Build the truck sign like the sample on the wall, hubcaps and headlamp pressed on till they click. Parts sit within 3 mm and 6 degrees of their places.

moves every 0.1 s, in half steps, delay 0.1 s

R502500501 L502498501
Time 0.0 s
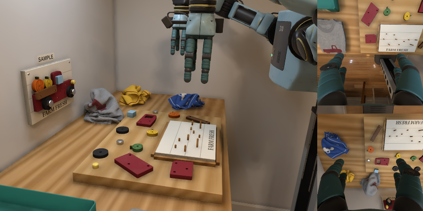C518 R522530519500600500479500402112t519434631i519566631m481566631r481434631e576487572 L524530409500600500521500598112t519566631i519434631m481434631r481566631e572493351

B502504500
B508516499
R501498498 L501500498 B516530498
B521541498
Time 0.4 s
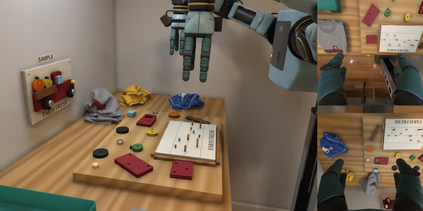C518 R518530515500600499479499402112t519434631i519566631m481566631r481434631e571487566 L521529405500600499521501598112t519566631i519434631m481434631r481566631e566493346

B524546498
B524546498
B521539498
B514528499
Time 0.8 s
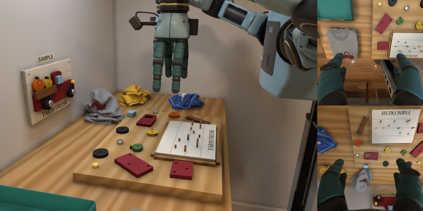C518 R504530498501600501479501402112t519434631i519566631m481566631r481434631e561487553 L506531388501600500521499598112t519566631i519434631m481434631r481566631e555493333

B506513499
hold
hold
hold
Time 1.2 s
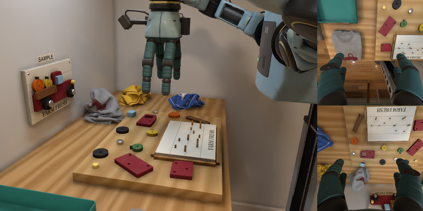C518 R502530496500600500478500402112t519434631i519566631m481566631r481434631e557487548 L504530386500600500522500598112t519566631i519434631m481434631r481566631e550493327

hold
hold
hold
hold
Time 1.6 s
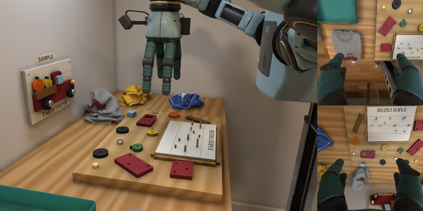C518 R501530495500600500478500402112t519434631i519566631m481566631r481434631e556487547 L503531384501600500522500598112t519566631i519434631m481434631r481566631e550493327

hold
hold
R502500501 L502500501
hold
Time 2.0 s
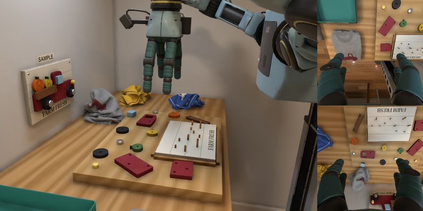C518 R502530495500600500478500402112t519434631i519566631m481566631r481434631e556487547 L503530385500600500522500598112t519566631i519434631m481434631r481566631e550493327

hold
hold
R503514499500502500500t500509500i500491500m500491500r500509500 L501516507500502500500t500490500i500510500m500510500r500490500
R500532496500506500500t500512500i500488500m500488500r500512500 L494538515500506500500t500488500i500512500m500512500r500488500e486510504
R497554489500514500500t500511500i500489500m500489500r500511500 L483566530500514500500t500489500i500511500m500511500r500489500e472514509
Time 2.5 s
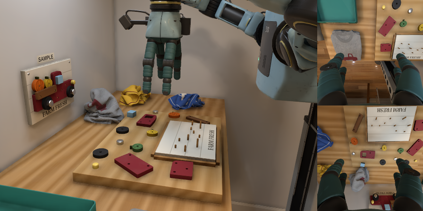C518 R502531495500600500478500402112t519436631i519564631m481564631r481436631e556487547 L503531385500600500522500598112t519564631i519436631m481436631r481564631e550493327

R495574484500522500500t500511499i500490499m500490499r500510499 L473588544500522500500t500489500i500511500m500511500r500489500
R492590477500532500500t500511500i500489500m500489500r500511500 L462608563499530502500t500489500i500511500m500511500r500489500
R490604469499540502500t500511500i500489500m500489500r500511500 L453622579501538503500t500490500i500511500m500511500r500489500e422496553
R488612461499548502500t500512500i500488500m500488500r500512500 L445632593502544501500t500495500i500508500m500508500r500491500e407494571
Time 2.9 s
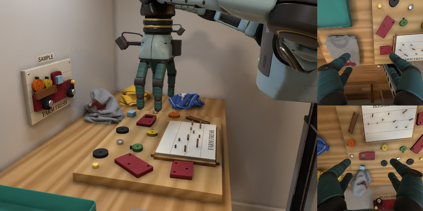C518 R501541492501600501468501405082t519452631i519550631m481550631r481450631e554491547 L499543391501600499531500595082t519548631i519450632m481450632r481550631e544494330

R484618454499556502500t500512500i500489500m500489500r500511500 L440638602502548501500t500497500i500503500m500503500r500497500
R482620451499560502500t500510500i500489500m500489500r500511500e460542461 L439640604503550502500t500494500i500509500m500509500r500491500
R482622451499562502500t500505500i500496500m500496500r500505500e460542457 L441638600503548504500t500485499i500521498m500521498r500479498
R485620453499558502500t500503500i500495500m500495500r500505500e460544452 L450630589503542504500t500501500i500500499m500500499r500501500
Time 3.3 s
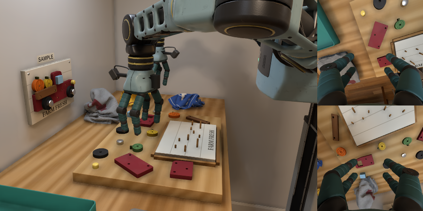C518 R498559486500600501442501418055t519466631i519537631m481537631r481463631e549497542 L489565406502600499554500584068t519541631i519458632m481458632r481542632e528493343

R488616456499554502500t500503499i500496499m500496499r500504499 L459618573503536504500i500494500m500494500
R488606464499544502500t500508498i500488498m500488498r500511498 L470598554503526504500i500489500m500489500r500511500
R492596470499536502500t500502499i500496499m500496499r500504499 L481576538503518504500
R494580478499526502500t500498500i500501500m500501500r500499500 L490548522
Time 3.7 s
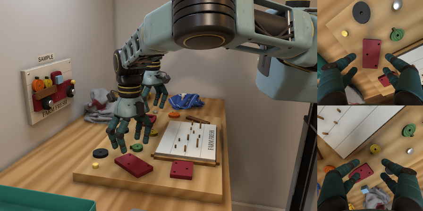C518 R495578479501600501421501439044t519471630i519531631m481531631r481469631e543504535 L482584418501600499570500572065t519541631i519460631m481460631r481540632e517499358

R498562487499518502500t500495501i500504501m500504501
R499538493t500497501r500497501 L500508504502502501500
R502520497
hold
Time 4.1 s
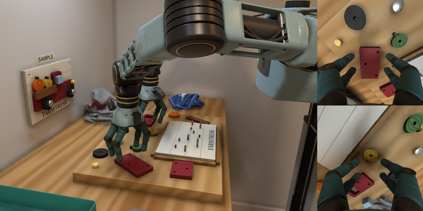C518 R494589476501600500414501449046t519469631i519531631m481531631r481469631e541510531 L480590421500600500573500569068t519542631i519458631m481458631r481542631e515502361

hold
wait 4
R503498502 L503498499
hold
hold
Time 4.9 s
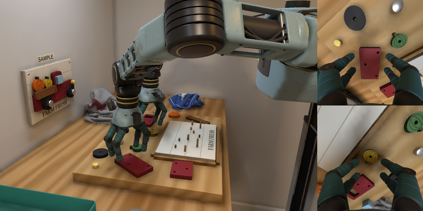C518 R494590476500600500414500450047t519468631i519532631m481532631r481468631e541511531 L480590421500600500573500568068t519542631i519458631m481458631r481542631e515502361

hold
R503506499
R503514499500502500500
R501524498
R500530500500504500500
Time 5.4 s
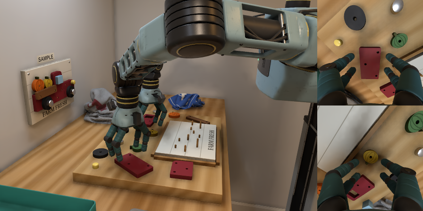C518 R494592476500600500413500450047t519468631i519532631m481532631r481468631e540511531 L480590421500600500573500568068t519542631i519458631m481458631r481542631e515502361

R500530500e495512488
R502528501
R502518501
R503510499
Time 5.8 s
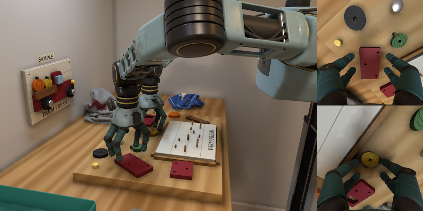C518 R494597475501600500413501451047t519468631i519532631m481532631r481468631e540513530 L480590421500600500573500568068t519542631i519458631m481458631r481542631e515502361

hold
hold
hold
Rt500506500i500494500m500494500r500506500
Rt500512500i500488500m500488500r500512500
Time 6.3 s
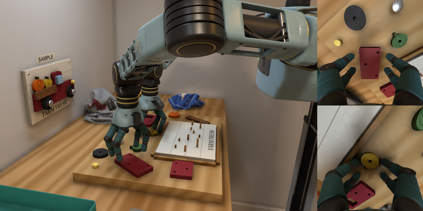C518 R494598475500600500413500451045t519470631i519531631m481531631r481469631e540514529 L480590421500600500573500568068t519542631i519458631m481458631r481542631e515502361

Rt500509500i500491500m500491500r500509500
Rt500504499i500493498m500493498r500507498
Rt500505498i500489497m500492497r500508497
Rt500508497i500486495m500490496r500510496
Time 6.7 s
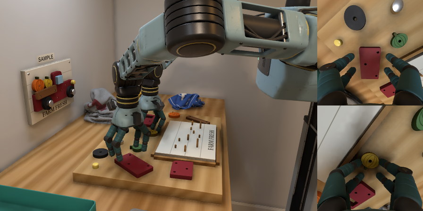C518 R494597475500600500413500451034t519475631i519525631m481521630r481479630e540514529 L480590421500600500573500568068t519542631i519458631m481458631r481542631e515502361

R503496499i500487496
R507476495499492502500t500510498i500485496m500493499r500507499
R513454485499478502500
R527444469500454500500m500498500r500502500
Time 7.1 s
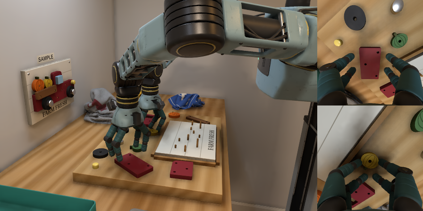C518 R494596475500600500414500449032t519476631i519525631m481512628r481488628e540513530 L480590421500600500573500568068t519542631i519458631m481458631r481542631e515502361

R538444453500432500500
R550456436500410500500e493474480
R558468425500394500500
R563482421500384500500
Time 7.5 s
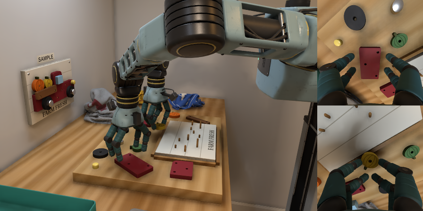C518 R501587465499600500445500417032t519476631i519525631m481510628r481489628e539508528 L480590421500600500573500568068t519542631i519458631m481458631r481542631e515502361

R564492419500382500500
R561502424500388500500
R555510430500398500500e486508455 L503498502
R544514447498420499500e489508462
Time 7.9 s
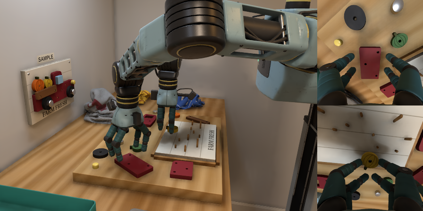C518 R509587454499600500497500400032t519476631i519525631m481511628r481489628e537509523 L480590421500600500573500568068t519542631i519458631m481458631r481542631e515502361

R532514463498444499500
R519512479498468499500
hold
L502498501
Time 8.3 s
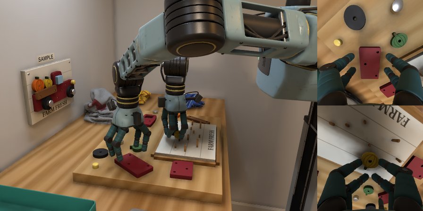C518 R514589448500600500528500404032t519476631i519525631m481511628r481489628e536510518 L480590421500600500573500568068t519542631i519458631m481458631r481542631e515501361

hold
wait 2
R503500504502496501500 L502502501
R502502505502494501500 L502506501
R502504505 L502510501
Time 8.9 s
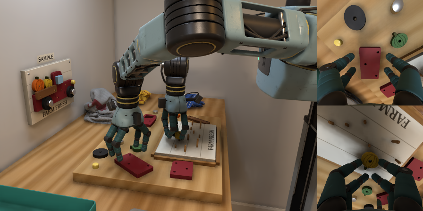C518 R514589448500600500530500405032t519476631i519525631m481511628r481489628e536510517 L480591421500600500573500568068t519542631i519458631m481458631r481542631e515501361

R503508504 L501512503
R502510501 L501512503
R502510501 L502512501
R502510501 L502512501
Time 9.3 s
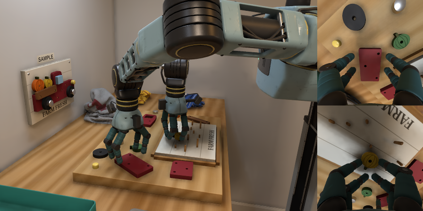C518 R514591448500600500532500405032t519476631i519525631m481511628r481489628e536510517 L480593421500600500573500568068t519542631i519458631m481458631r481542631e514502362

R502512501 L502512501
R502512501 L502512501
R502512501 L502512501
L502512501
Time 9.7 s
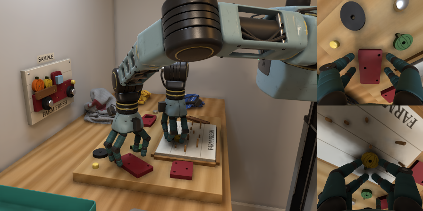C518 R514593448500600500532500405032t519476631i519525631m481511628r481489628e536512517 L480595421500600500573500568068t519542631i519458631m481458631r481542631e514504362

L502512501
L503512499
L504512500
hold
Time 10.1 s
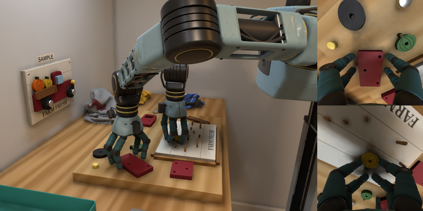C518 R514593448500600500532500405032t519476631i519525631m481511628r481489628e536512517 L480597421500600500573500568068t519542631i519458631m481458631r481542631e514505363

hold
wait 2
R503504502t500507498i500489497 Lt500495500i500506500m500506500r500494500
Rt500502499i500496499 Lt500499500i500503500m500503500r500498500
Rt500499500i500501500m500501500r500499500 Lt500495500i500510500m500510500r500491500
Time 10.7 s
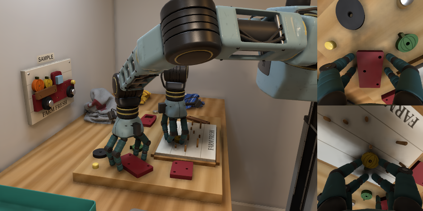C518 R514593448500600500532500405032t519476631i519525631m481511628r481489628e536512517 L480598421500600500573500568067t519541631i519459631m481459631r481541631e513505363

R502502501t500497500i500503500m500503500r500497500 Lt500496500i500505500m500505500r500495500
R502500501t500495500i500505500m500506500r500494500 Li500505500m500505500r500495500
R501494503t500492500i500508500m500514502r500486502 Lt500495500i500501500m500499500r500500499
R497476514499504502500t500492500i500508500m500515503r500486503 Lt500496499i500507499m500507499r500493499
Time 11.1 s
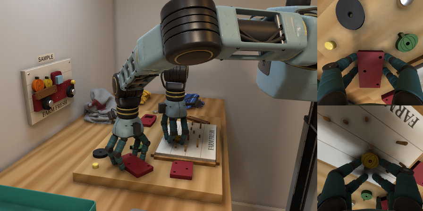C518 R514593448500600500532500405037t519474631i519527631m481513628r481487628e536512517 L480598421500600500573500568056t519537631i519465631m481464631r481536631e513505363

R490458531499510502500t500497501i500505501m500512503r500488503 L502496501t500492499i500515498m500515498r500485498
R475456564500520500500t500502501i500498501m500508502r500492502 L503488502499498502500t500487497i500523495m500523495r500478496
R459464596500530500500t500503500i500497500e522474567 L509478505499490502500
R445480630500542500500 L523466508500474500500
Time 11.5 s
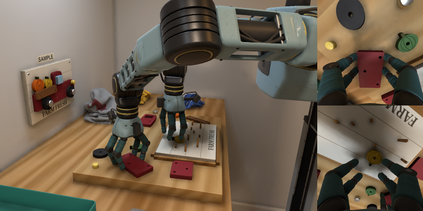C518 R511588454500600500525500403047t519469631i519532631m481528631r481472631e538509524 L480597421500600500573500569053t519535631i519466631m481466631r481535631e514504362

R438492651500550500500i500498500 L537458512500454500500t500488498e507474492
R434502662500554500500i500499500 L556452518500430500500
R432508666502554501500 L574452523500408500500
R436514659502552501500 L585454528500394500500
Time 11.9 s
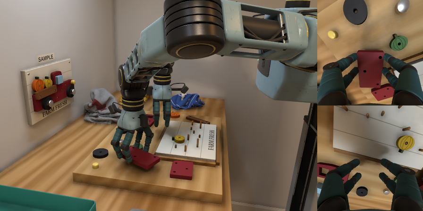C518 R501587477500600499499499400044t519470631i519530631m481529631r481471631e544508538 L486591423499600500552500586053t519535631i519466631m481466631r481535631e515500360

R443516642502546501500 L590458528499386497500
R456516611502536501500 L593464527499382497500e504468509
R468516576502526501500 L593470527501380498500
R483510543e503504504 L594478528501380498500
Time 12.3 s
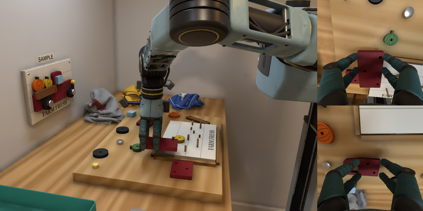C518 R493589497500600499477499403044t519470631i519530631m481529631r481471631e548510544 L498585427499600500501500600053t519535631i519466631m481466631r481535631e516496360

R493504521 L595484526501380498500
L595490526499380497500
L593496527499380497500
L586502526499388497500
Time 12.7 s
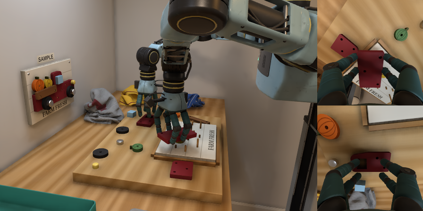C518 R490590503500600500471500404044t519470631i519530631m481529631r481471631e549510545 L513582431500600500439500579053t519535631i519466631m481466631r481535631e516492363

L577510523501400498500e489494540
L559514517500424500500
L542516510500446500500
L527510506501468498500
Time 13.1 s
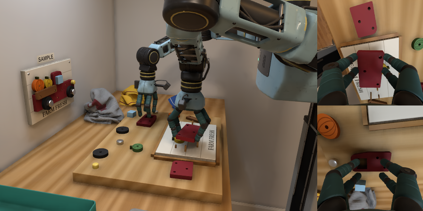C518 R490590503500600500471500404044t519470631i519530631m481529631r481471631e549510545 L525583435500600500406500535053t519535631i519466631m481466631r481535631e514491369

hold
L506502501
hold
hold
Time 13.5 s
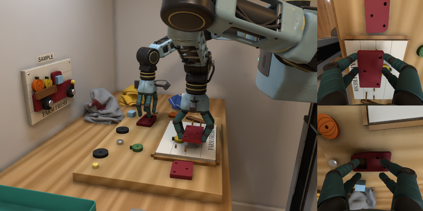C518 R490590503500600500471500404044t519470631i519530631m481529631r481471631e549510545 L528584436500600500402500522053t519535631i519466631m481466631r481535631e514492371

hold
R503502499t500488500i500512500m500512500r500487500 L504500497
R501506498t500476500i500523500m500524500r500476500 L505500496499498502500
R501508498500502500500t500468500i500534500m500534500r500466500 L506504497
R501510498t500475500i500526500 L506506497
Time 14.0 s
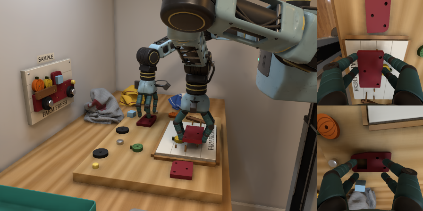C518 R490591503500600500471500404064t519459631i519539632m481539632r481461632e549510545 L528585436500600500402500521053t519535631i519466631m481466631r481535631e514492371

R501512498i500516499m500517499r500483499 L504510497
R501512498 L503512499
R501512498 L503512499
R501512498 L503514499
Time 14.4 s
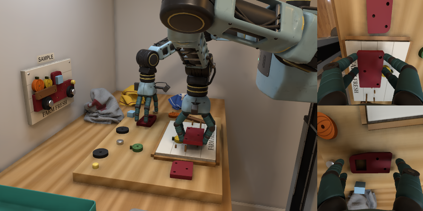C518 R490593503500600500470500405112t519434631i519565632m481565631r481434631e549511545 L529586435500600500402500521053t519535631i519466631m481466631r481535631e513492372

R503512499 L501514498
R503512499 L501514498
R503512499500500500500 L501512498
R503512499 L503512499
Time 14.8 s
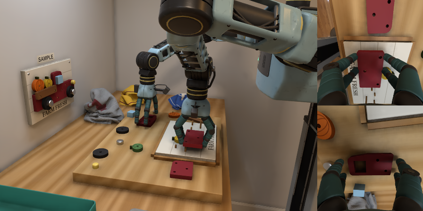C518 R490595502500600500470500405112t519434631i519565631m481566631r481433631e548512544 L529588435500600500402500521053t519535631i519466631m481466631r481535631e513494372

R503512499 L502512501
R503512499 L502514501
R503510499 L502514501
L503514499
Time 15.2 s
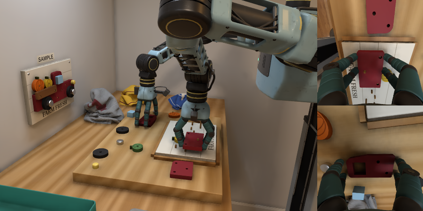C518 R490597502500600500470500405112t519434631i519565631m481566631r481433631e548513544 L529591435500600500402500521053t519535631i519466631m481466631r481535631e512495373

L503512499
L503512499
L501510498
hold
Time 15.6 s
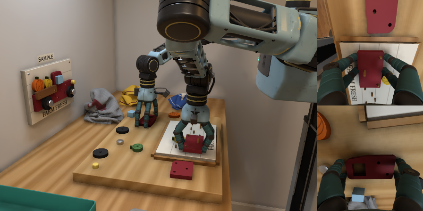C518 R490598502500600500470500405112t519434631i519565631m481566631r481433631e548514544 L529593435500600500402500521053t519535631i519466631m481466631r481535631e512497374

hold
hold
R500500500t500506500i500495500m500494500r500506500 L503504499t500491499i500516497m500516497r500484497
Rt500507501i500496501m500495501r500505501 L503506499t500497500i500505500m500505500r500495500
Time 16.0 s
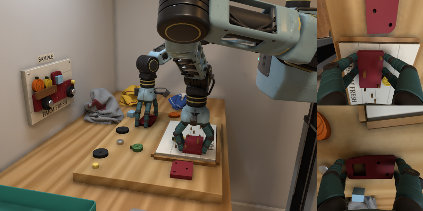C518 R490598502500600500470500405112t519434631i519565631m481566631r481434631e548514544 L529593435500600500402500521053t519535631i519466631m481466631r481535631e512497374

Rt500505502i500492503m500491503r500509503 Lt500501500i500499500m500499500r500501500
Rt500510503i500483504m500483504r500517504 L503504499t500503500i500496500m500497500r500503500
Rt500513503i500477504m500477504r500522504 L501502498t500504500i500495500m500495500r500504500
Rt500513502m500479503 L501496498
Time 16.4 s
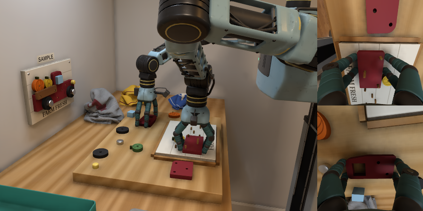C518 R490598502500600500470500405104t519440633i519560633m481560633r481439633e548514544 L529594435500600500402500521057t519538631i519465631m481465631r481537631e512497374

L497478489i500496500m500496500r500503500
Ri500480503r500521503 L491462474
L479458444500498500500i500498500m500498500r500501500e528486417
R504498497500498500500 L467468417500496500500e543514379
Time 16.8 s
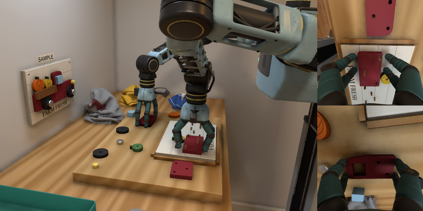C518 R490598502500600500470500405103t519440632i519560633m481560632r481440633e548514544 L528590433500600500402500521063t519540631i519461631m481461631r481540631e512495371

R509490492500490500500 L459486394500494500500e560550353
R520480481500478500500 L456504386500494500500e575572351
R537468463500456500500 L463516399e571570382
R555460444500434500500e500472500 L473520423497496501500
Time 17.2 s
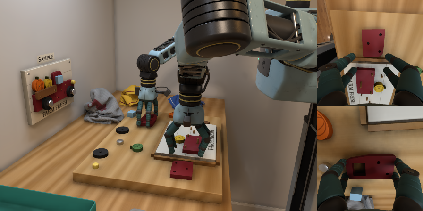C518 R492595500500600500480500402103t519441632i519560633m481560633r481440633e549513545 L520588416500600501402500518064t519540631i519460631m481460631r481540631e524503345

R572456426500412500500 L485514453
R586458413500396500500
R592464405500386500500
R596472403501382498500e482482474 L501502498
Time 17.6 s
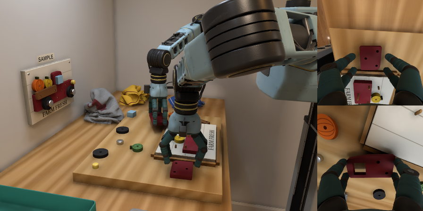C518 R503590489499600500524500403103t519441632i519560633m481559633r481440633e549509545 L518590410500600500401500517064t519540631i519460631m481460631r481540631e528506340

R597480401501380498500e477484467
R597488401499380497500e474488460
R592498407498388499500e473498455
R581506417498400499500e472504452
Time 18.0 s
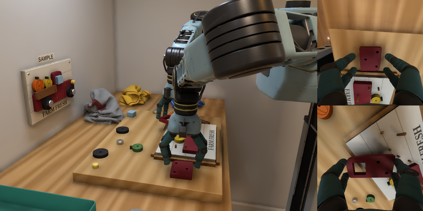C518 R517587473500600501578501438103t519441632i519560633m481559633r481440633e546506540 L518590410500600500401500517064t519540631i519460631m481460631r481540631e528506340

R563514437498424499500e476508457 L502498501
R545516457498446499500
R527514476498470499500
hold
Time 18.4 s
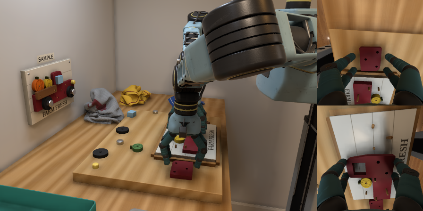C518 R527589463500600500597500475102t519441632i519560633m481559633r481440633e542507533 L518590410500600500401500517064t519540631i519460631m481460631r481540631e528507340

hold
R504500500500498500500
hold
hold
Lt500502500i500497500m500497500r500503500
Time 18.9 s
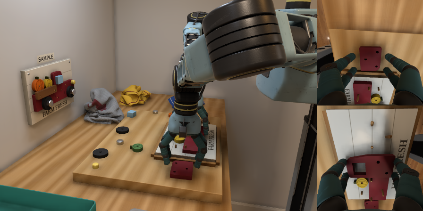C518 R528589462500600500598500479102t519441632i519560633m481559633r481440633e541507532 L518590410500600500401500517064t519540631i519460631m481460631r481540631e528507340

R502500501498500503500 L502504501
R502500501495502504500 L501508503t500502500r500502500
R501500503494502506500 L501510503
R501500503494502506500 L503512504502502501500
R501504503495502504500 L503512502
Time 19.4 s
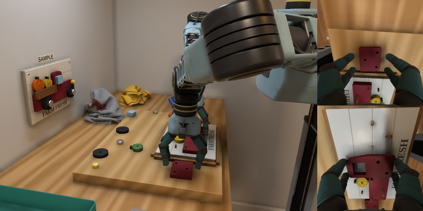C518 R528590462498600498598501478102t519441632i519560633m481559633r481440633e542507533 L518591410500600500401500517069t519542631i519458631m481458631r481542631e528507340

R502508501 L503512502
R502512501 L502512501500500500500
R503514499 L502512501
R503514499 L502512501
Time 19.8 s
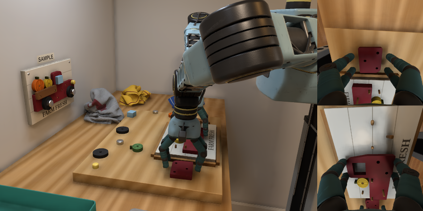C518 R528591462497600496597503478103t519441632i519560633m481559632r481440633e542508534 L518593410500600500402500517069t519542631i519458631m481457631r481542631e527508341

R503514499 L503512499
L503512499e498516499
R502506501 L503512499e501520498
L500514500
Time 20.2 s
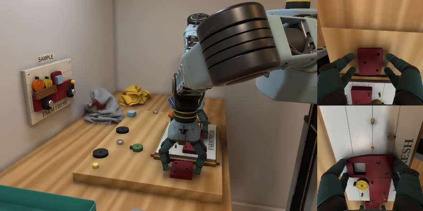C518 R528592462497600496597502478103t519441632i519560633m481559632r481440633e542509534 L518596410500600500402500517069t519542631i519458631m481457631r481542631e527510341

L502514501
L502508501
R502504501501500503500
hold
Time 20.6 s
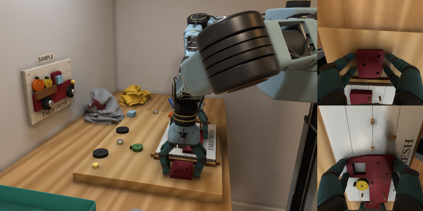C518 R528593462497600496597502478103t519441632i519560633m481559632r481440633e542509534 L518598410500600500401500517069t519542631i519458631m481457631r481542631e527511341

hold
R502506501t499509502i501485503m501485503r501515503 Lt500495500i500505500m500505500r500495500
R502508501t500503501i500495501m500495501r500505501
Rt500499500i500501500m500501500r500499500 Lt500495500i500505500m500505500r500495500
Rt500498500i500501500m500501500r500498500 Lt500495500i500505500m500505500r500495500
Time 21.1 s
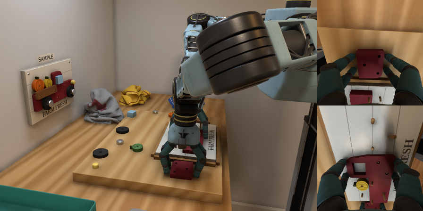C518 R528593462497600496598502478104t519440632i519560632m481560632r481440632e542509534 L518598410500600500401500517063t519539631i519460631m481460631r481540631e527511341

R502502501 Lt500495500i500505500m500505500r500495500
R502496501 Lt500495500i500505500m500505500r500495500
R502482505501506503500m500499501 Lt500497500i500506500m500505500r500495500
R499466513501514503500i500499501 L502496501t500492499i500514498m500513498r500487498
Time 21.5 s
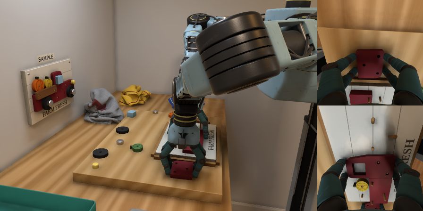C518 R528593462497600496597502478108t519438632i519562632m481562632r481438632e542509534 L518598410500600500401500517056t519535631i519463631m481464631r481536631e527511341

R496458532500532500500r500501500 L503478504t500487498i500521496m500521496r500480496
R491458552500552500500 L505456512t500486498i500522496m500521496r500479496
R487468575501578498500t500499500i500501500m500501500r500499500 L510438531i500521496
R484478594501598498500t500498499i500502499m500502499r500498499 L518430554
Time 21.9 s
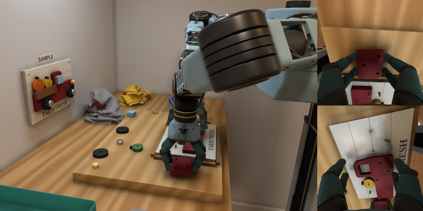C518 R526587467496600497591503460107t519438632i519561633m481561633r481439632e544506538 L518594411500600501401500517054t519534631i519465631m481465631r481535631e527510341

R481488607502610497500t500498499i500503499m500503499r500497499e555492570 L526432588
R480496613502616497500t500498499e558494567 L534442615500502500500
R479502614502618497500i500502499m500502499e558496560 L540456637500504500500
R477506613501618498500 L546470650
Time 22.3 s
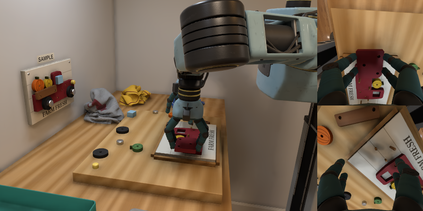C518 R523585484497600500553502415112t519436631i519564632m481564632r481436632e553505549 L522584425500600500402500518054t519534631i519465631m481465631r481535631e520506349

R480512613501618498500 L549482657e443494674
R480514613501620498500 L550490659500502500500
R479516614499620497500r500499500 L550498659
R478514612499618497500 L549506658503504499500
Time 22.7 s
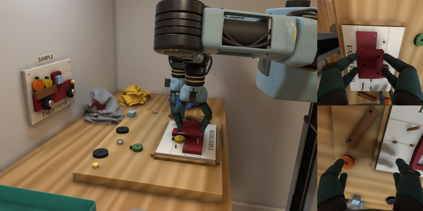C518 R519587502499600502490501401112t519436631i519565631m481565631r481436632e562506558 L529581449499600499402500519054t519534631i519465631m481465631r481535631e510505375

R480514604499610497500e548508529 L545512645
R483514591501598498500 L538516625
R487512571500576500500 L530516593
R491508548502552501500 L520516562
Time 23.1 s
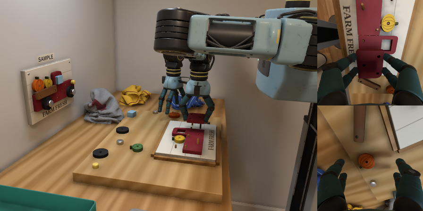C518 R516590520501600500432501427112t519436631i519565631m481565631r481435631e572508564 L536583473500600499402500521054t519534631i519465631m481465631r481535631e511509404

R495504525502530501500 L511512534
R499502511
hold
hold
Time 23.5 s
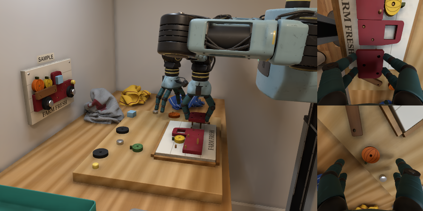C518 R515590524501600501423501436112t519436631i519565631m481565631r481435631e573509564 L537584478500600500402500521054t519534631i519465631m481465631r481535631e512510408

R501498498500500500500
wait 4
R502498497
R501498494 L500500496
hold
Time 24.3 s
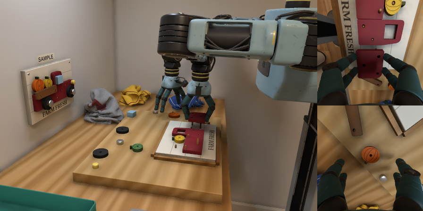C518 R515590524501600501423501437112t519436631i519565631m481565631r481435631e573509565 L537585478500600500402500521054t519534631i519465631m481465631r481535631e512510408

hold
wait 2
R501500498t500506500i500495500m500494500r500505500
R501504498t500512500i500489500m500488500r500511500 L504500497500502500500
R501508498499502502500t500512500i500489500m500488500r500511500 L505502496500504500500
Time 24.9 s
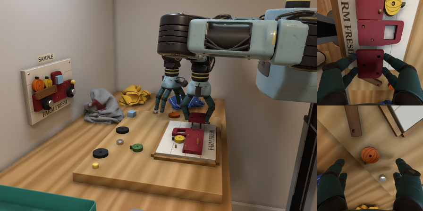C518 R515590523501600501423501436111t519437631i519564631m481564631r481436632e573509564 L537585478500600500402500521054t519534631i519465631m481465631r481535631e512510408

R503510499t500511500i500489500m500489500r500510500 L505504496
R503510499499504502500t500511500i500490500m500489500r500510500 L504508497
R501512498t500511500i500490500m500489500r500510500 L501510498
R501512498t500511500i500490500m500489500r500510500 L501512498
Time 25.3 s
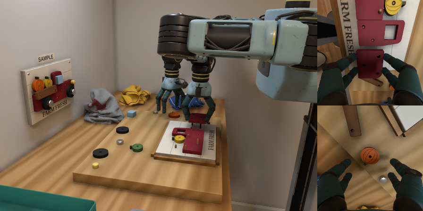C518 R515592523500600500422500437082t519452631i519551632m481550631r481449632e573509564 L537585478500600500402500522054t519534631i519465631m481465631r481535631e512511408

R501512498t500504500i500490500m500491500r500510500 L501512498
R502512497t500504500i500497500m500496500r500508500 L501512498
R502512497i500496499m500496499r500503499 L501512498
R502512497t500500499i500500499m500500499r500499499 L501514498
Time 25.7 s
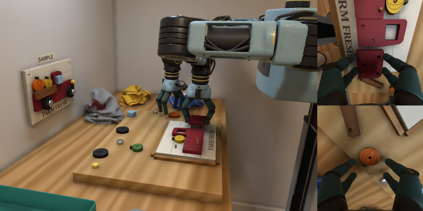C518 R515594523500600500422500438063t519461631i519540632m481539632r481460632e573510564 L537588478500600500403500522054t519534631i519465631m481465631r481535631e512512408

R501512498t500504499i500493499m500493499r500505499 L502514497
R501512498t500501500i500498500m500499500r500502500 L504514497
R503512499t500504500i500494500m500494500r500506500 L504512497
R503512499t500499500i500501500m500502500r500500501 L501512498
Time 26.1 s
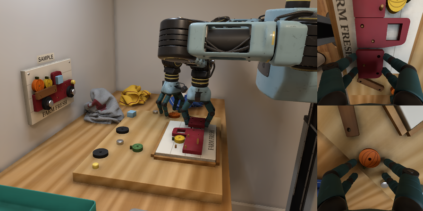C518 R515596523500600500422500438056t519464631i519537631m481535631r481463631e572511564 L537590478500600500403500522054t519534631i519465631m481465631r481535631e512513409

Ri500501500r500499500 L501512498
Rt500498500 L501512498
L501512498
L501512498
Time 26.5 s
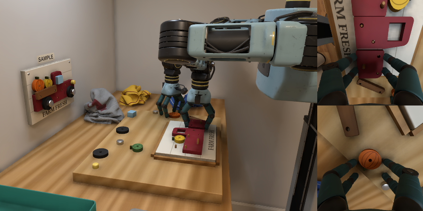C518 R515598523500600500422500438056t519464631i519536631m481536631r481463631e572512564 L537592478500600500403500522054t519534631i519465631m481465631r481535631e512514409

hold
hold
hold
Rt500506500i500494500m500494500r500506500 L502504497t500490499i500516498m500515498r500485498
Rt500512500i500488500m500488500r500512500 L502506497t500497500i500505500m500505500r500495500
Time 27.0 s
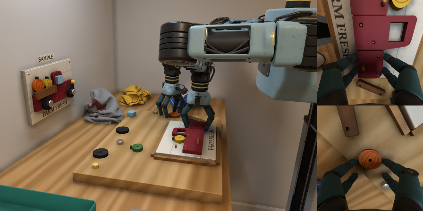C518 R515598523500600500422500438056t519463631i519536631m481537631r481463631e572512564 L537593478500600500403500522054t519534631i519465631m481465631r481535631e512515409

Rt500512500m500488500r500512500 Lt500501500i500499500m500499500r500501500
Rt500502500i500496500m500497500r500503500 L501504498t500503500i500497500m500497500r500503500
R501502498t500503499i500492498m500495499r500505498 L501502498t500505500i500495500m500495500r500505500
Rt500506498i500486497m500491498r500509497 L501496498t500504500r500504500
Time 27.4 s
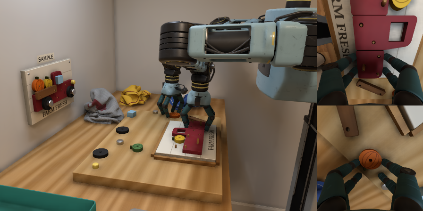C518 R515598523500600500422500438044t519471631i519531631m481527631r481473631e572512564 L537594478500600500403500522057t519536631i519463631m481464631r481537631e512515409

Rt500508498i500486497r500510497 L499478497i500496500m500496500
Rt500510498i500485497m500490498r500510498 L494458494500502500500i500497500m500497500
Rt500510498i500484497 L476440482500508500500i500499500m500499500
R502498497 L453432469500514500500
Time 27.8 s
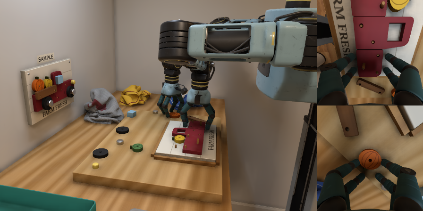C518 R515598523500600500422500438042t519472630i519530631m481517629r481483628e572512564 L537590477500600500403500523065t519540631i519459631m481459631r481540631e512512408

R502486485500494500500 L421440449500522500500
R499472465500488500500 L395450434500530500500
R496458429500474500500t500507499i500488498m500504501r500496501e465480480 L373464419500538500500e489474402
R495452394500460500500t500504500i500492499m500507502r500493502e443476466 L361474412500542500500
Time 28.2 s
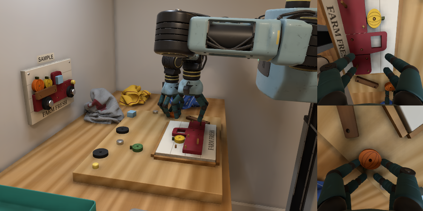C518 R515596520500600499424500435042t519472630i519530631m481515628r481485628e570511563 L524581470500600500406500535065t519540631i519459631m481459631r481540631e509507394

R494452361502446501500e420478446 L357486408499542502500
R493458338500436500500e404482425 L353492406499544502500
R491468325500430500500e396488407 L353498406499544502500
R492476319500428500500t500507499i500490499m500499500r500501500e396494391 L353502406499544502500
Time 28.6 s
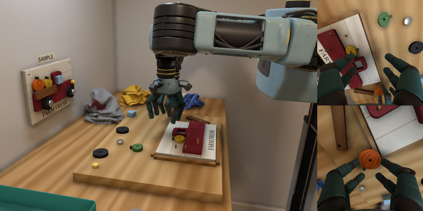C518 R514589502500600500442500418043t519471631i519530631m481521630r481479630e560508556 L504578458500600500415500553065t519540631i519459631m481459631r481540631e509506383

R491484316500428500500i500489498m500498499r500502499e401506378 L353506406499544502500
R492490314498428499500t500508499i500487498m500496499r500504499e412510368 L355508407499544502500
R492496314497426501500t500509498i500485497m500496499r500504499e424516358 L365508414499540502500
R493502317497428501500t500510498i500484497m500495499r500505499e438520353 L382508424499536502500
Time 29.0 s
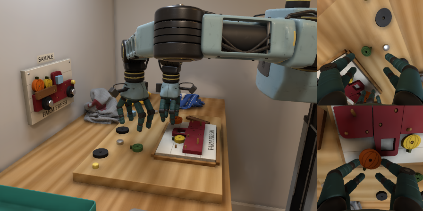C518 R511586470501600501483501401042t519472631i519530631m481519629r481481629e541508532 L477579441501600500433500574065t519540631i519459631m481459631r481540631e510508374

R495506330497432501500i500484496m500496499e452524353 L411506443499528502500
R497512347497440501500m500497499e471526364 L439506461499520502500
R498516382497454501500 L466502479
R499518417496468503500
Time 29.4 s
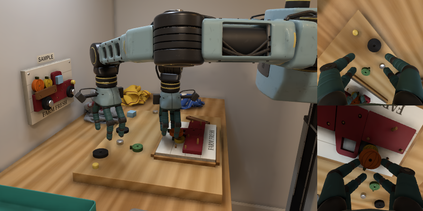C518 R510587446501600501516501401042t519472631i519530631m481515629r481485628e535510515 L464580433501600500444501583065t519540631i519459631m481459631r481540631e510510374

R499512453496482503500
hold
R500502496499496502500t500509498i500486497m500502500r500498500
R500500500t500506499i500490498m500506501r500494501
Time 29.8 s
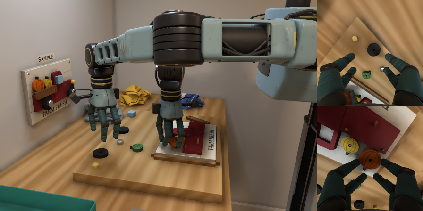C518 R510589435500600500530500404042t519472631i519530631m481515628r481485628e534513505 L461581431501600500446500584065t519540631i519459631m481459631r481540631e510510374

Rt500505499i500492499m500507502r500493502
hold
Rr500497501
Ri500491498
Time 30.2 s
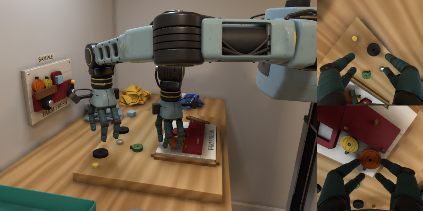C518 R509589435500600500530500405042t519472631i519531631m481520630r481479630e534513504 L461581431500600500446500584065t519540631i519459631m481459631r481540631e510510374

R503500504 L503498504
R503500506 L503498506
hold
hold
hold
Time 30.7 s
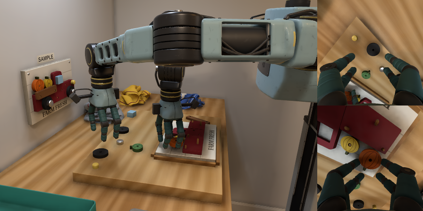C518 R510590436500600500530500405042t519472631i519530631m481521630r481478630e534513505 L461581432500600500446500584065t519540631i519459631m481459631r481540631e510510375

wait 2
R501500503500498500500
R503502504500496500500
R503506504
R503510504
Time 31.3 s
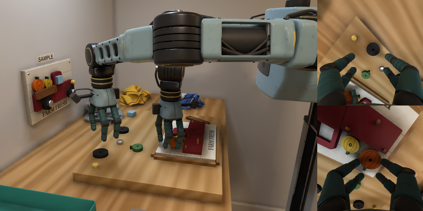C518 R509590436500600500531500405042t519472631i519530631m481521630r481478630e534513505 L461581432500600500446500584065t519540631i519459631m481459631r481540631e510510375

R502512501
R502514501
R502514501
R503512502
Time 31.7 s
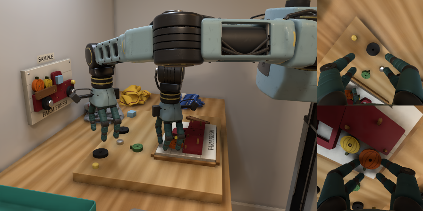C518 R509592436500600500532500405042t519472631i519530631m481521630r481478630e534514505 L461581432500600500446500584065t519540631i519459631m481459631r481540631e510510375

R503508502
hold
Rr500501500
Rt500506499i500489498m500498499r500502499
Rt500507499i500487498m500497499r500503499
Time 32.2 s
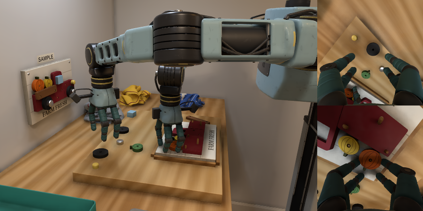C518 R509593436500600500532500405042t519472631i519530631m481520629r481480629e534515505 L461581432500600500446500584065t519540631i519459631m481459631r481540631e510510375

Rt500508498i500486497m500496498r500504498
Rt500505499i500492499m500498500r500502500 Lt500499500i500502500m500502500r500498500
R502504501t500501500i500499500m500501501r500499501 Lt500495500i500508500m500508500r500493500
Rt500498500i500502500m500504501r500496501 Lt500499500i500501500m500501500r500499500
Rt500496500i500504500m500507501r500494501 Lt500495500i500507500m500507500r500493500
R502502501t500492500i500507500m500513501r500488501 Lt500499500i500501500m500500501r500500501
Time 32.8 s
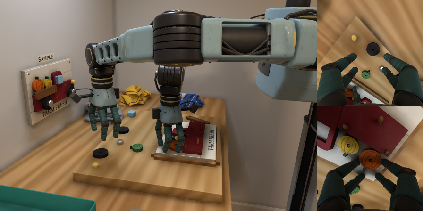C518 R509593436500600500532500405044t519471631i519531631m481520630r481479630e534515505 L462580432500600500446500584059t519538631i519463631m481463631r481537631e510510375

R502500501t500492500i500508500m500512501r500488501 Li500501500m500500501r500501500
R499490506500502500500t500492500i500508500 Lt500501500i500498500m500498500r500502500
R489470515500510500500i500507500m500505500r500493500
R473454531500522500500t500501500i500501500m500503500 Li500499500
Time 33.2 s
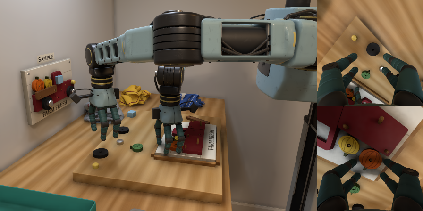C518 R509593436500600500531500405060t519462631i519538631m481532631r481468631e534515505 L461581432501600500446500584056t519536631i519464631m481463632r481537631e510510375

R448454556500540500500t500503500i500496500r500498500
R425466580500558500500e503482543
R401482603500576500500i500496500e505492544
R385496619499586502500e505500540
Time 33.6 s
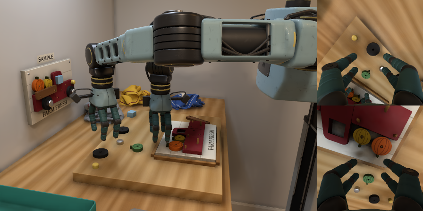C518 R500586445500600500509500400056t519464631i519536631m481534631r481465631e535513510 L462581432500600500446500584057t519537631i519463631m481463631r481537631e510510375

R378506626499592502500
R380512627501592503500 L503506502
R389518619502586501500 L505524507
R405518603502574501500 L504542514501500503500
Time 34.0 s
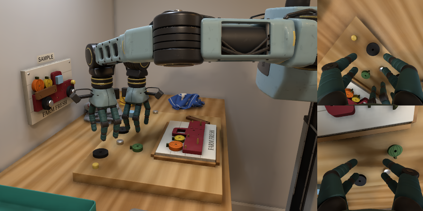C518 R481587464500600499461500408054t519465631i519535631m481534631r481465631e536513515 L461581432500600500446500584057t519537631i519463631m481463631r481537631e510510375

R429518577502556501500 L503554515
R455514551501538503500 L503552515
R477508528 L503534511
L503516506
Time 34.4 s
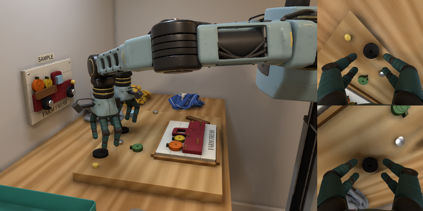C518 R469590477501600500434500425054t519465631i519535631m481534631r481465631e535518512 L461590435500600500446500584057t519537631i519463631m481463631r481537631e509514378

hold
hold
hold
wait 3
R505498498
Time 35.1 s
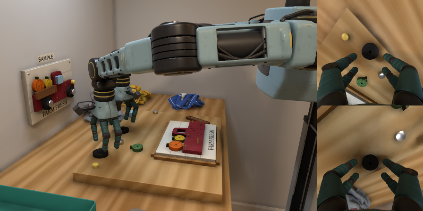C518 R469590477500600500433500426054t519465631i519535631m481534631r481465631e535518512 L462591435499600500446499584057t519537631i519463631m481463631r481537631e509514378

hold
hold
hold
R503508499t500503500i500496500m500497500r500503500
R503516499m500496500r500504500
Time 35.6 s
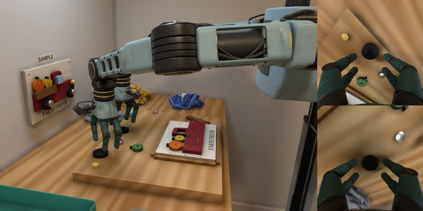C518 R469590477500600500433500426054t519465631i519535631m481534631r481465631e535518512 L462590435499600500446499584057t519537631i519463631m481463631r481537631e509514378

R503526499500502500500t500506499i500490499m500490499r500510499
R503532502t500501500i500498500m500498500r500502500
R503532502t500505499i500493499m500493499r500506499
R503530502t500500501i500502501m500502501r500498501
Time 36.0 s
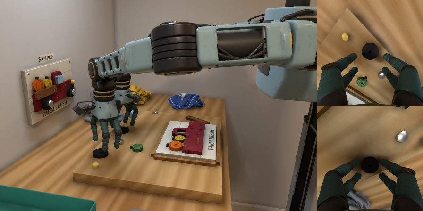C518 R469595477500600500432500426044t519469630i519529631m481528630r481471630e536521510 L462590435499600500446499584057t519537631i519463631m481463631r481537631e509514378

hold
hold
R504502500m500502500
Ri500501500
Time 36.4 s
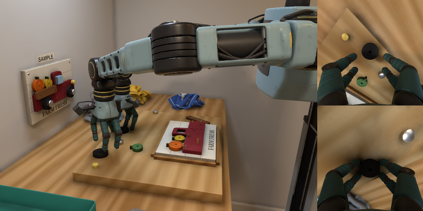C518 R469598477500600500432500426044t519469631i519529631m481529631r481470631e536522509 L462590435499600500446499584057t519537631i519463631m481463631r481537631e509514378

hold
Ri500502500
Rt500506500i500494500m500494500r500506500
Rt500503499i500497499m500497499r500503499
Rt500508499i500488498m500489498r500511498
Rt500512497i500480495m500482495r500519495
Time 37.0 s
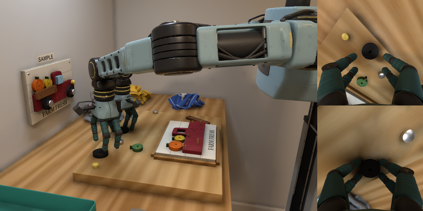C518 R469598477500600500432500426036t519474631i519526631m481525630r481474631e536522509 L462590435499600500446499584057t519537631i519463631m481463631r481537631e509514378

Rt500513497i500479494m500481494r500520494
R515492502t500511497
R534484501m500486496e501478542
R568472502e507458577
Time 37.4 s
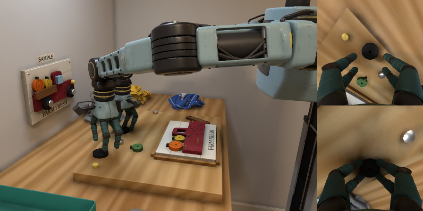C518 R470597477500600500432500426028t519477630i519521630m481520629r481479630e536521512 L461591435499600500446499584057t519537631i519463631m481463631r481537631e509514378

R605462502
R640456503
R665452504
R682450504e547448604 Le500500504
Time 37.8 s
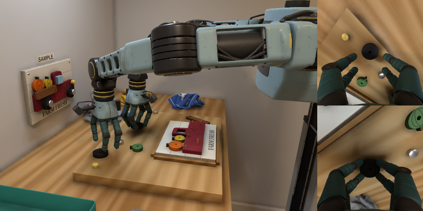C518 R485592477499600500432499426026t519478630i519521630m481520630r481479630e538515525 L462590435499600500446499584057t519537631i519463631m481463631r481537631e509514378

R687450502e550452590
R689456503500500496500e548460573
R687464502e547468563
R673478503
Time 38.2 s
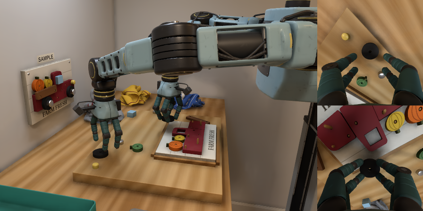C518 R514585477498600500433499426026t520478630i519521630m481520630r481479630e546506541 L462590435499600500446499584057t519537631i519463631m481463631r481537631e509514378

R655490502
R619502501
R585510500
R550510501
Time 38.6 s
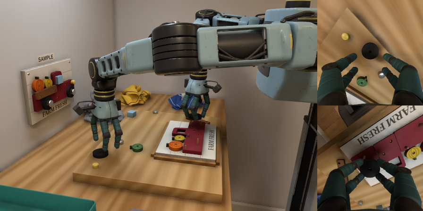C518 R538584477499600500433499426026t520478630i519521630m481520630r481479630e552504548 L462590435499600500446499584057t519537631i519463631m481463631r481537631e509515378

R525506500
hold
hold
hold
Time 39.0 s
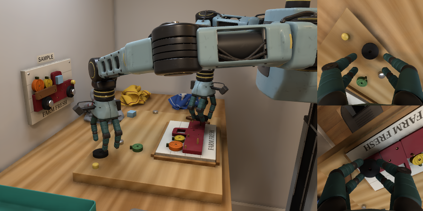C518 R541584477500600500432500426026t520478630i519521630m481520630r481479630e552505549 L462590435499600500446499584057t519537631i519463631m481463631r481537631e509515378

R503500499
Rt499508498i501485495m501486495r501515495
R501500498
R499502497500498500500
R499506497
R499510497
R501512498
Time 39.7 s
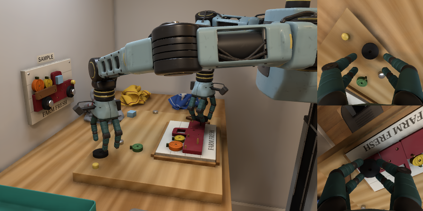C518 R541585477500600500433500426026t520478630i519521630m481520630r481479630e552505548 L462590435499600500446499584057t519537631i519463631m481463631r481537631e509515378

R503514499
R503514499
R502514501
R503516499i501485495m501486495r501516495
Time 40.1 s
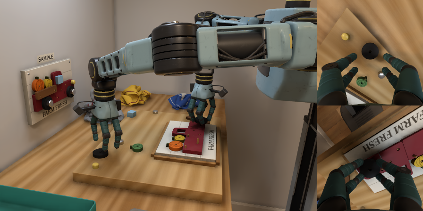C518 R540587477500600500433500426026t520478630i519521630m481520630r481479630e552506548 L462590435499600500446499584057t519537631i519463631m481463631r481537631e509515378

R503514499i501485495m501486495r501516495
R503514499i501485495m501486495r501516495
R503514499i501485495m501486495r501516495
Ri501485495m501486495r501516495
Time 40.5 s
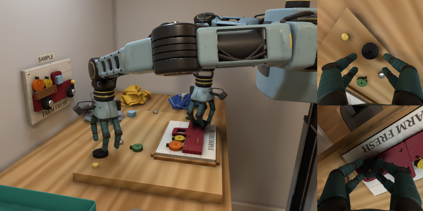C518 R540590477500600500433500426026t520478630i519520630m481520630r481479630e551508548 L462590435499600500446499584057t519537631i519463631m481463631r481537631e509515378

Ri501485495m501486495r501516495
Ri501485495m501486495r501516495
Ri501485495m501486495r501516495
Ri501485495m501486495r501516495
Ri502485495m502486495r502516495
Rt499506498i501488496m501489496r501512496
R503504499t500502500i500496499m500496499r500504499
R503506499t500499500i500501500m500501500r500499500
Rt500497500i500503500m500503500r500497500
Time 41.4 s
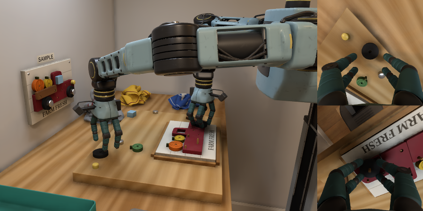C518 R540590477500600500433500426027t520477630i519521630m481521630r481478630e551508547 L462590435499600500446499584057t519537631i519463631m481463631r481537631e509515378

R503504499t500496500i500504500m500504500r500496500
R503500499
R503494502
R504474514t499500500i500503501
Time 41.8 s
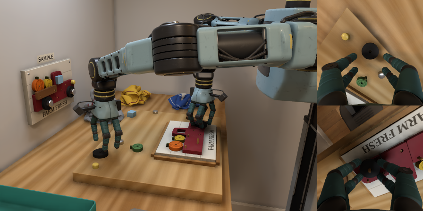C518 R541590477500600500433500426034t520473630i519524630m481524630r481475630e551509547 L462591435499600500446499584057t519537631i519463631m481463631r481537631e509515378

R504454530500502500500t500501500e531466531
R506450563i500501500
R509462594500504500500t500499500i500502500m500502500r500499500
R509492618500504500500m500503501r500498501
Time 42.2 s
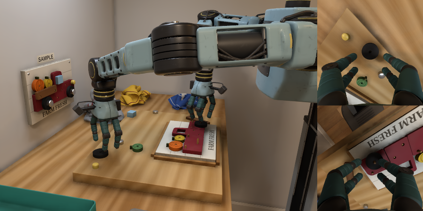C518 R541584483500600500433500426035t520474630i519526630m481525630r481474630e555505552 L462590435499600500446499584057t519537631i519463631m481463631r481537631e509514378

R511518623500506500500t499498501
R511538603i500502501
R510544577
R507534545
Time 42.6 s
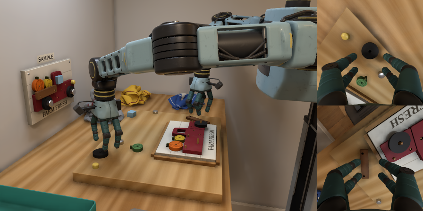C518 R542587501500600499431499428039t519472631i519528631m481527631r481472631e574506565 L462590435499600500446499584057t519537631i519463631m481463631r481537631e509514378

Rm500501500
hold
hold
hold
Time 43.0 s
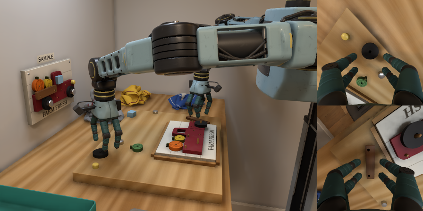C518 R543590505500600500431500428040t519472631i519529631m481528631r481472631e579508567 L462590435499600500446499584057t519537631i519463631m481463631r481537631e509514378

hold
hold
hold
R499500497
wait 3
R501506498t500501500i500499500
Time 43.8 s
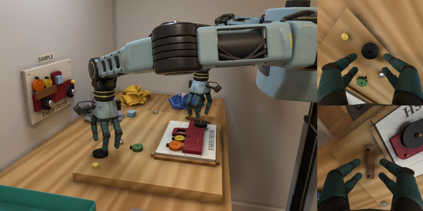C518 R542590505500600500430500428040t519472631i519529631m481528631r481472631e578508567 L462590435499600500446499584057t519537631i519463631m481463631r481537631e509514378

R501516498t500505499i500493499m500494499r500506499
R501526498t500502500i500497500m500498500r500502500
R500532500t500505499i500492498m500493499r500507499
R500532500t500499500i500501500m500500501r500499500
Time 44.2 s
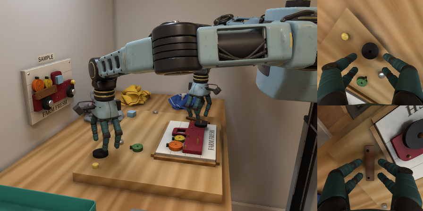C518 R542593505500600500430500428034t519475631i519525631m481525630r481475631e577509566 L462590435499600500446499584057t519537631i519463631m481463631r481537631e509514378

R503528499
R503520499
hold
Rm500501500
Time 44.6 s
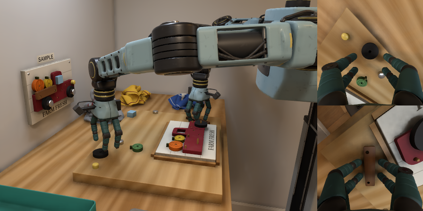C518 R542598505500600500430500428035t519474631i519525631m481525631r481475631e576511566 L462590435499600500446499584057t519537631i519463631m481463631r481537631e509514378

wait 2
Rt500511500i500490500m500492500r500510500
Rt500502500i500497500m500496500r500503500
Rt500506498i500490497m500488497r500510498
Rt500510496i500483494m500479493r500517494
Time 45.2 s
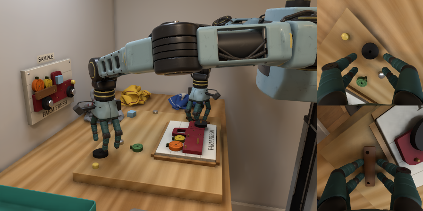C518 R542598505500600500431500428024t519480631i519521631m481524631r481479631e576511566 L462590435499600500446499584057t519537631i519463631m481463631r481537631e509514378

Rt500513496i500480493m500478492r500519493
Ri500483494
R500484496m500483494
R499456490502504501500e498478499
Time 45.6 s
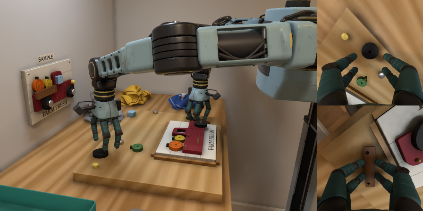C518 R542598505500600500430500428020t519481630i519517630m481518630r481482630e576511566 L462590435499600500446499584057t519537631i519463631m481463631r481537631e509514378

R492432473502512501500e483466493
R486416448502524501500e459460479
R476418413500540500500e421462453
R465430379500556500500e386466424
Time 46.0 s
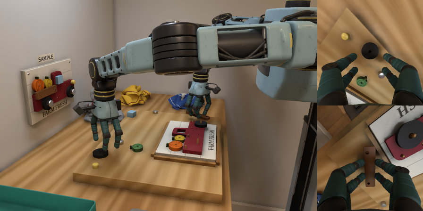C518 R541589502499600500427500432020t519482630i519517630m481518630r481482630e574507565 L462590435499600500446500584057t519537631i519463631m481463631r481537631e509515378

R457450352500568500500e365478394
R454468334498574499500e363490372
R453486327498578499500e375504356
R454500325497580501500e393514348
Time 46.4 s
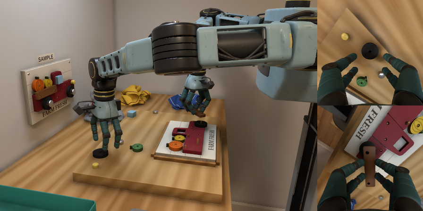C518 R534580481500600502408500460020t519482630i519517630m481518630r481482630e554502550 L462590435499600500446500584057t519537631i519463631m481463631r481537631e509515378

R457512331497576501500e414524343
R461522345499570502500
R467530371497558501500
R475536406498544503500
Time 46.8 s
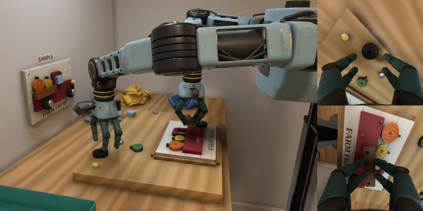C518 R526582452501600502400501505019t519482630i519517630m481518630r481482630e537506521 L462591435499600500446499584057t519537631i519463631m481463631r481537631e509515378

R485532441496528503500
R492522470
hold
R499504497499502502500
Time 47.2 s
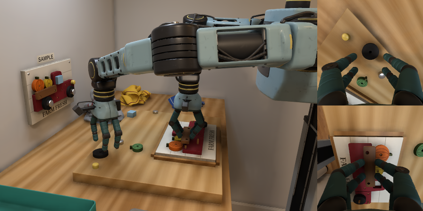C518 R523586442501600501402501520019t519482630i519517630m481518630r481482630e535509514 L462590435499600500446499584057t519537631i519463631m481463631r481537631e509515378

hold
R502500501
hold
R503500502499502502500 L502500501
L502504501
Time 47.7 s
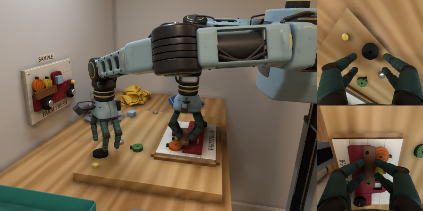C518 R523587442500600501402500521019t519482630i519517630m481518630r481482630e535510514 L462590435499600500446499584057t519537631i519463631m481463631r481537631e509515378

R503504504499504502500 L502508501498502499500
R501508503 L502512501
R501512503 L502512501
R502512501 L503512502
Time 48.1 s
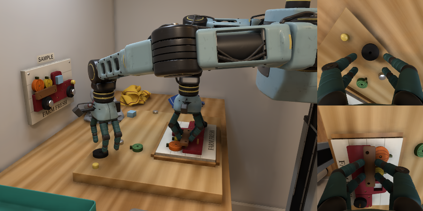C518 R523588442500600500403500523019t519482630i519517630m481518630r481482630e535510514 L461592435500600500446500584057t519537631i519463631m481463631r481537631e509515379

R503514502 L503512502
R504514500 L503512502
R502512501 L502512501
R502506501 L502512501
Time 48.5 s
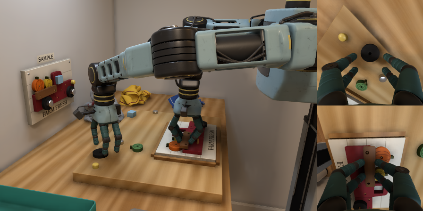C518 R523590442500600500403500523019t519482630i519517630m481518630r481482630e535511514 L462594435500600500446500584057t519537631i519463631m481463631r481537631e509516379

L503512499
L503512499
L503512499
L502512501
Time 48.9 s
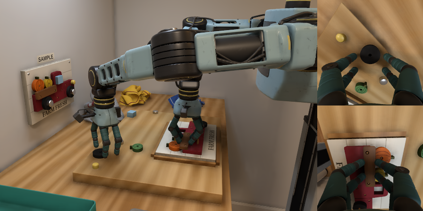C518 R523590442500600500403500523019t519482630i519517630m481518630r481482630e535512514 L461596435500600500446500584057t519537631i519463631m481463631r481537631e509518380

L502510501
hold
hold
hold
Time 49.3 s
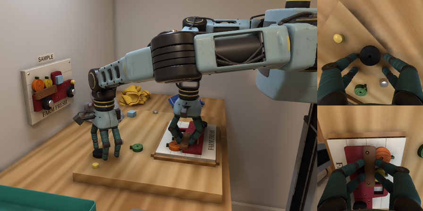C518 R523590442500600500403500523019t519482630i519517630m481518630r481482630e535512514 L461598435500600500446500584057t519537631i519463631m481463631r481537631e509518380

hold
hold
R503500502 L503500499
hold
L503500499500500500500
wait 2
Lr500499500
Rt500505498i500491497m500491497r500509497 Lt500488500i500512500m500512500r500488500
R501496503t500499500i500499500m500499500r500499500
R499488506t500498500i500502500m500502500r500498500 Lt500489500i500511500m500512500r500488500
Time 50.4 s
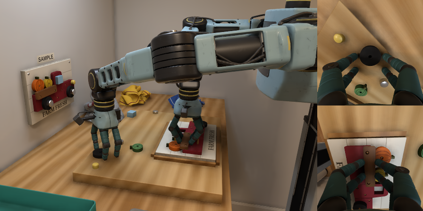C518 R523590442500600500403500523021t519481630i519518630m481518630r481481630e535512514 L461598435500600500446500584043t519529631i519470631m481469631r481532631e510519380

R495476513t500498500i500502500m500502500r500498500 Lt500501500i500499500m500506500r500494500
R484468532500502500500 Lm500505500r500494500
R469462556500504500500 Lt500495499i500507499m500503499r500497499
R450466584500506500500i500502500m500502500e520474571 Lt500491498i500513497m500509497r500490497
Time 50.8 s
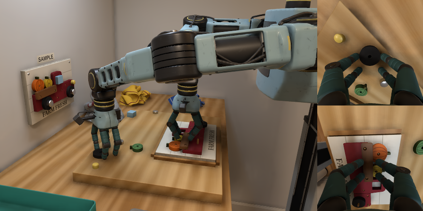C518 R522587445500600500403500523025t519479630i519520630m481520631r481479630e536510516 L461598435500600500446500584045t519530631i519469632m481474631r481527632e510519380

R433472611500508500500t500499500i500503500m500503500r500498500e529478587 Lt500489497i500516496m500513496r500486496
R422482630500510500500t500498501i500503501r500498501e533486588 L506494501i500516496r500489497
R418492642500510500500r500498501e537494585 L512480502500502500500t500490498i500516496
R416500645500510500500 L533464503500506500500
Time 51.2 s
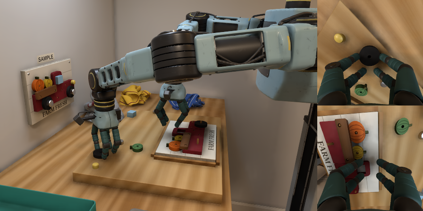C518 R511583462500600500404500528029t519477630i519522631m481523631r481478631e539507528 L462598435500600500446500584041t519527631i519470631m481485628r481515628e510519380

R415506647500510500500i500501500r500499500 L560454504500512500500
R415510647500512500500 L596450506500518500500
R415512647502512501500 L627452507500524500500
R414514649502510501500 L649456508501528498500
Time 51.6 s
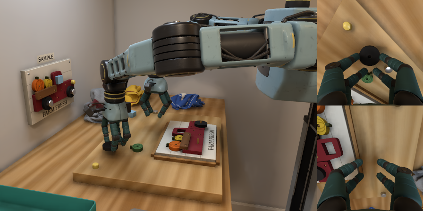C518 R495584488500600499406501534030t519477631i519523631m481523631r481477631e547509542 L474590436499600500454500589041t519527631i519470631m481487628r481514628e511513372

R414516649502510501500e511516518 L663460509501532498500
R419516640502510501500e503514504 L669466510499534497500
R424516627501510503500 L673472510499534497500
R439514604 L673478510499534497500e503482495
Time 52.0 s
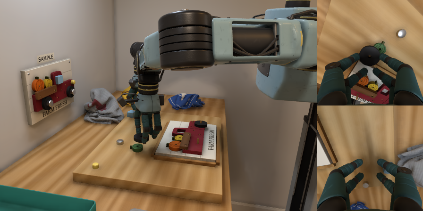C518 R483586509501600499408501539031t519477631i519523631m481523631r481477631e548510544 L496585437499600500468500595041t519527631i519470631m481487628r481514628e512510366

R455510576501506503500 L671482509499534497500
R472506546 L663490509499532497500
L650500507499528497500
R495502509 L622508504499524497500
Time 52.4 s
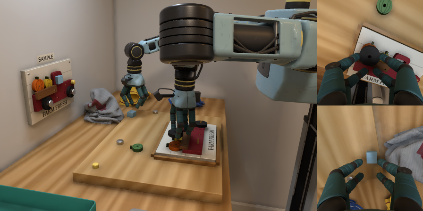C518 R476588521500600498409501541031t519477631i519523631m481523631r481477631e547514543 L525583439499600500487500599041t519527631i519470631m481487628r481514628e512507367

R499500502502500501500 L590514503499518497500
L558512503
L531508502
L516504500501502498500
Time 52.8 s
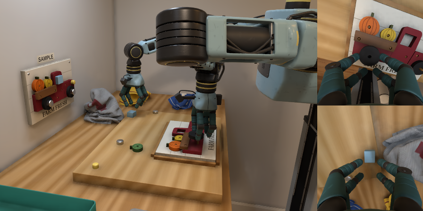C518 R475588521500600499409500541031t519477631i519523631m481523631r481477631e547514542 L536584440499600500494500600041t519527631i519470631m481487628r481514628e511509371

hold
hold
hold
hold
hold
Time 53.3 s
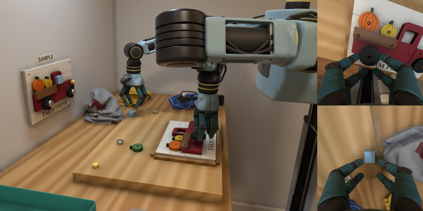C518 R475588521500600499409500541031t519477631i519523631m481523631r481477631e547514542 L537585440500600500495500600041t519527631i519470631m481487628r481514628e511509371

hold
R504498497
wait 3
R501498498
L502500501
L501502503500502500500
L501506503
L502508501
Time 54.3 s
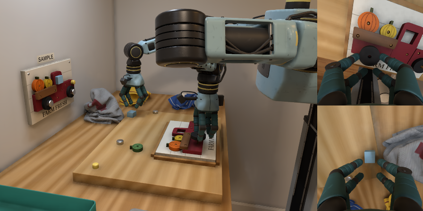C518 R475588521500600499409500541031t519477631i519523631m481523631r481477631e547514542 L537585440500600500495500600041t519527631i519470631m481487628r481514628e511509371

L503512499
L503512499
L503514499
L501514498
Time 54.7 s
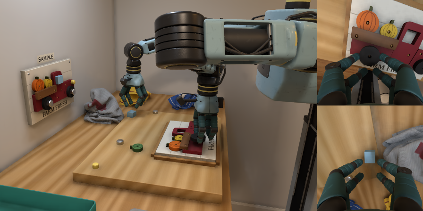C518 R475588521500600499409500541031t519477631i519523631m481523631r481477631e547514542 L537587440500600500496500600041t519527631i519470631m481487628r481514628e510510372

L501514498
L501512498
L503512499
L503512499
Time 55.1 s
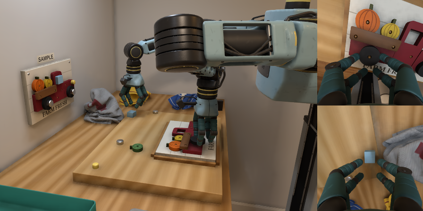C518 R475588521500600499409500541031t519477631i519523631m481523631r481477631e547514542 L537589440500600500496500600041t519527631i519470631m481487628r481514628e510511372

hold
hold
hold
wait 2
R503506499t500496500i500504500m500504500r500496500 L502504501t500493499i500512498
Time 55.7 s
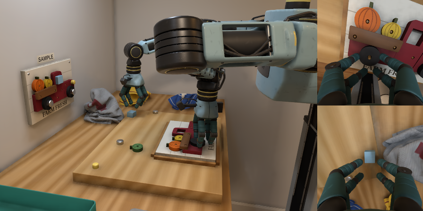C518 R475588521500600499409500541031t519477631i519523631m481523631r481477631e547514542 L537590440500600500496500600041t519527631i519470631m481487628r481514628e510512373

R503514499 L502506501t500498499i500504499
R504524497502500501500i500503500 Lt500501500i500499500m500499500r500501500
R504530497502502501500 L501502498t500503500i500497500m500497500r500503500
R502532497 L501500498t500505500i500495500m500494500r500506500
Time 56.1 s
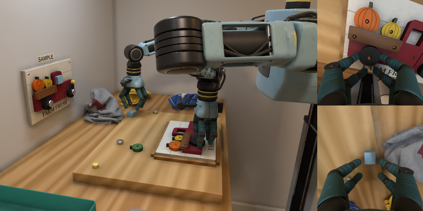C518 R476591521500600500409500542038t519473631i519527631m481527631r481473631e547515542 L537591440500600500496500600043t519528631i519469631m481486628r481515628e510512373

R502528497 L501496498t500510500i500491500m500483502r500516502
R501518498 L501488498t500510501i500490501m500483503r500516503
R503508499502500501500 L503480499t500506501i500494501m500486503r500513503
L503474499t500499500i500502500r500508501
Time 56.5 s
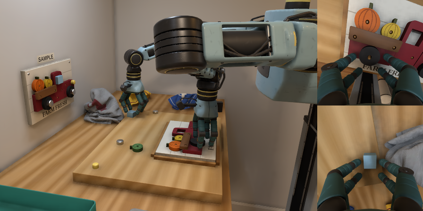C518 R475595521500600500409500542038t519473631i519527631m481527631r481473631e546517541 L537590440500600500496500600061t519537631i519461631m481472630r481528630e510512373

L503472499i500505500m500496501
hold
L501488498m500498500
Lt500499500
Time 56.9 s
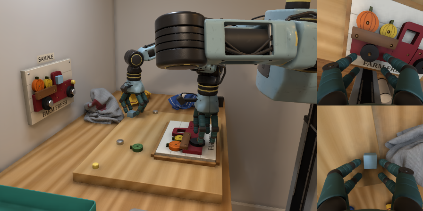C518 R476595521500600501409499542038t519473631i519527631m481527631r481473631e546517541 L537586440500600500496500600055t519535631i519464631m481467631r481534631e511510372

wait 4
Lt500501501i500499500m500498501r500502501
Lt500509502i500491501m500491502r500510502
Lt500518502i500480502m500480502r500521502
Lt500525500i500476500m500475500r500524501
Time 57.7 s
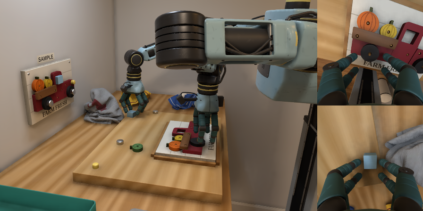C518 R476595521500600501409499542038t519473631i519527631m481527631r481473631e546517541 L537586440500600500496500600058t519537632i519463632m481463632r481537632e511510372

Lt500523498i500477498m500476498r500523498
Lt500514498r500515498
hold
Lm500497499
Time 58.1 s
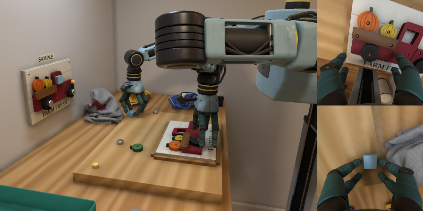C518 R476595521500600501409499542038t519473631i519527631m481527631r481473631e546517541 L537586440500600500496500600112t519565631i519436631m481436632r481564632e511510372

hold
Rt500512500i500488500m500489500r500511500 L499498502t500488500i500512500m500512500r500488500
Rr500512500 L494494503500498500500r500488500
Rt500511500i500489500m500489500r500511500 L482492504500494500500t500489500i500512500m500511500r500489500
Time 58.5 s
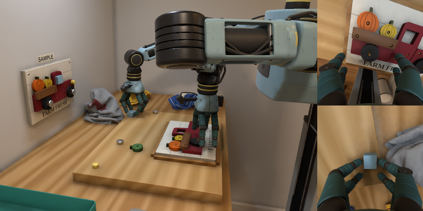C518 R476595521500600501409499542028t519478631i519522631m481523631r481477631e546517541 L537586440500600500496500600104t519559632i519440632m481439632r481560632e511510372

Rt500501499i500496498m500498499r500502499 L468490507501490503500t500490499i500511499m500510499r500490499e501486498
Rt500504498i500491496m500496498r500504498 L450492511501488503500t500489499i500511498m500511500r500490500
Rt500507496i500486494m500493496r500508496 L432494515500484500500t500489494i500511493m500511495r500489496
Ri500487496 L416496519500480500500t500486486i500514486m500512488r500489489
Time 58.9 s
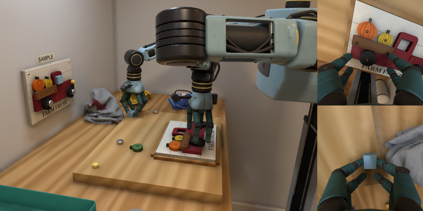C518 R476595521500600500409499542024t519480631i519520631m481516630r481484630e546517541 L531584442500600500491500600075t519546631i519454630m481453631r481548631e511508371

Rt500510497i500486496m500492498r500508498 L402498523500476500500t500485483i500516483m500517482r500485484
R507496492m500495499r500504499 L395500523501474503500t500488486i500513486m500514485r500486484
R516490484500498500500m500497500 L390502523501472503500t500491490i500510489m500511488r500488487
R534482464500496500500 L388504524501472503500t500497496i500503496m500504495r500492491
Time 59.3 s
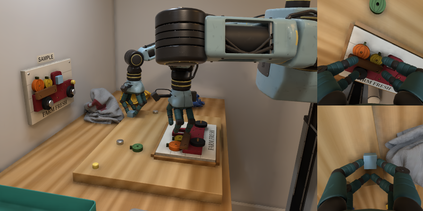C518 R476595520500600501409499542023t519481631i519520631m481508627r481493627e546517541 L516584445500600500478500598041t519528613i519471614m481470615r481531616e511509372

R557474440498492499500 L388506524501472503500t500498498i500502498m500502497r500497497
R580468414498490499500e518468526 L387508526501472503500m500500499e494512522
R599466393498488499500e515464522 L387510526501472503500t500498499i500504499m500503499r500498500e492510543
R613464378499486497500 L392516524501474503500t500499500i500501499m500502499r500499499
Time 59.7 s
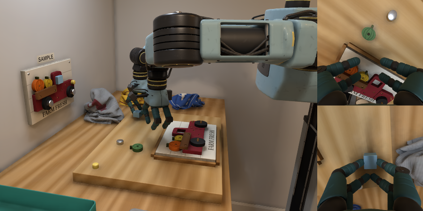C518 R484591511499600500408499538023t519481631i519520631m481507627r481493627e549514545 L498585449500600500463500593035t519525610i519474611m481473611r481526611e510510375

R621464371499484497500 L398520523501476503500t500498499i500502499m500503499r500497499
R625468368499484497500 L410526521501478503500t500501500i500500499m500500499r500500499
R626472367499484497500 L424534517501480503500t500501500m500500499
R620482373499484497500e474486465 L442540513501486503500i500499500
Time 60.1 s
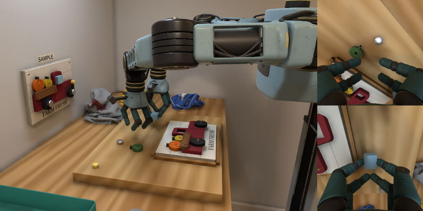C518 R503586491499600501405499531023t519481631i519520631m481507627r481493627e550509546 L481589453500600500451501587033t519524609i519476610m481476610r481524610e509513383

R611492381499484497500 L460542510501490503500
R592502402498488499500 L476536505
R569510426498492499500 L490524501
R544512454498494499500
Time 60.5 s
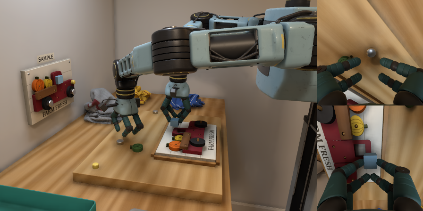C518 R519585473500600501403499523023t519481631i519520631m481507627r481493627e546507541 L475595454500600500446500584034t519525609i519475610m481475609r481525610e509517390

R525508475
L502500501
Ri500484495
hold
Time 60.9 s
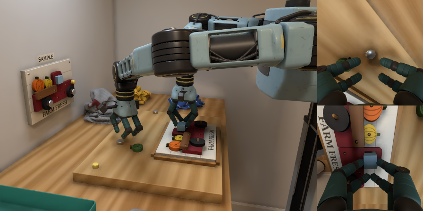C518 R523587468500600500402500521023t519481631i519520631m481507627r481493627e544508538 L474596455499600500446500584034t519525609i519475610m481475609r481525610e509518390

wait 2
R500500500
R498504499
R500506500
R501510498
R503510499
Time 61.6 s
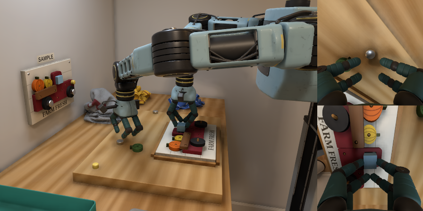C518 R523587468500600500402500521023t519481631i519520631m481507627r481493627e544508538 L474596455499600500446500584034t519525609i519475610m481475609r481525610e509518390

R503512499
R503512499
R503512499
R503512499
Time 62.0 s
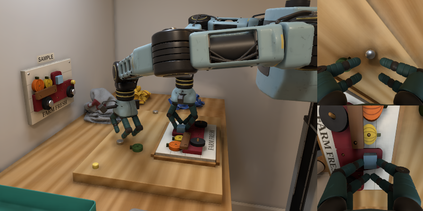C518 R523589468500600500402500521023t519481631i519520631m481507627r481493627e544509537 L474596455499600500446500584034t519525609i519475610m481475609r481525610e509518390

hold
R502506501
hold
hold
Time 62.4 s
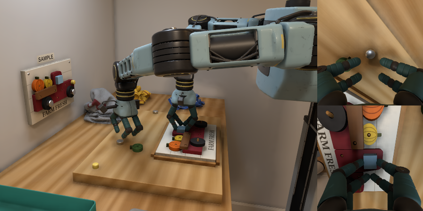C518 R523590468500600500402500521023t519481631i519520631m481507627r481493627e544510537 L474596455499600500446500584034t519525609i519475610m481475609r481525610e509518390

R503500499
hold
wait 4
R500502500t500505499i500491497 L501506498
R500504500t500501500i500499500 L501516498
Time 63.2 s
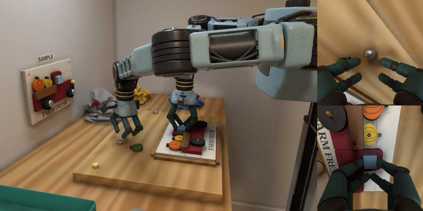C518 R523590468500600500402500521023t519481631i519520631m481507627r481493627e544510537 L474596455499600500446500584034t519525609i519475610m481475609r481525610e509518390

Rt500498500i500502500m500502500r500498500 L501526498
R502502501t500496499i500505500m500504500r500496500 L499532497
R502500501t500494500i500506500m500511502r500490502 L498532499
R502496501t500494500i500507500m500513503r500488503 L498528499501500498500
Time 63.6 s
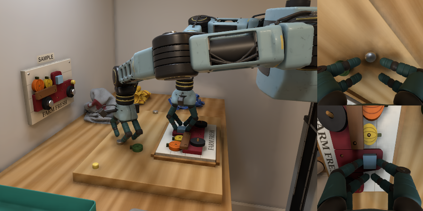C518 R523590468500600500402500521027t519477631i519521631m481510627r481490627e544510537 L474600454499600500446500584034t519525609i519475610m481475609r481525610e509520391

R502486501i500507501m500512503r500488503
R503478499t500499500i500504500m500508502 L503510499
R503472499t500502500i500499500m500505501r500494501 L503502499
R501470498
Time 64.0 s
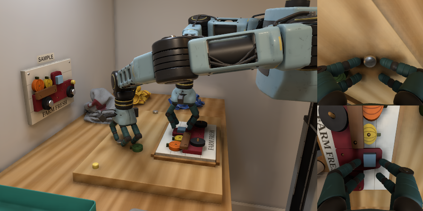C518 R523588468500600500402500521038t519473631i519527631m481522631r481478630e544509538 L474603455500600500446500584034t519525609i519475609m481475609r481525609e510522392

R501478498
Lt500499500
hold
hold
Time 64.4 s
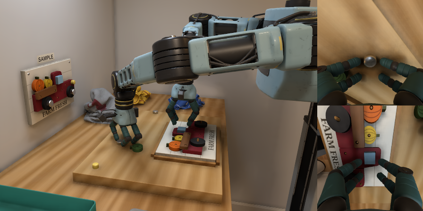C518 R523585468500600500402500521034t519475631i519525631m481524631r481476631e544508538 L474603455500600500446500584034t519525609i519475609m481475609r481525609e510522392

hold
Rt500498501i500502501m500503501r500497501
Rt500488503i500512503m500513503r500488503
Rt500475503i500526503m500527503r500473503
Rt500466500i500534500m500534500r500466500
Rt500474498i500530498m500531498r500470498
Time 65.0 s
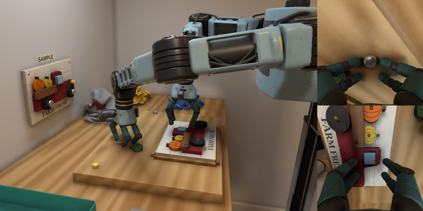C518 R523585468500600500402500521067t519457634i519541634m481541634r481459634e544508538 L474603455500600500446500584033t519524609i519475609m481475609r481525609e510522392

Rt500483497i500519497m500520497r500480497 Lt500501500
Rt500492498
hold
Ri500502499
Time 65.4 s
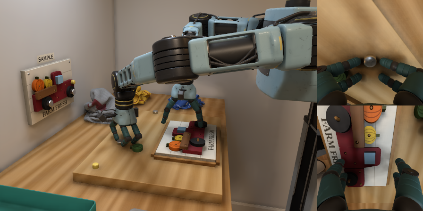C518 R523585468500600500402500521112t519434631i519565632m481565632r481435631e544508538 L474603455500600500446500584034t519525609i519475609m481475609r481525609e510522392

R501496503500502500500t500512500i500489500m500489500r500511500 Lt500495500i500505500m500505500r500495500
R500488509500504500500t500512500i500489500
R495484520500508500500t500511499i500490499m500490499r500511499 Lm500505500
R490480534500512500500t500510499i500491499m500491499r500510499 Lt500495500i500505500m500505500r500495500
R485482551500518500500t500511497i500490499m500490499r500510499 Lt500495500i500505500m500505500r500495500
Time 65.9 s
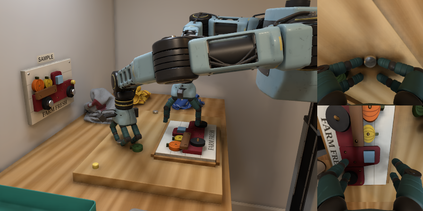C518 R522584469500600500403500523093t519446631i519555632m481555632r481445632e545507539 L474603454500600500446500584025t519521609i519479609m481480609r481521609e510522392

R480486569500526500500t500512492i500489496m500489497r500512495 Lt500495500i500505500m500505500r500495500
R475492585500532500500t500516485i500488490m500488490r500512489 Lt500501500i500500499m500505500r500495500
R470498598500536500500t500515484i500483483m500485485r500518483e547494554 Lt500501499i500500499m500505500r500495500
R468502606502538501500t500512487i500485484m500485484r500514485 Lm500505500r500495500
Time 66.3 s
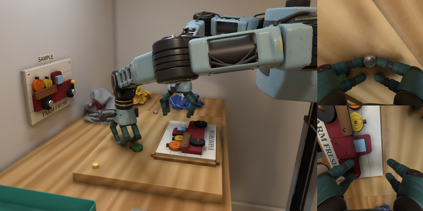C518 R519582479500600499406501535064t519462623i519543628m481543628r481458627e550506546 L474603454500600500446500584020t519518610i519481610m481485609r481515609e510522392

R468506610502540501500t500507492i500489487m500488487r500511488 Lm500505500r500495500
R467510612502540501500t500503497i500493492m500492491r500504495 L505492498m500505500r500495500
R467512612502540501500t500502498i500497497m500497496r500502497 L511480497m500505500r500495500
R467516612503542499500i500498498m500498497r500502497 L526466494m500505500r500495500
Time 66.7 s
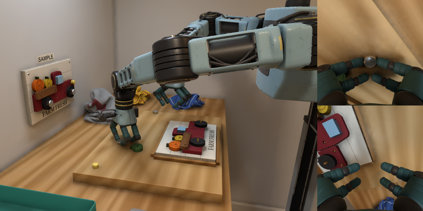C518 R514582496500600499416500554036t519474610i519527611m481527612r481473612e559506555 L474603455500600500446500584022t519519609i519481609m481491609r481510609e510522392

R468518613503542499500t500502499i500498500m500498500r500503499 L553456488t500499499i500502499m500501499r500499499
R469522609502540501500t500501500i500499499m500499499r500502499 L587452480t500497498i500505497m500502497r500498497
R472526603502536501500t500499500 L622450475t500495497i500507496m500504495r500495495
R474532591502532501500t500499500r500500499e515508511 L648454469e500476452
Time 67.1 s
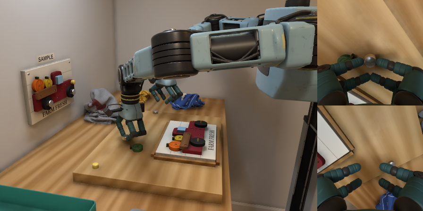C518 R508585514501600500430501572033t519476609i519525610m481525610r481475610e565508560 L480597453500600500446500584021t519518609i519481609m481493609r481507609e509518386

R478536575502528501500 L664458466i500506497m500505497e506466437
R484540557502522501500 L672464464
R489542540502516501500 L675470463
R493538524 L669482465
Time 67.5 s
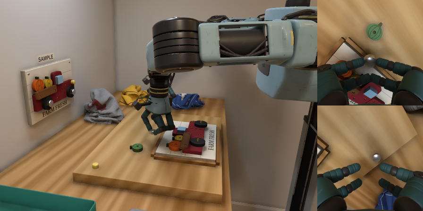C518 R504591528501600500443501582033t519475609i519525609m481525609r481475609e568510561 L504590449499600500446499584019t519517608i519483608m481494608r481506608e510512376

L654492467498500499500
L628502473
L595508478e498504512
L562512487e497504510
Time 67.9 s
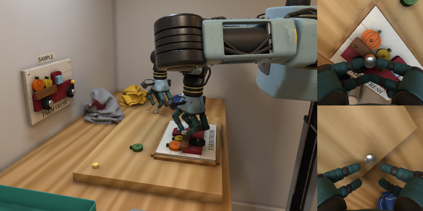C518 R503596531501600500446500584033t519475609i519525609m481525609r481475609e567511561 L529588444498600500446499584019t519517608i519483608m481494608r481506608e510511373

L533508491
Lt500497499i500503499m500502498r500498498
Lt500498500i500502500m500501500r500499500
L504500497501500498500
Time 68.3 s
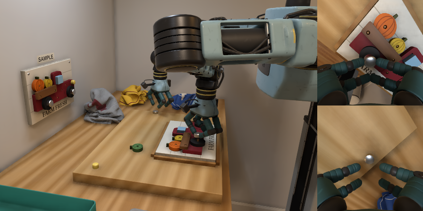C518 R503596531500600500446500584033t519475609i519525609m481525609r481475609e567512561 L536590442499600500446500584019t519517608i519483608m481494608r481506608e510512374

hold
hold
hold
hold
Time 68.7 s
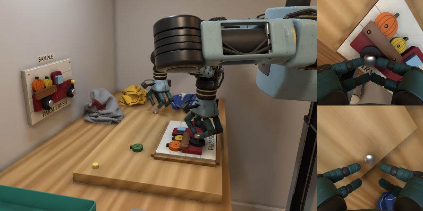C518 R503596531500600500446500584033t519475609i519525609m481525609r481475609e567512561 L536590442500600500446500584020t519518609i519482609m481494609r481507609e510512374

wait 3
L501500498
hold
L501504498
L501506498
L501508498
L501510498
L501510498
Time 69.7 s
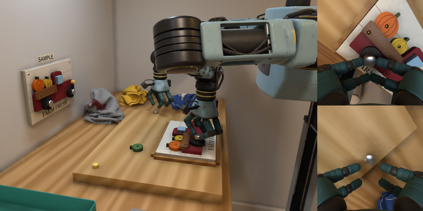C518 R503596531500600500446500584033t519475609i519525609m481525609r481475609e567512561 L536591442500600500446500584020t519518609i519482609m481494609r481507609e510513374

L501510498
L503508499
hold
hold
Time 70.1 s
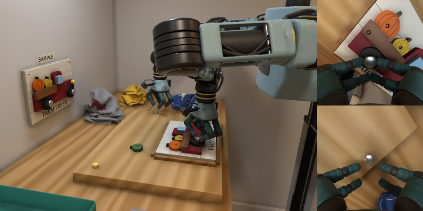C518 R503596531500600500446500584033t519475609i519525609m481525609r481475609e567512561 L536593442500600500446500584019t519517609i519482609m481494609r481507609e510513374

hold
L501502498t500499499i500502499m500501499
L501504498i500501500r500499500
L501500498t500501500i500499500m500499500r500501500
L501494498t500503500i500497500m500497500r500504500
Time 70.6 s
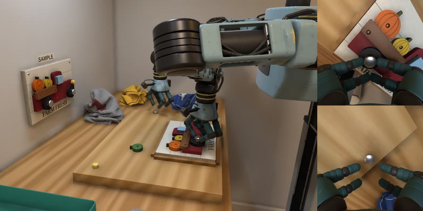C518 R503596531500600500446500584033t519475609i519525609m481525609r481475609e567512561 L536593442500600500446500584020t519518609i519482609m481494609r481507609e510514375

L501486498t500506501i500495500m500495500r500506500
L501478498t500508501i500492501m500485500r500514500
L504474497t500504500i500496500r500513500
L504474497t500500499i500500499
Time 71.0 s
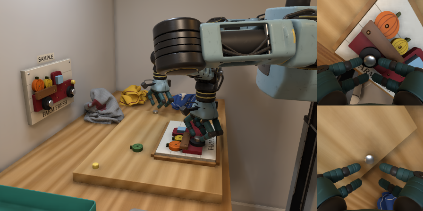C518 R503596531500600500446500584033t519475609i519525609m481525609r481475609e567512561 L536591442500600500446500584030t519523609i519477610m481488609r481513609e510513374

L504482497t500498500i500502499m500495500
L503490499
Lt500499500
hold
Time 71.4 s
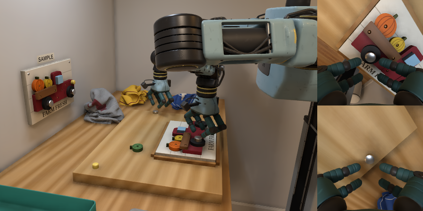C518 R503596531500600500446500584033t519475609i519525609m481525609r481475609e567512561 L537588442500600500446500584031t519523609i519477609m481478609r481523609e510511374

hold
R501502498 Lt500495500i500505500m500505500r500495500
R499506497 L503502499
R497510496 L503506499t500495500i500505500m500505500r500495500
R497512496 Lt500495500i500505500m500505500r500495500
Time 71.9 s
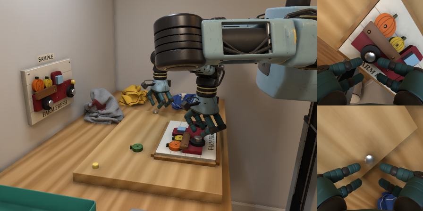C518 R503596531500600500446500584033t519475609i519525609m481525609r481475609e567512561 L537588442500600500446500584023t519519609i519480609m481480609r481520609e510511374

R499512497 L501506498t500495500i500505500m500505500r500495500
R499512497 L501506498t500495500i500505500m500505500r500495500
R502512497 L501508498t500495500i500505500m500505500r500495500
R502512497 L503508499t500495500i500505500m500505500r500495500
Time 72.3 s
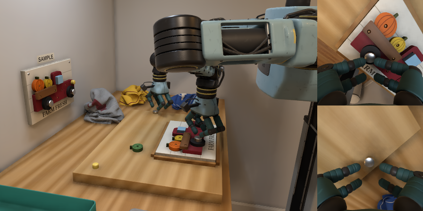C518 R502598531500600500446500584033t519475609i519525609m481525609r481475609e566513560 L537589442500600500446500584012t519514609i519485609m481486609r481514609e510512374

R503512499 L503510499498500499500t500495500i500505500m500505500r500495500
R503512499 L503514499t500495500i500505500m500505500r500495500
R503512499 L501518498t500495500i500505500m500505500r500495500
R501512498 L501522498m500504500r500495500
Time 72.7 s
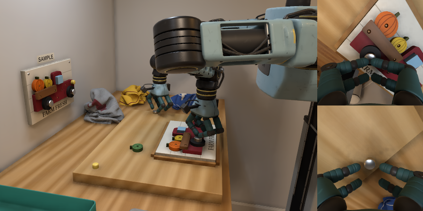C518 R503601530500600500446500584033t519475609i519525609m481525609r481475609e565514560 L537590442500600499446501584000t519506608i519491608m481492609r481508609e510513375

R500512500 Lm500503500
R498512499
L499518502
R500504500
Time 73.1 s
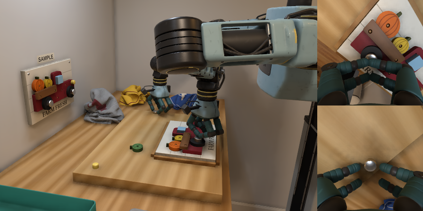C518 R503603530500600500446500584033t519475609i519525609m481525609r481475609e565515560 L537591442499600499446501584000t519504607i519491607m481493610r481506610e510513375

Lt500501502i500500501m500503498r500497498
R500500500 Lt500500501i500503500m500506496r500494496
Lt500498500i500505499m500508494r500492494
hold
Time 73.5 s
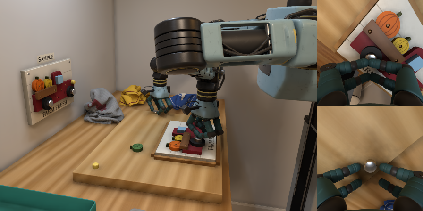C518 R503603530500600500446500584033t519475609i519525609m481525609r481475609e565515559 L537591442499600499446501584000t519503606i519490606m481494610r481506610e510513375

Rt500505500i500495500m500495500r500505500 L500512500t500499501i500505500m500507495r500493495
L500500500t500505503i500500502m500501497r500499497
Rt500505500i500495500r500505500 L497488501t500513504i500491504m500490499r500511499
Rt500505500i500495500m500495500r500505500 L488480498503492499500t500520504i500485504m500482500r500517500
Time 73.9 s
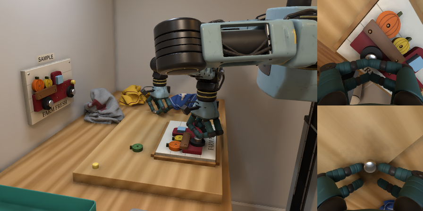C518 R503603530500600500446500584026t519479609i519521609m481521609r481479609e565515560 L537591442500600499446501584000t519504605i519491605m481494609r481506609e510513375

Rt500505500i500495500m500495500r500505500 L471474490503484499500t500518503i500485503r500517500
R503500499t500501500i500497500m500495500r500505500 L440474480503466499500t500512501i500491501m500489500
Rt500499500i500501500m500495500r500505500 L408476471501448498500t500505500r500506500
Rm500495500r500505500 L375486462500430500500
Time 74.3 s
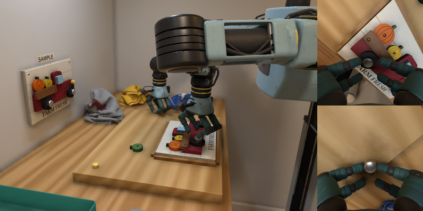C518 R502603530500600500446500584021t519481610i519519610m481515609r481485609e565515560 L529587440500600500434500575033t519525609i519476609m481477609r481524609e511511368

Rm500495500r500505500 L351496455500418500500m500499500e519494442
Rm500495500r500505500 L338506450500410500500e518498453
R504498497m500495500r500505500 L333514447502406501500e513502468
R510492490m500495500r500505500 L331520446501406503500
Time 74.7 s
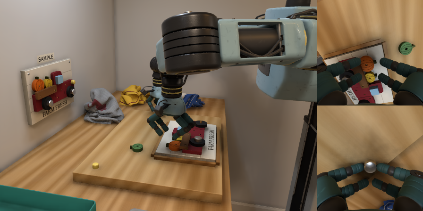C518 R502603530500600500446500584022t519481609i519520609m481510609r481490609e565515560 L507587434501600500410501543033t519525609i519476609m481476609r481525609e514510361

R520484477m500495500r500505500 L329524445501404503500
R539472455t500502499i500498499m500499499r500501499 L328526447501404503500
R557464431t500504498i500494497m500497497r500503497 L333526447501406503500
R580458407t500506497i500491496m500495495r500505495e513476510 L344526451498412503500
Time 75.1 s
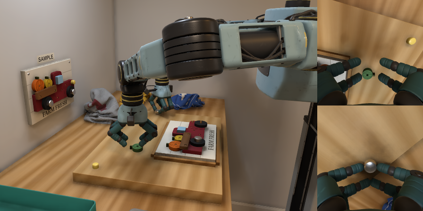C518 R506600526500600500446500584022t519482609i519520609m481507610r481493609e566514561 L480591426501600501400501492033t519525609i519476609m481476609r481525609e514512360

R595454388 L362524456498422503500
R606452376498500499500 L395522466500440504500
R612454370m500495497 L428516478500458504500
R613458369 L459510486500476504500
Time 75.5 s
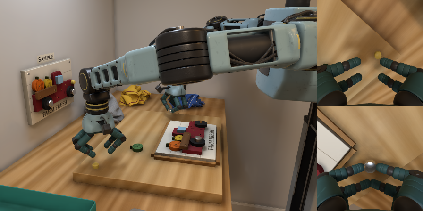C518 R522593506499600500446499584019t519483609i519518609m481506608r481494608e568510562 L457595419500600501413501450033t519525609i519476609m481476609r481525609e512517369

R612464370e455494470
R605478383e445498462
R593490396e440504455 L500502500
R572504421
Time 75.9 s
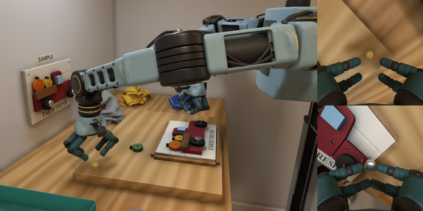C518 R539588487499600500446499584019t519483609i519518609m481506608r481494608e560510556 L455596418499600501416500446033t519525609i519476609m481476609r481525609e511518370

R550512443 L502500501
R529510468
R516506484
hold
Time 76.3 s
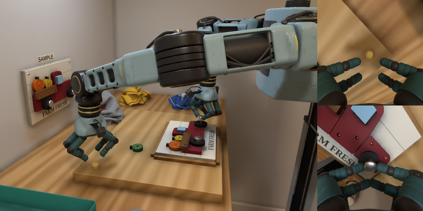C518 R544590480500600500446500584019t519483609i519518609m481506608r481494608e556512552 L455596418499600501416500446033t519525609i519476609m481476609r481525609e511518370

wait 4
R502500501
L503498502
hold
hold
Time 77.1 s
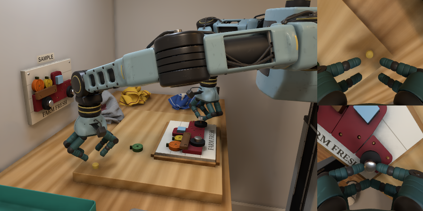C518 R545590480500600500446500584019t519483609i519518609m481506608r481494608e555512552 L455596418499600501416500446033t519525609i519476609m481476609r481525609e511518370

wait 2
R500500500
R498502499
R498506499
R501508498
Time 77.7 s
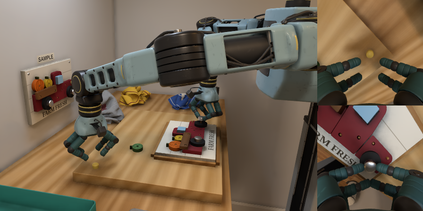C518 R545590480500600500446500584019t519483609i519518609m481506608r481494608e555512552 L455596419499600501416500446033t519525609i519476609m481476609r481525609e511518370

R501510498502500501500
R502510501
R502510501
R502510501
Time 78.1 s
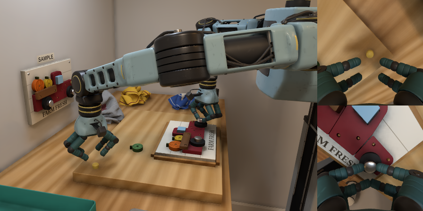C518 R544592480500600500446500584019t519483609i519518609m481506608r481494608e555513551 L455596419499600501416500446033t519525609i519476609m481476609r481525609e511518370

R503508499
hold
hold
hold
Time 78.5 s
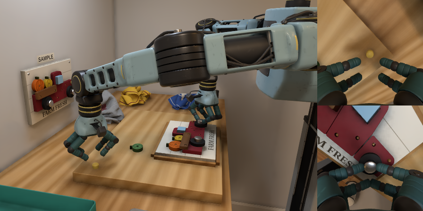C518 R544593480500600500446500584019t519483609i519518609m481506608r481494608e554514551 L455596419499600501416500446033t519525609i519476609m481476609r481525609e511518370

R502502501t500503499i500495497m500497498r500503498
R502504501498500499500t500501499i500498499m500499499r500501499
R502500501t500499500i500501500m500501500r500499500
R502494501t500497500i500503500m500503500r500497500
R502486501t500495500i500505500m500505500r500495500
R502478501t500492501i500508501m500515500r500485500
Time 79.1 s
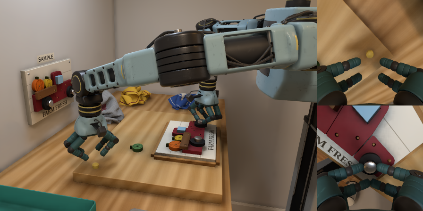C518 R544593480500600500446500584022t519481609i519519609m481507608r481493608e555514551 L455596418499600501416500446033t519525609i519476609m481476609r481525609e511518370

R503472499t500495501i500505501r500486501
R503472499t500499500i500501500
R503478499t500502500i500498500
Rm500502500
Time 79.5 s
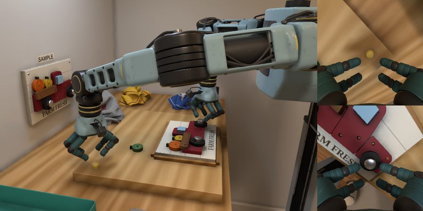C518 R545589480500600500446500584034t519475609i519525610m481521609r481479609e555512552 L455596419499600501416500446033t519525609i519476609m481476609r481525609e511518370

hold
Rm500501501
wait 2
R502502501t500505500i500495500m500495500r500505500 L503502499t500499499i500502499m500502499r500498499
R500504500 L503508499498498499500t500497499i500505498m500505498r500495498
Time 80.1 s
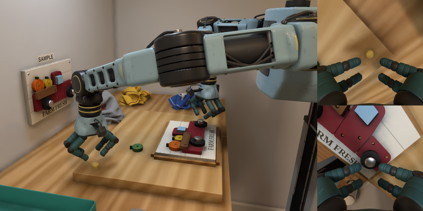C518 R545588480500600500446500584030t519477609i519523609m481523609r481478609e556511552 L455596419499600501416500446033t519525609i519476609m481476609r481525609e511518370

R500506500502500501500t500505500i500495500m500495500r500505500 L503512499t500499500i500502500m500502500r500498500
R502508501t500505500i500495500m500495500r500505500 L503514499497498498500t500497499i500504499m500504499r500497499
R502508501t500505500i500495500m500495500r500505500 L503514499t500499500i500501500m500501500r500499500
R503506499t500505500i500495500m500495500r500505500 L503512499t500499501i500499501m500499501r500500501
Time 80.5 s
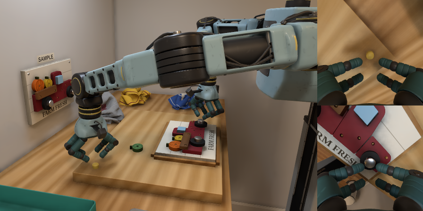C518 R544589480500600500446500584018t519483609i519518609m481518609r481483609e555512552 L455598418500600500416500446028t519523608i519479608m481479608r481522608e511519371

R503506499t500505500i500495500m500495500r500505500 L503512499500500500500t500500501r500501501
R503506499t500505500i500495500m500495500r500505500 L503512499
R502510501t500505500i500495500m500495500r500505500 L503514499
R502514501t500505500i500495500m500495500r500505500 L503514499
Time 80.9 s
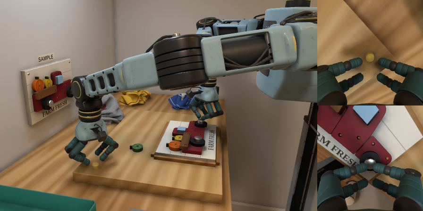C518 R544590480500600500446500584006t519489609i519512609m481512609r481489609e555512552 L455600418500600500416500446028t519522609i519478609m481479609r481522609e511520372

R502520501t500505500i500495500m500495500r500505500 L503514499
R502522501i500496501m500495500r500504500e497506498 L502514501
R502522501t500500501i500499501m500498499r500501499e494504494
Rt500501500i500497499m500496496r500504497
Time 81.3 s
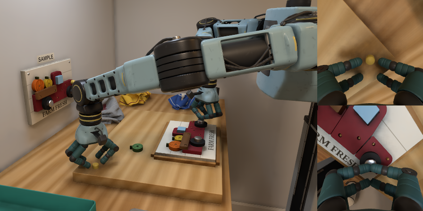C518 R544591480499600500446499584000t519495607i519507607m481507610r481494609e555513552 L455602418500600500416500446028t519522609i519478609m481478609r481522609e511521373

R501518503501500498500t500503499i500495498m500494494r500506495
hold
Rm500495496
hold
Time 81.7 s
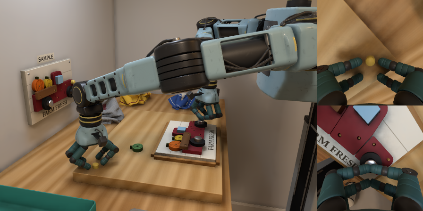C518 R544591480498600500446499584000t519495605i519506605m481506608r481494608e555512552 L455603418500600500416500446028t519522609i519478609m481478609r481522609e511522373

hold
hold
hold
hold
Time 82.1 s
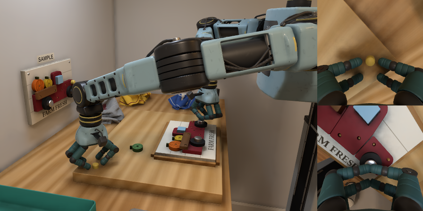C518 R544591480498600500446499584000t519495605i519506605m481506608r481494608e555512552 L455603418500600500416500446028t519522609i519478609m481478609r481522609e511522373

hold
R501502503t500500502i500497501m500497497r500503497 Lt500495500i500505500m500505500r500495500
R500490504t500492504i500506503m500506500r500494500
R492482509502506497500t500487504i500515504m500515501r500485501 Lt500495500i500505500m500505500r500495500
R483476518501512498500t500485503i500517503m500516501r500482501 L502498501t500495500i500505500m500505500r500495500
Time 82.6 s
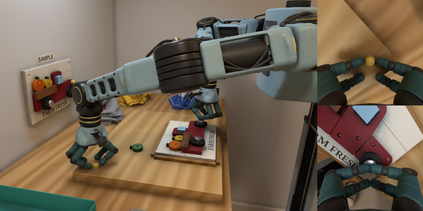C518 R544591480499600500446499584000t519492607i519509607m481508608r481492608e555512552 L455603418500600500416500446020t519518609i519482609m481482609r481518609e511522373

R466470536501524498500t500485502i500514502m500514501r500486501 Lt500495500i500505500m500505500r500495500
R446464555501538498500t500491500 Lt500495500i500505500m500505500r500495500
R422458578501554498500 Lt500501500i500500499m500505500r500495500
R405454596499564497500i500501500 Lm500505500r500495500
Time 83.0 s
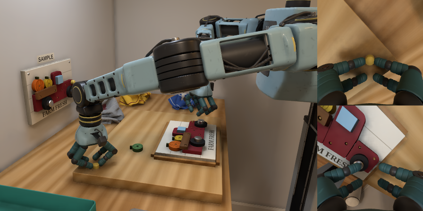C518 R538586486500600500459500591032t519476609i519524609m481524609r481476609e559510555 L455603418500600500416500446014t519514610i519484610m481487609r481513609e511521373

R393452608499570497500e545476530 Li500500499m500505500r500495500
R392450609500572500500 L503498502m500505500r500495500
R402450601500568500500 L513492510m500505500r500495500
R414454587502558501500 L527486522t500498499i500503499m500501499r500499499
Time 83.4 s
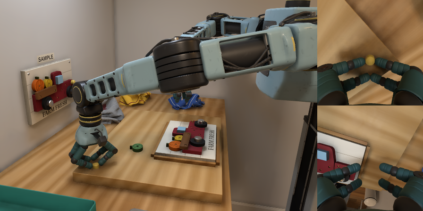C518 R521578502502600499495501600033t519475609i519525609m481525609r481475609e567507561 L455603419500600500416500446017t519516610i519484609m481493609r481507609e511521373

R435460567502544501500 L552478546t500496498i500505497m500503497r500498497
R456470546502530501500 L578470569t500495497i500507496m500504495r500496495
R475480525502518501500 L604466593e495474509
R489490512 L622462610t500495497i500507496m500505496r500495496e494474519
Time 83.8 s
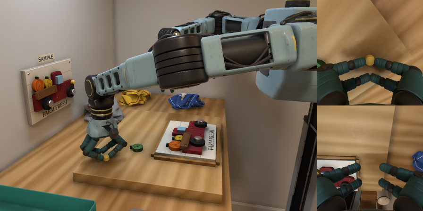C518 R511573513502600499519501598033t519475609i519525609m481525609r481475609e568505562 L463600426500600500416499446013t519514609i519485608m481494608r481506608e511519372

L633462619m500504497r500496497e490476538
L637464623i500506497e489482551
R501498498500500500500 L641468625e490488566
L641470625e492492578
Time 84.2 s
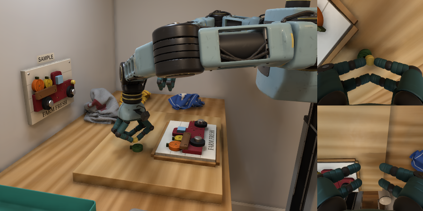C518 R510572514501600499522500598033t519475609i519525609m481525609r481475609e568505562 L483594445499600499416499445012t519514609i519486608m481494607r481506607e510515376

L641474625e495492594
R503500499 L641480625
L639484624501502498500
L637490623
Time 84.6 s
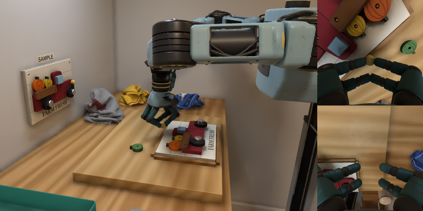C518 R510572514502600499522500598033t519475609i519525609m481525609r481475609e568505562 L508590468499600499416499446012t519514609i519486608m481494607r481506607e509514395

L628498616
L617508603
L589514578
L564518554503500499500
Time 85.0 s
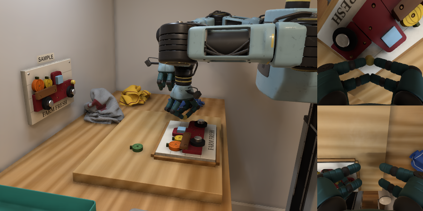C518 R510572514502600499522500598033t519475609i519525609m481525609r481475609e568505562 L525590484500600499416499446012t519514609i519486608m481494607r481506607e512515409

L536514530
hold
hold
hold
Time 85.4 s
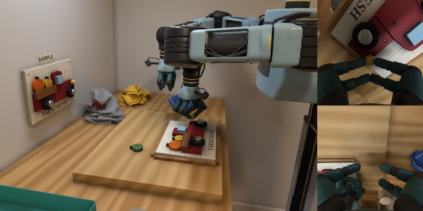C518 R510572514502600499522500598033t519475609i519525609m481525609r481475609e568505561 L531592489500600500416500446012t519514609i519486608m481494607r481506607e516517417

hold
hold
hold
L503500495
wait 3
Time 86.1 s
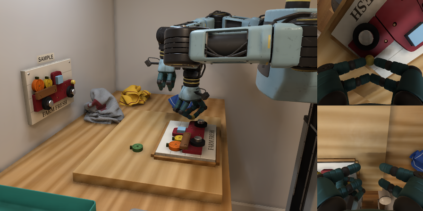C518 R510572514502600499522500598033t519475609i519525609m481525609r481475609e568505561 L531592489500600500416500446012t519514609i519486608m481494607r481506607e516518416

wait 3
L501502498
L501506498
L502508497
L502510497
L501510498
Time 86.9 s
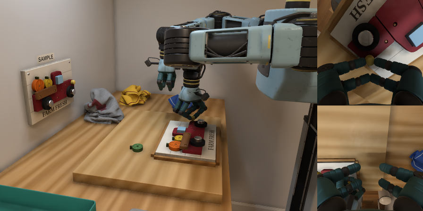C518 R510572514502600499522500598033t519475609i519525609m481525609r481475609e568505561 L531593489500600500416500446012t519514609i519486608m481494607r481506607e516518417

L501510498
L501508498
hold
hold
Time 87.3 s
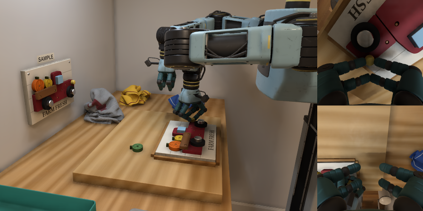C518 R510572514502600499522500598033t519475609i519525609m481525609r481475609e568505561 L531595489500600500416500446012t519514609i519486608m481494607r481506607e516519417

hold
L501504498t500498499i500503498m500502499r500498499
Lt500500501i500500499m500500501r500500501
L501500498t500502500i500498500m500498500r500502500
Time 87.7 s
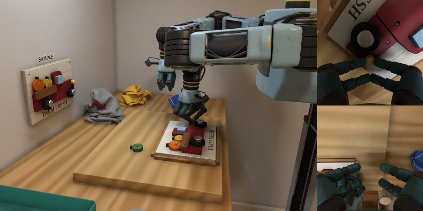C518 R510572514502600499522500598033t519475609i519525609m481525609r481475609e568505561 L531595489500600500416500446012t519514608i519485609m481494607r481506607e516519417

L502494497t500505500i500496500m500496500r500504500
L502486497t500508500i500493500m500488500r500511500
L504476497i500493500r500511501
L504472497t500502501i500498500m500491501r500509501
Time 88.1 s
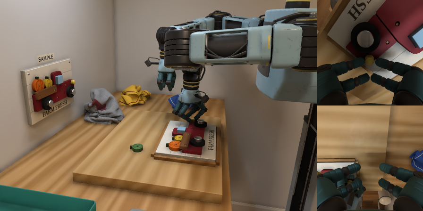C518 R510572514502600499522500598033t519475609i519525609m481525609r481475609e568505561 L531594489500600500416500446024t519520608i519480609m481487608r481513608e516518416

L504472497i500501500
hold
Lt500499500i500502500
L501496498m500499500
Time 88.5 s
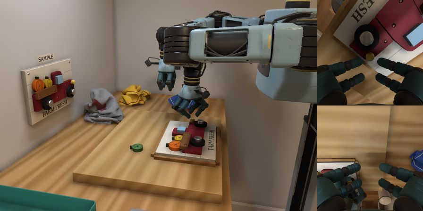C518 R510572514502600499522500598033t519475609i519525609m481525609r481475609e568505561 L532591489500600500416500446025t519520609i519479609m481481609r481519609e515517416

hold
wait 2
L503500499502500501500t500495500i500505500m500505500r500495500
L503502499
L503504499t500495500i500505500m500505500r500495500
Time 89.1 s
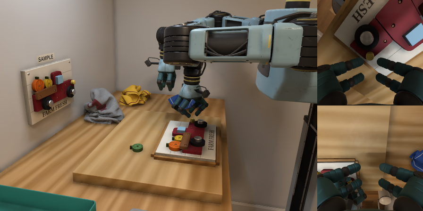C518 R510572514502600499522500598033t519475609i519525609m481525609r481475609e568505561 L532590489500600500416500446022t519519609i519481609m481481609r481519609e515517416

L501506498t500495500i500505500m500505500r500495500
L501506498t500495500i500505500m500505500r500495500
L502506497t500495500i500505500m500505500r500495500
L502506497t500495500i500505500m500505500r500495500
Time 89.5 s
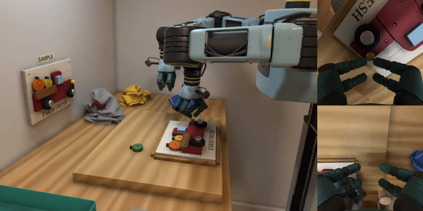C518 R510572514502600499522500598033t519475609i519525609m481525609r481475609e568505561 L532591489500600500416500446009t519512609i519487609m481487609r481512609e515517416

L502506497t500495500i500505500m500505500r500495500
L501510498t500495500i500505500m500505500r500495500
L501512498t500499500i500501500m500501500r500499500
L501516498t500498499i500503498m500503498r500497498
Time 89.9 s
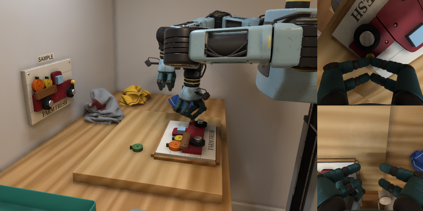C518 R510572514502600499522500598033t519475609i519525609m481525609r481475609e568505561 L532593489500600500416500446000t519506609i519493609m481493609r481507609e515518416

L501522498t500497498i500505497m500505496r500495496
Lt500496498i500507496m500507495r500493495
Li500506498
hold
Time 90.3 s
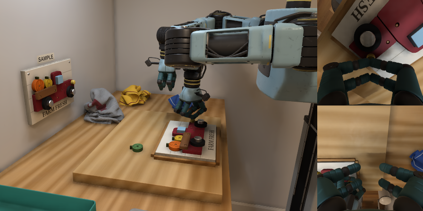C518 R510572514502600499522500598033t519475609i519525609m481525609r481475609e568505561 L532593489500600500416500446000t519505606i519493606m481494608r481506608e516518417

hold
hold
L497518496
L499522497
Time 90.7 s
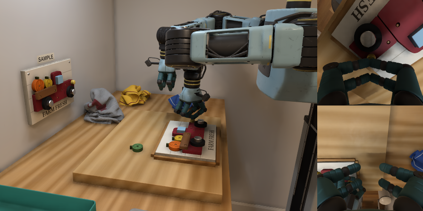C518 R510572514502600499522500598033t519475609i519525609m481525609r481475609e568505561 L532594489500600500416500446000t519504606i519493606m481494608r481506608e516518417

L499524497
Lt500498501
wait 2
L499506497t500500502i500504501m500503497r500497497
L498492495t500507504i500496503m500496499r500504499
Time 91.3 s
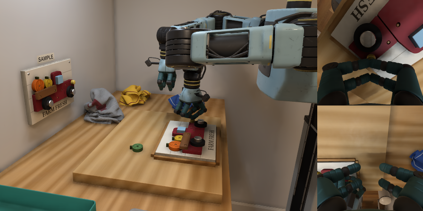C518 R510572514502600499522500598033t519475609i519525609m481525609r481475609e568505561 L532594489501600500416500446000t519504604i519493604m481494608r481506608e516519417

L494476483t500513505i500488505m500487501r500513501
L488462464t500516504i500485504m500485501r500515501
L478448430t500513502
L469440395r500507500
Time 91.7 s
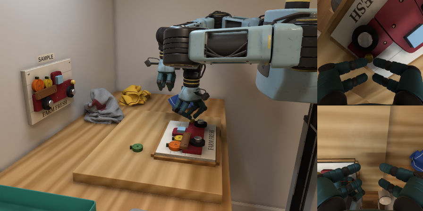C518 R510572514502600499522501598033t519475609i519525609m481525609r481475609e568505561 L531591486500600500416500446019t519518609i519483609m481483609r481517609e513516412

L458438364
L450438341
L443440328
L443442323t500499500
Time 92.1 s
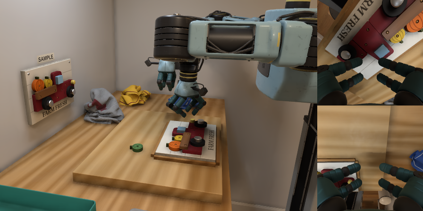C518 R510572514502600499522501598033t519475609i519525609m481525609r481475609e568505562 L525582469499600501416500446028t519522609i519478609m481478609r481522609e509510395

L447446333e531464327
L455452348
L466460382
L475468417
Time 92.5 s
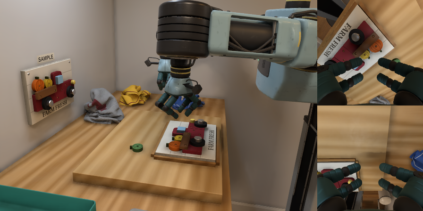C518 R510572514502600499522500598033t519475609i519525609m481525609r481475609e568505562 L516574442499600502416500446027t519522609i519478609m481478609r481522609e512505366

L485480453
L492490477
L499496490
hold
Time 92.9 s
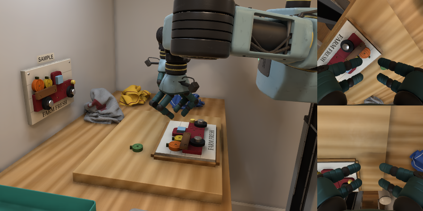C518 R510572514502600499522500598033t519475609i519525609m481525609r481475609e568505562 L512570432500600501416500446027t519522609i519478609m481478609r481522609e517503356

hold
hold
hold
hold
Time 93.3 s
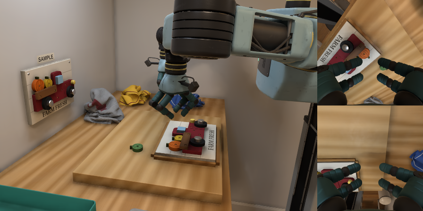C518 R510572514502600499522500598033t519475609i519525609m481525609r481475609e568505562 L512570431500600501416500446027t519521609i519478609m481478609r481522609e517503355

hold
hold
hold
hold
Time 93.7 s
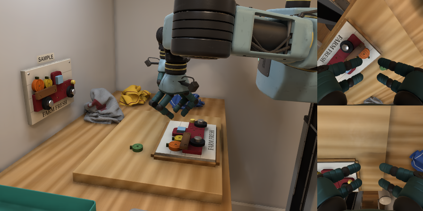C518 R510572514502600499522500598033t519475609i519525609m481525609r481475609e568505562 L512570431500600501416500446027t519521609i519478609m481478609r481522609e517503356

done
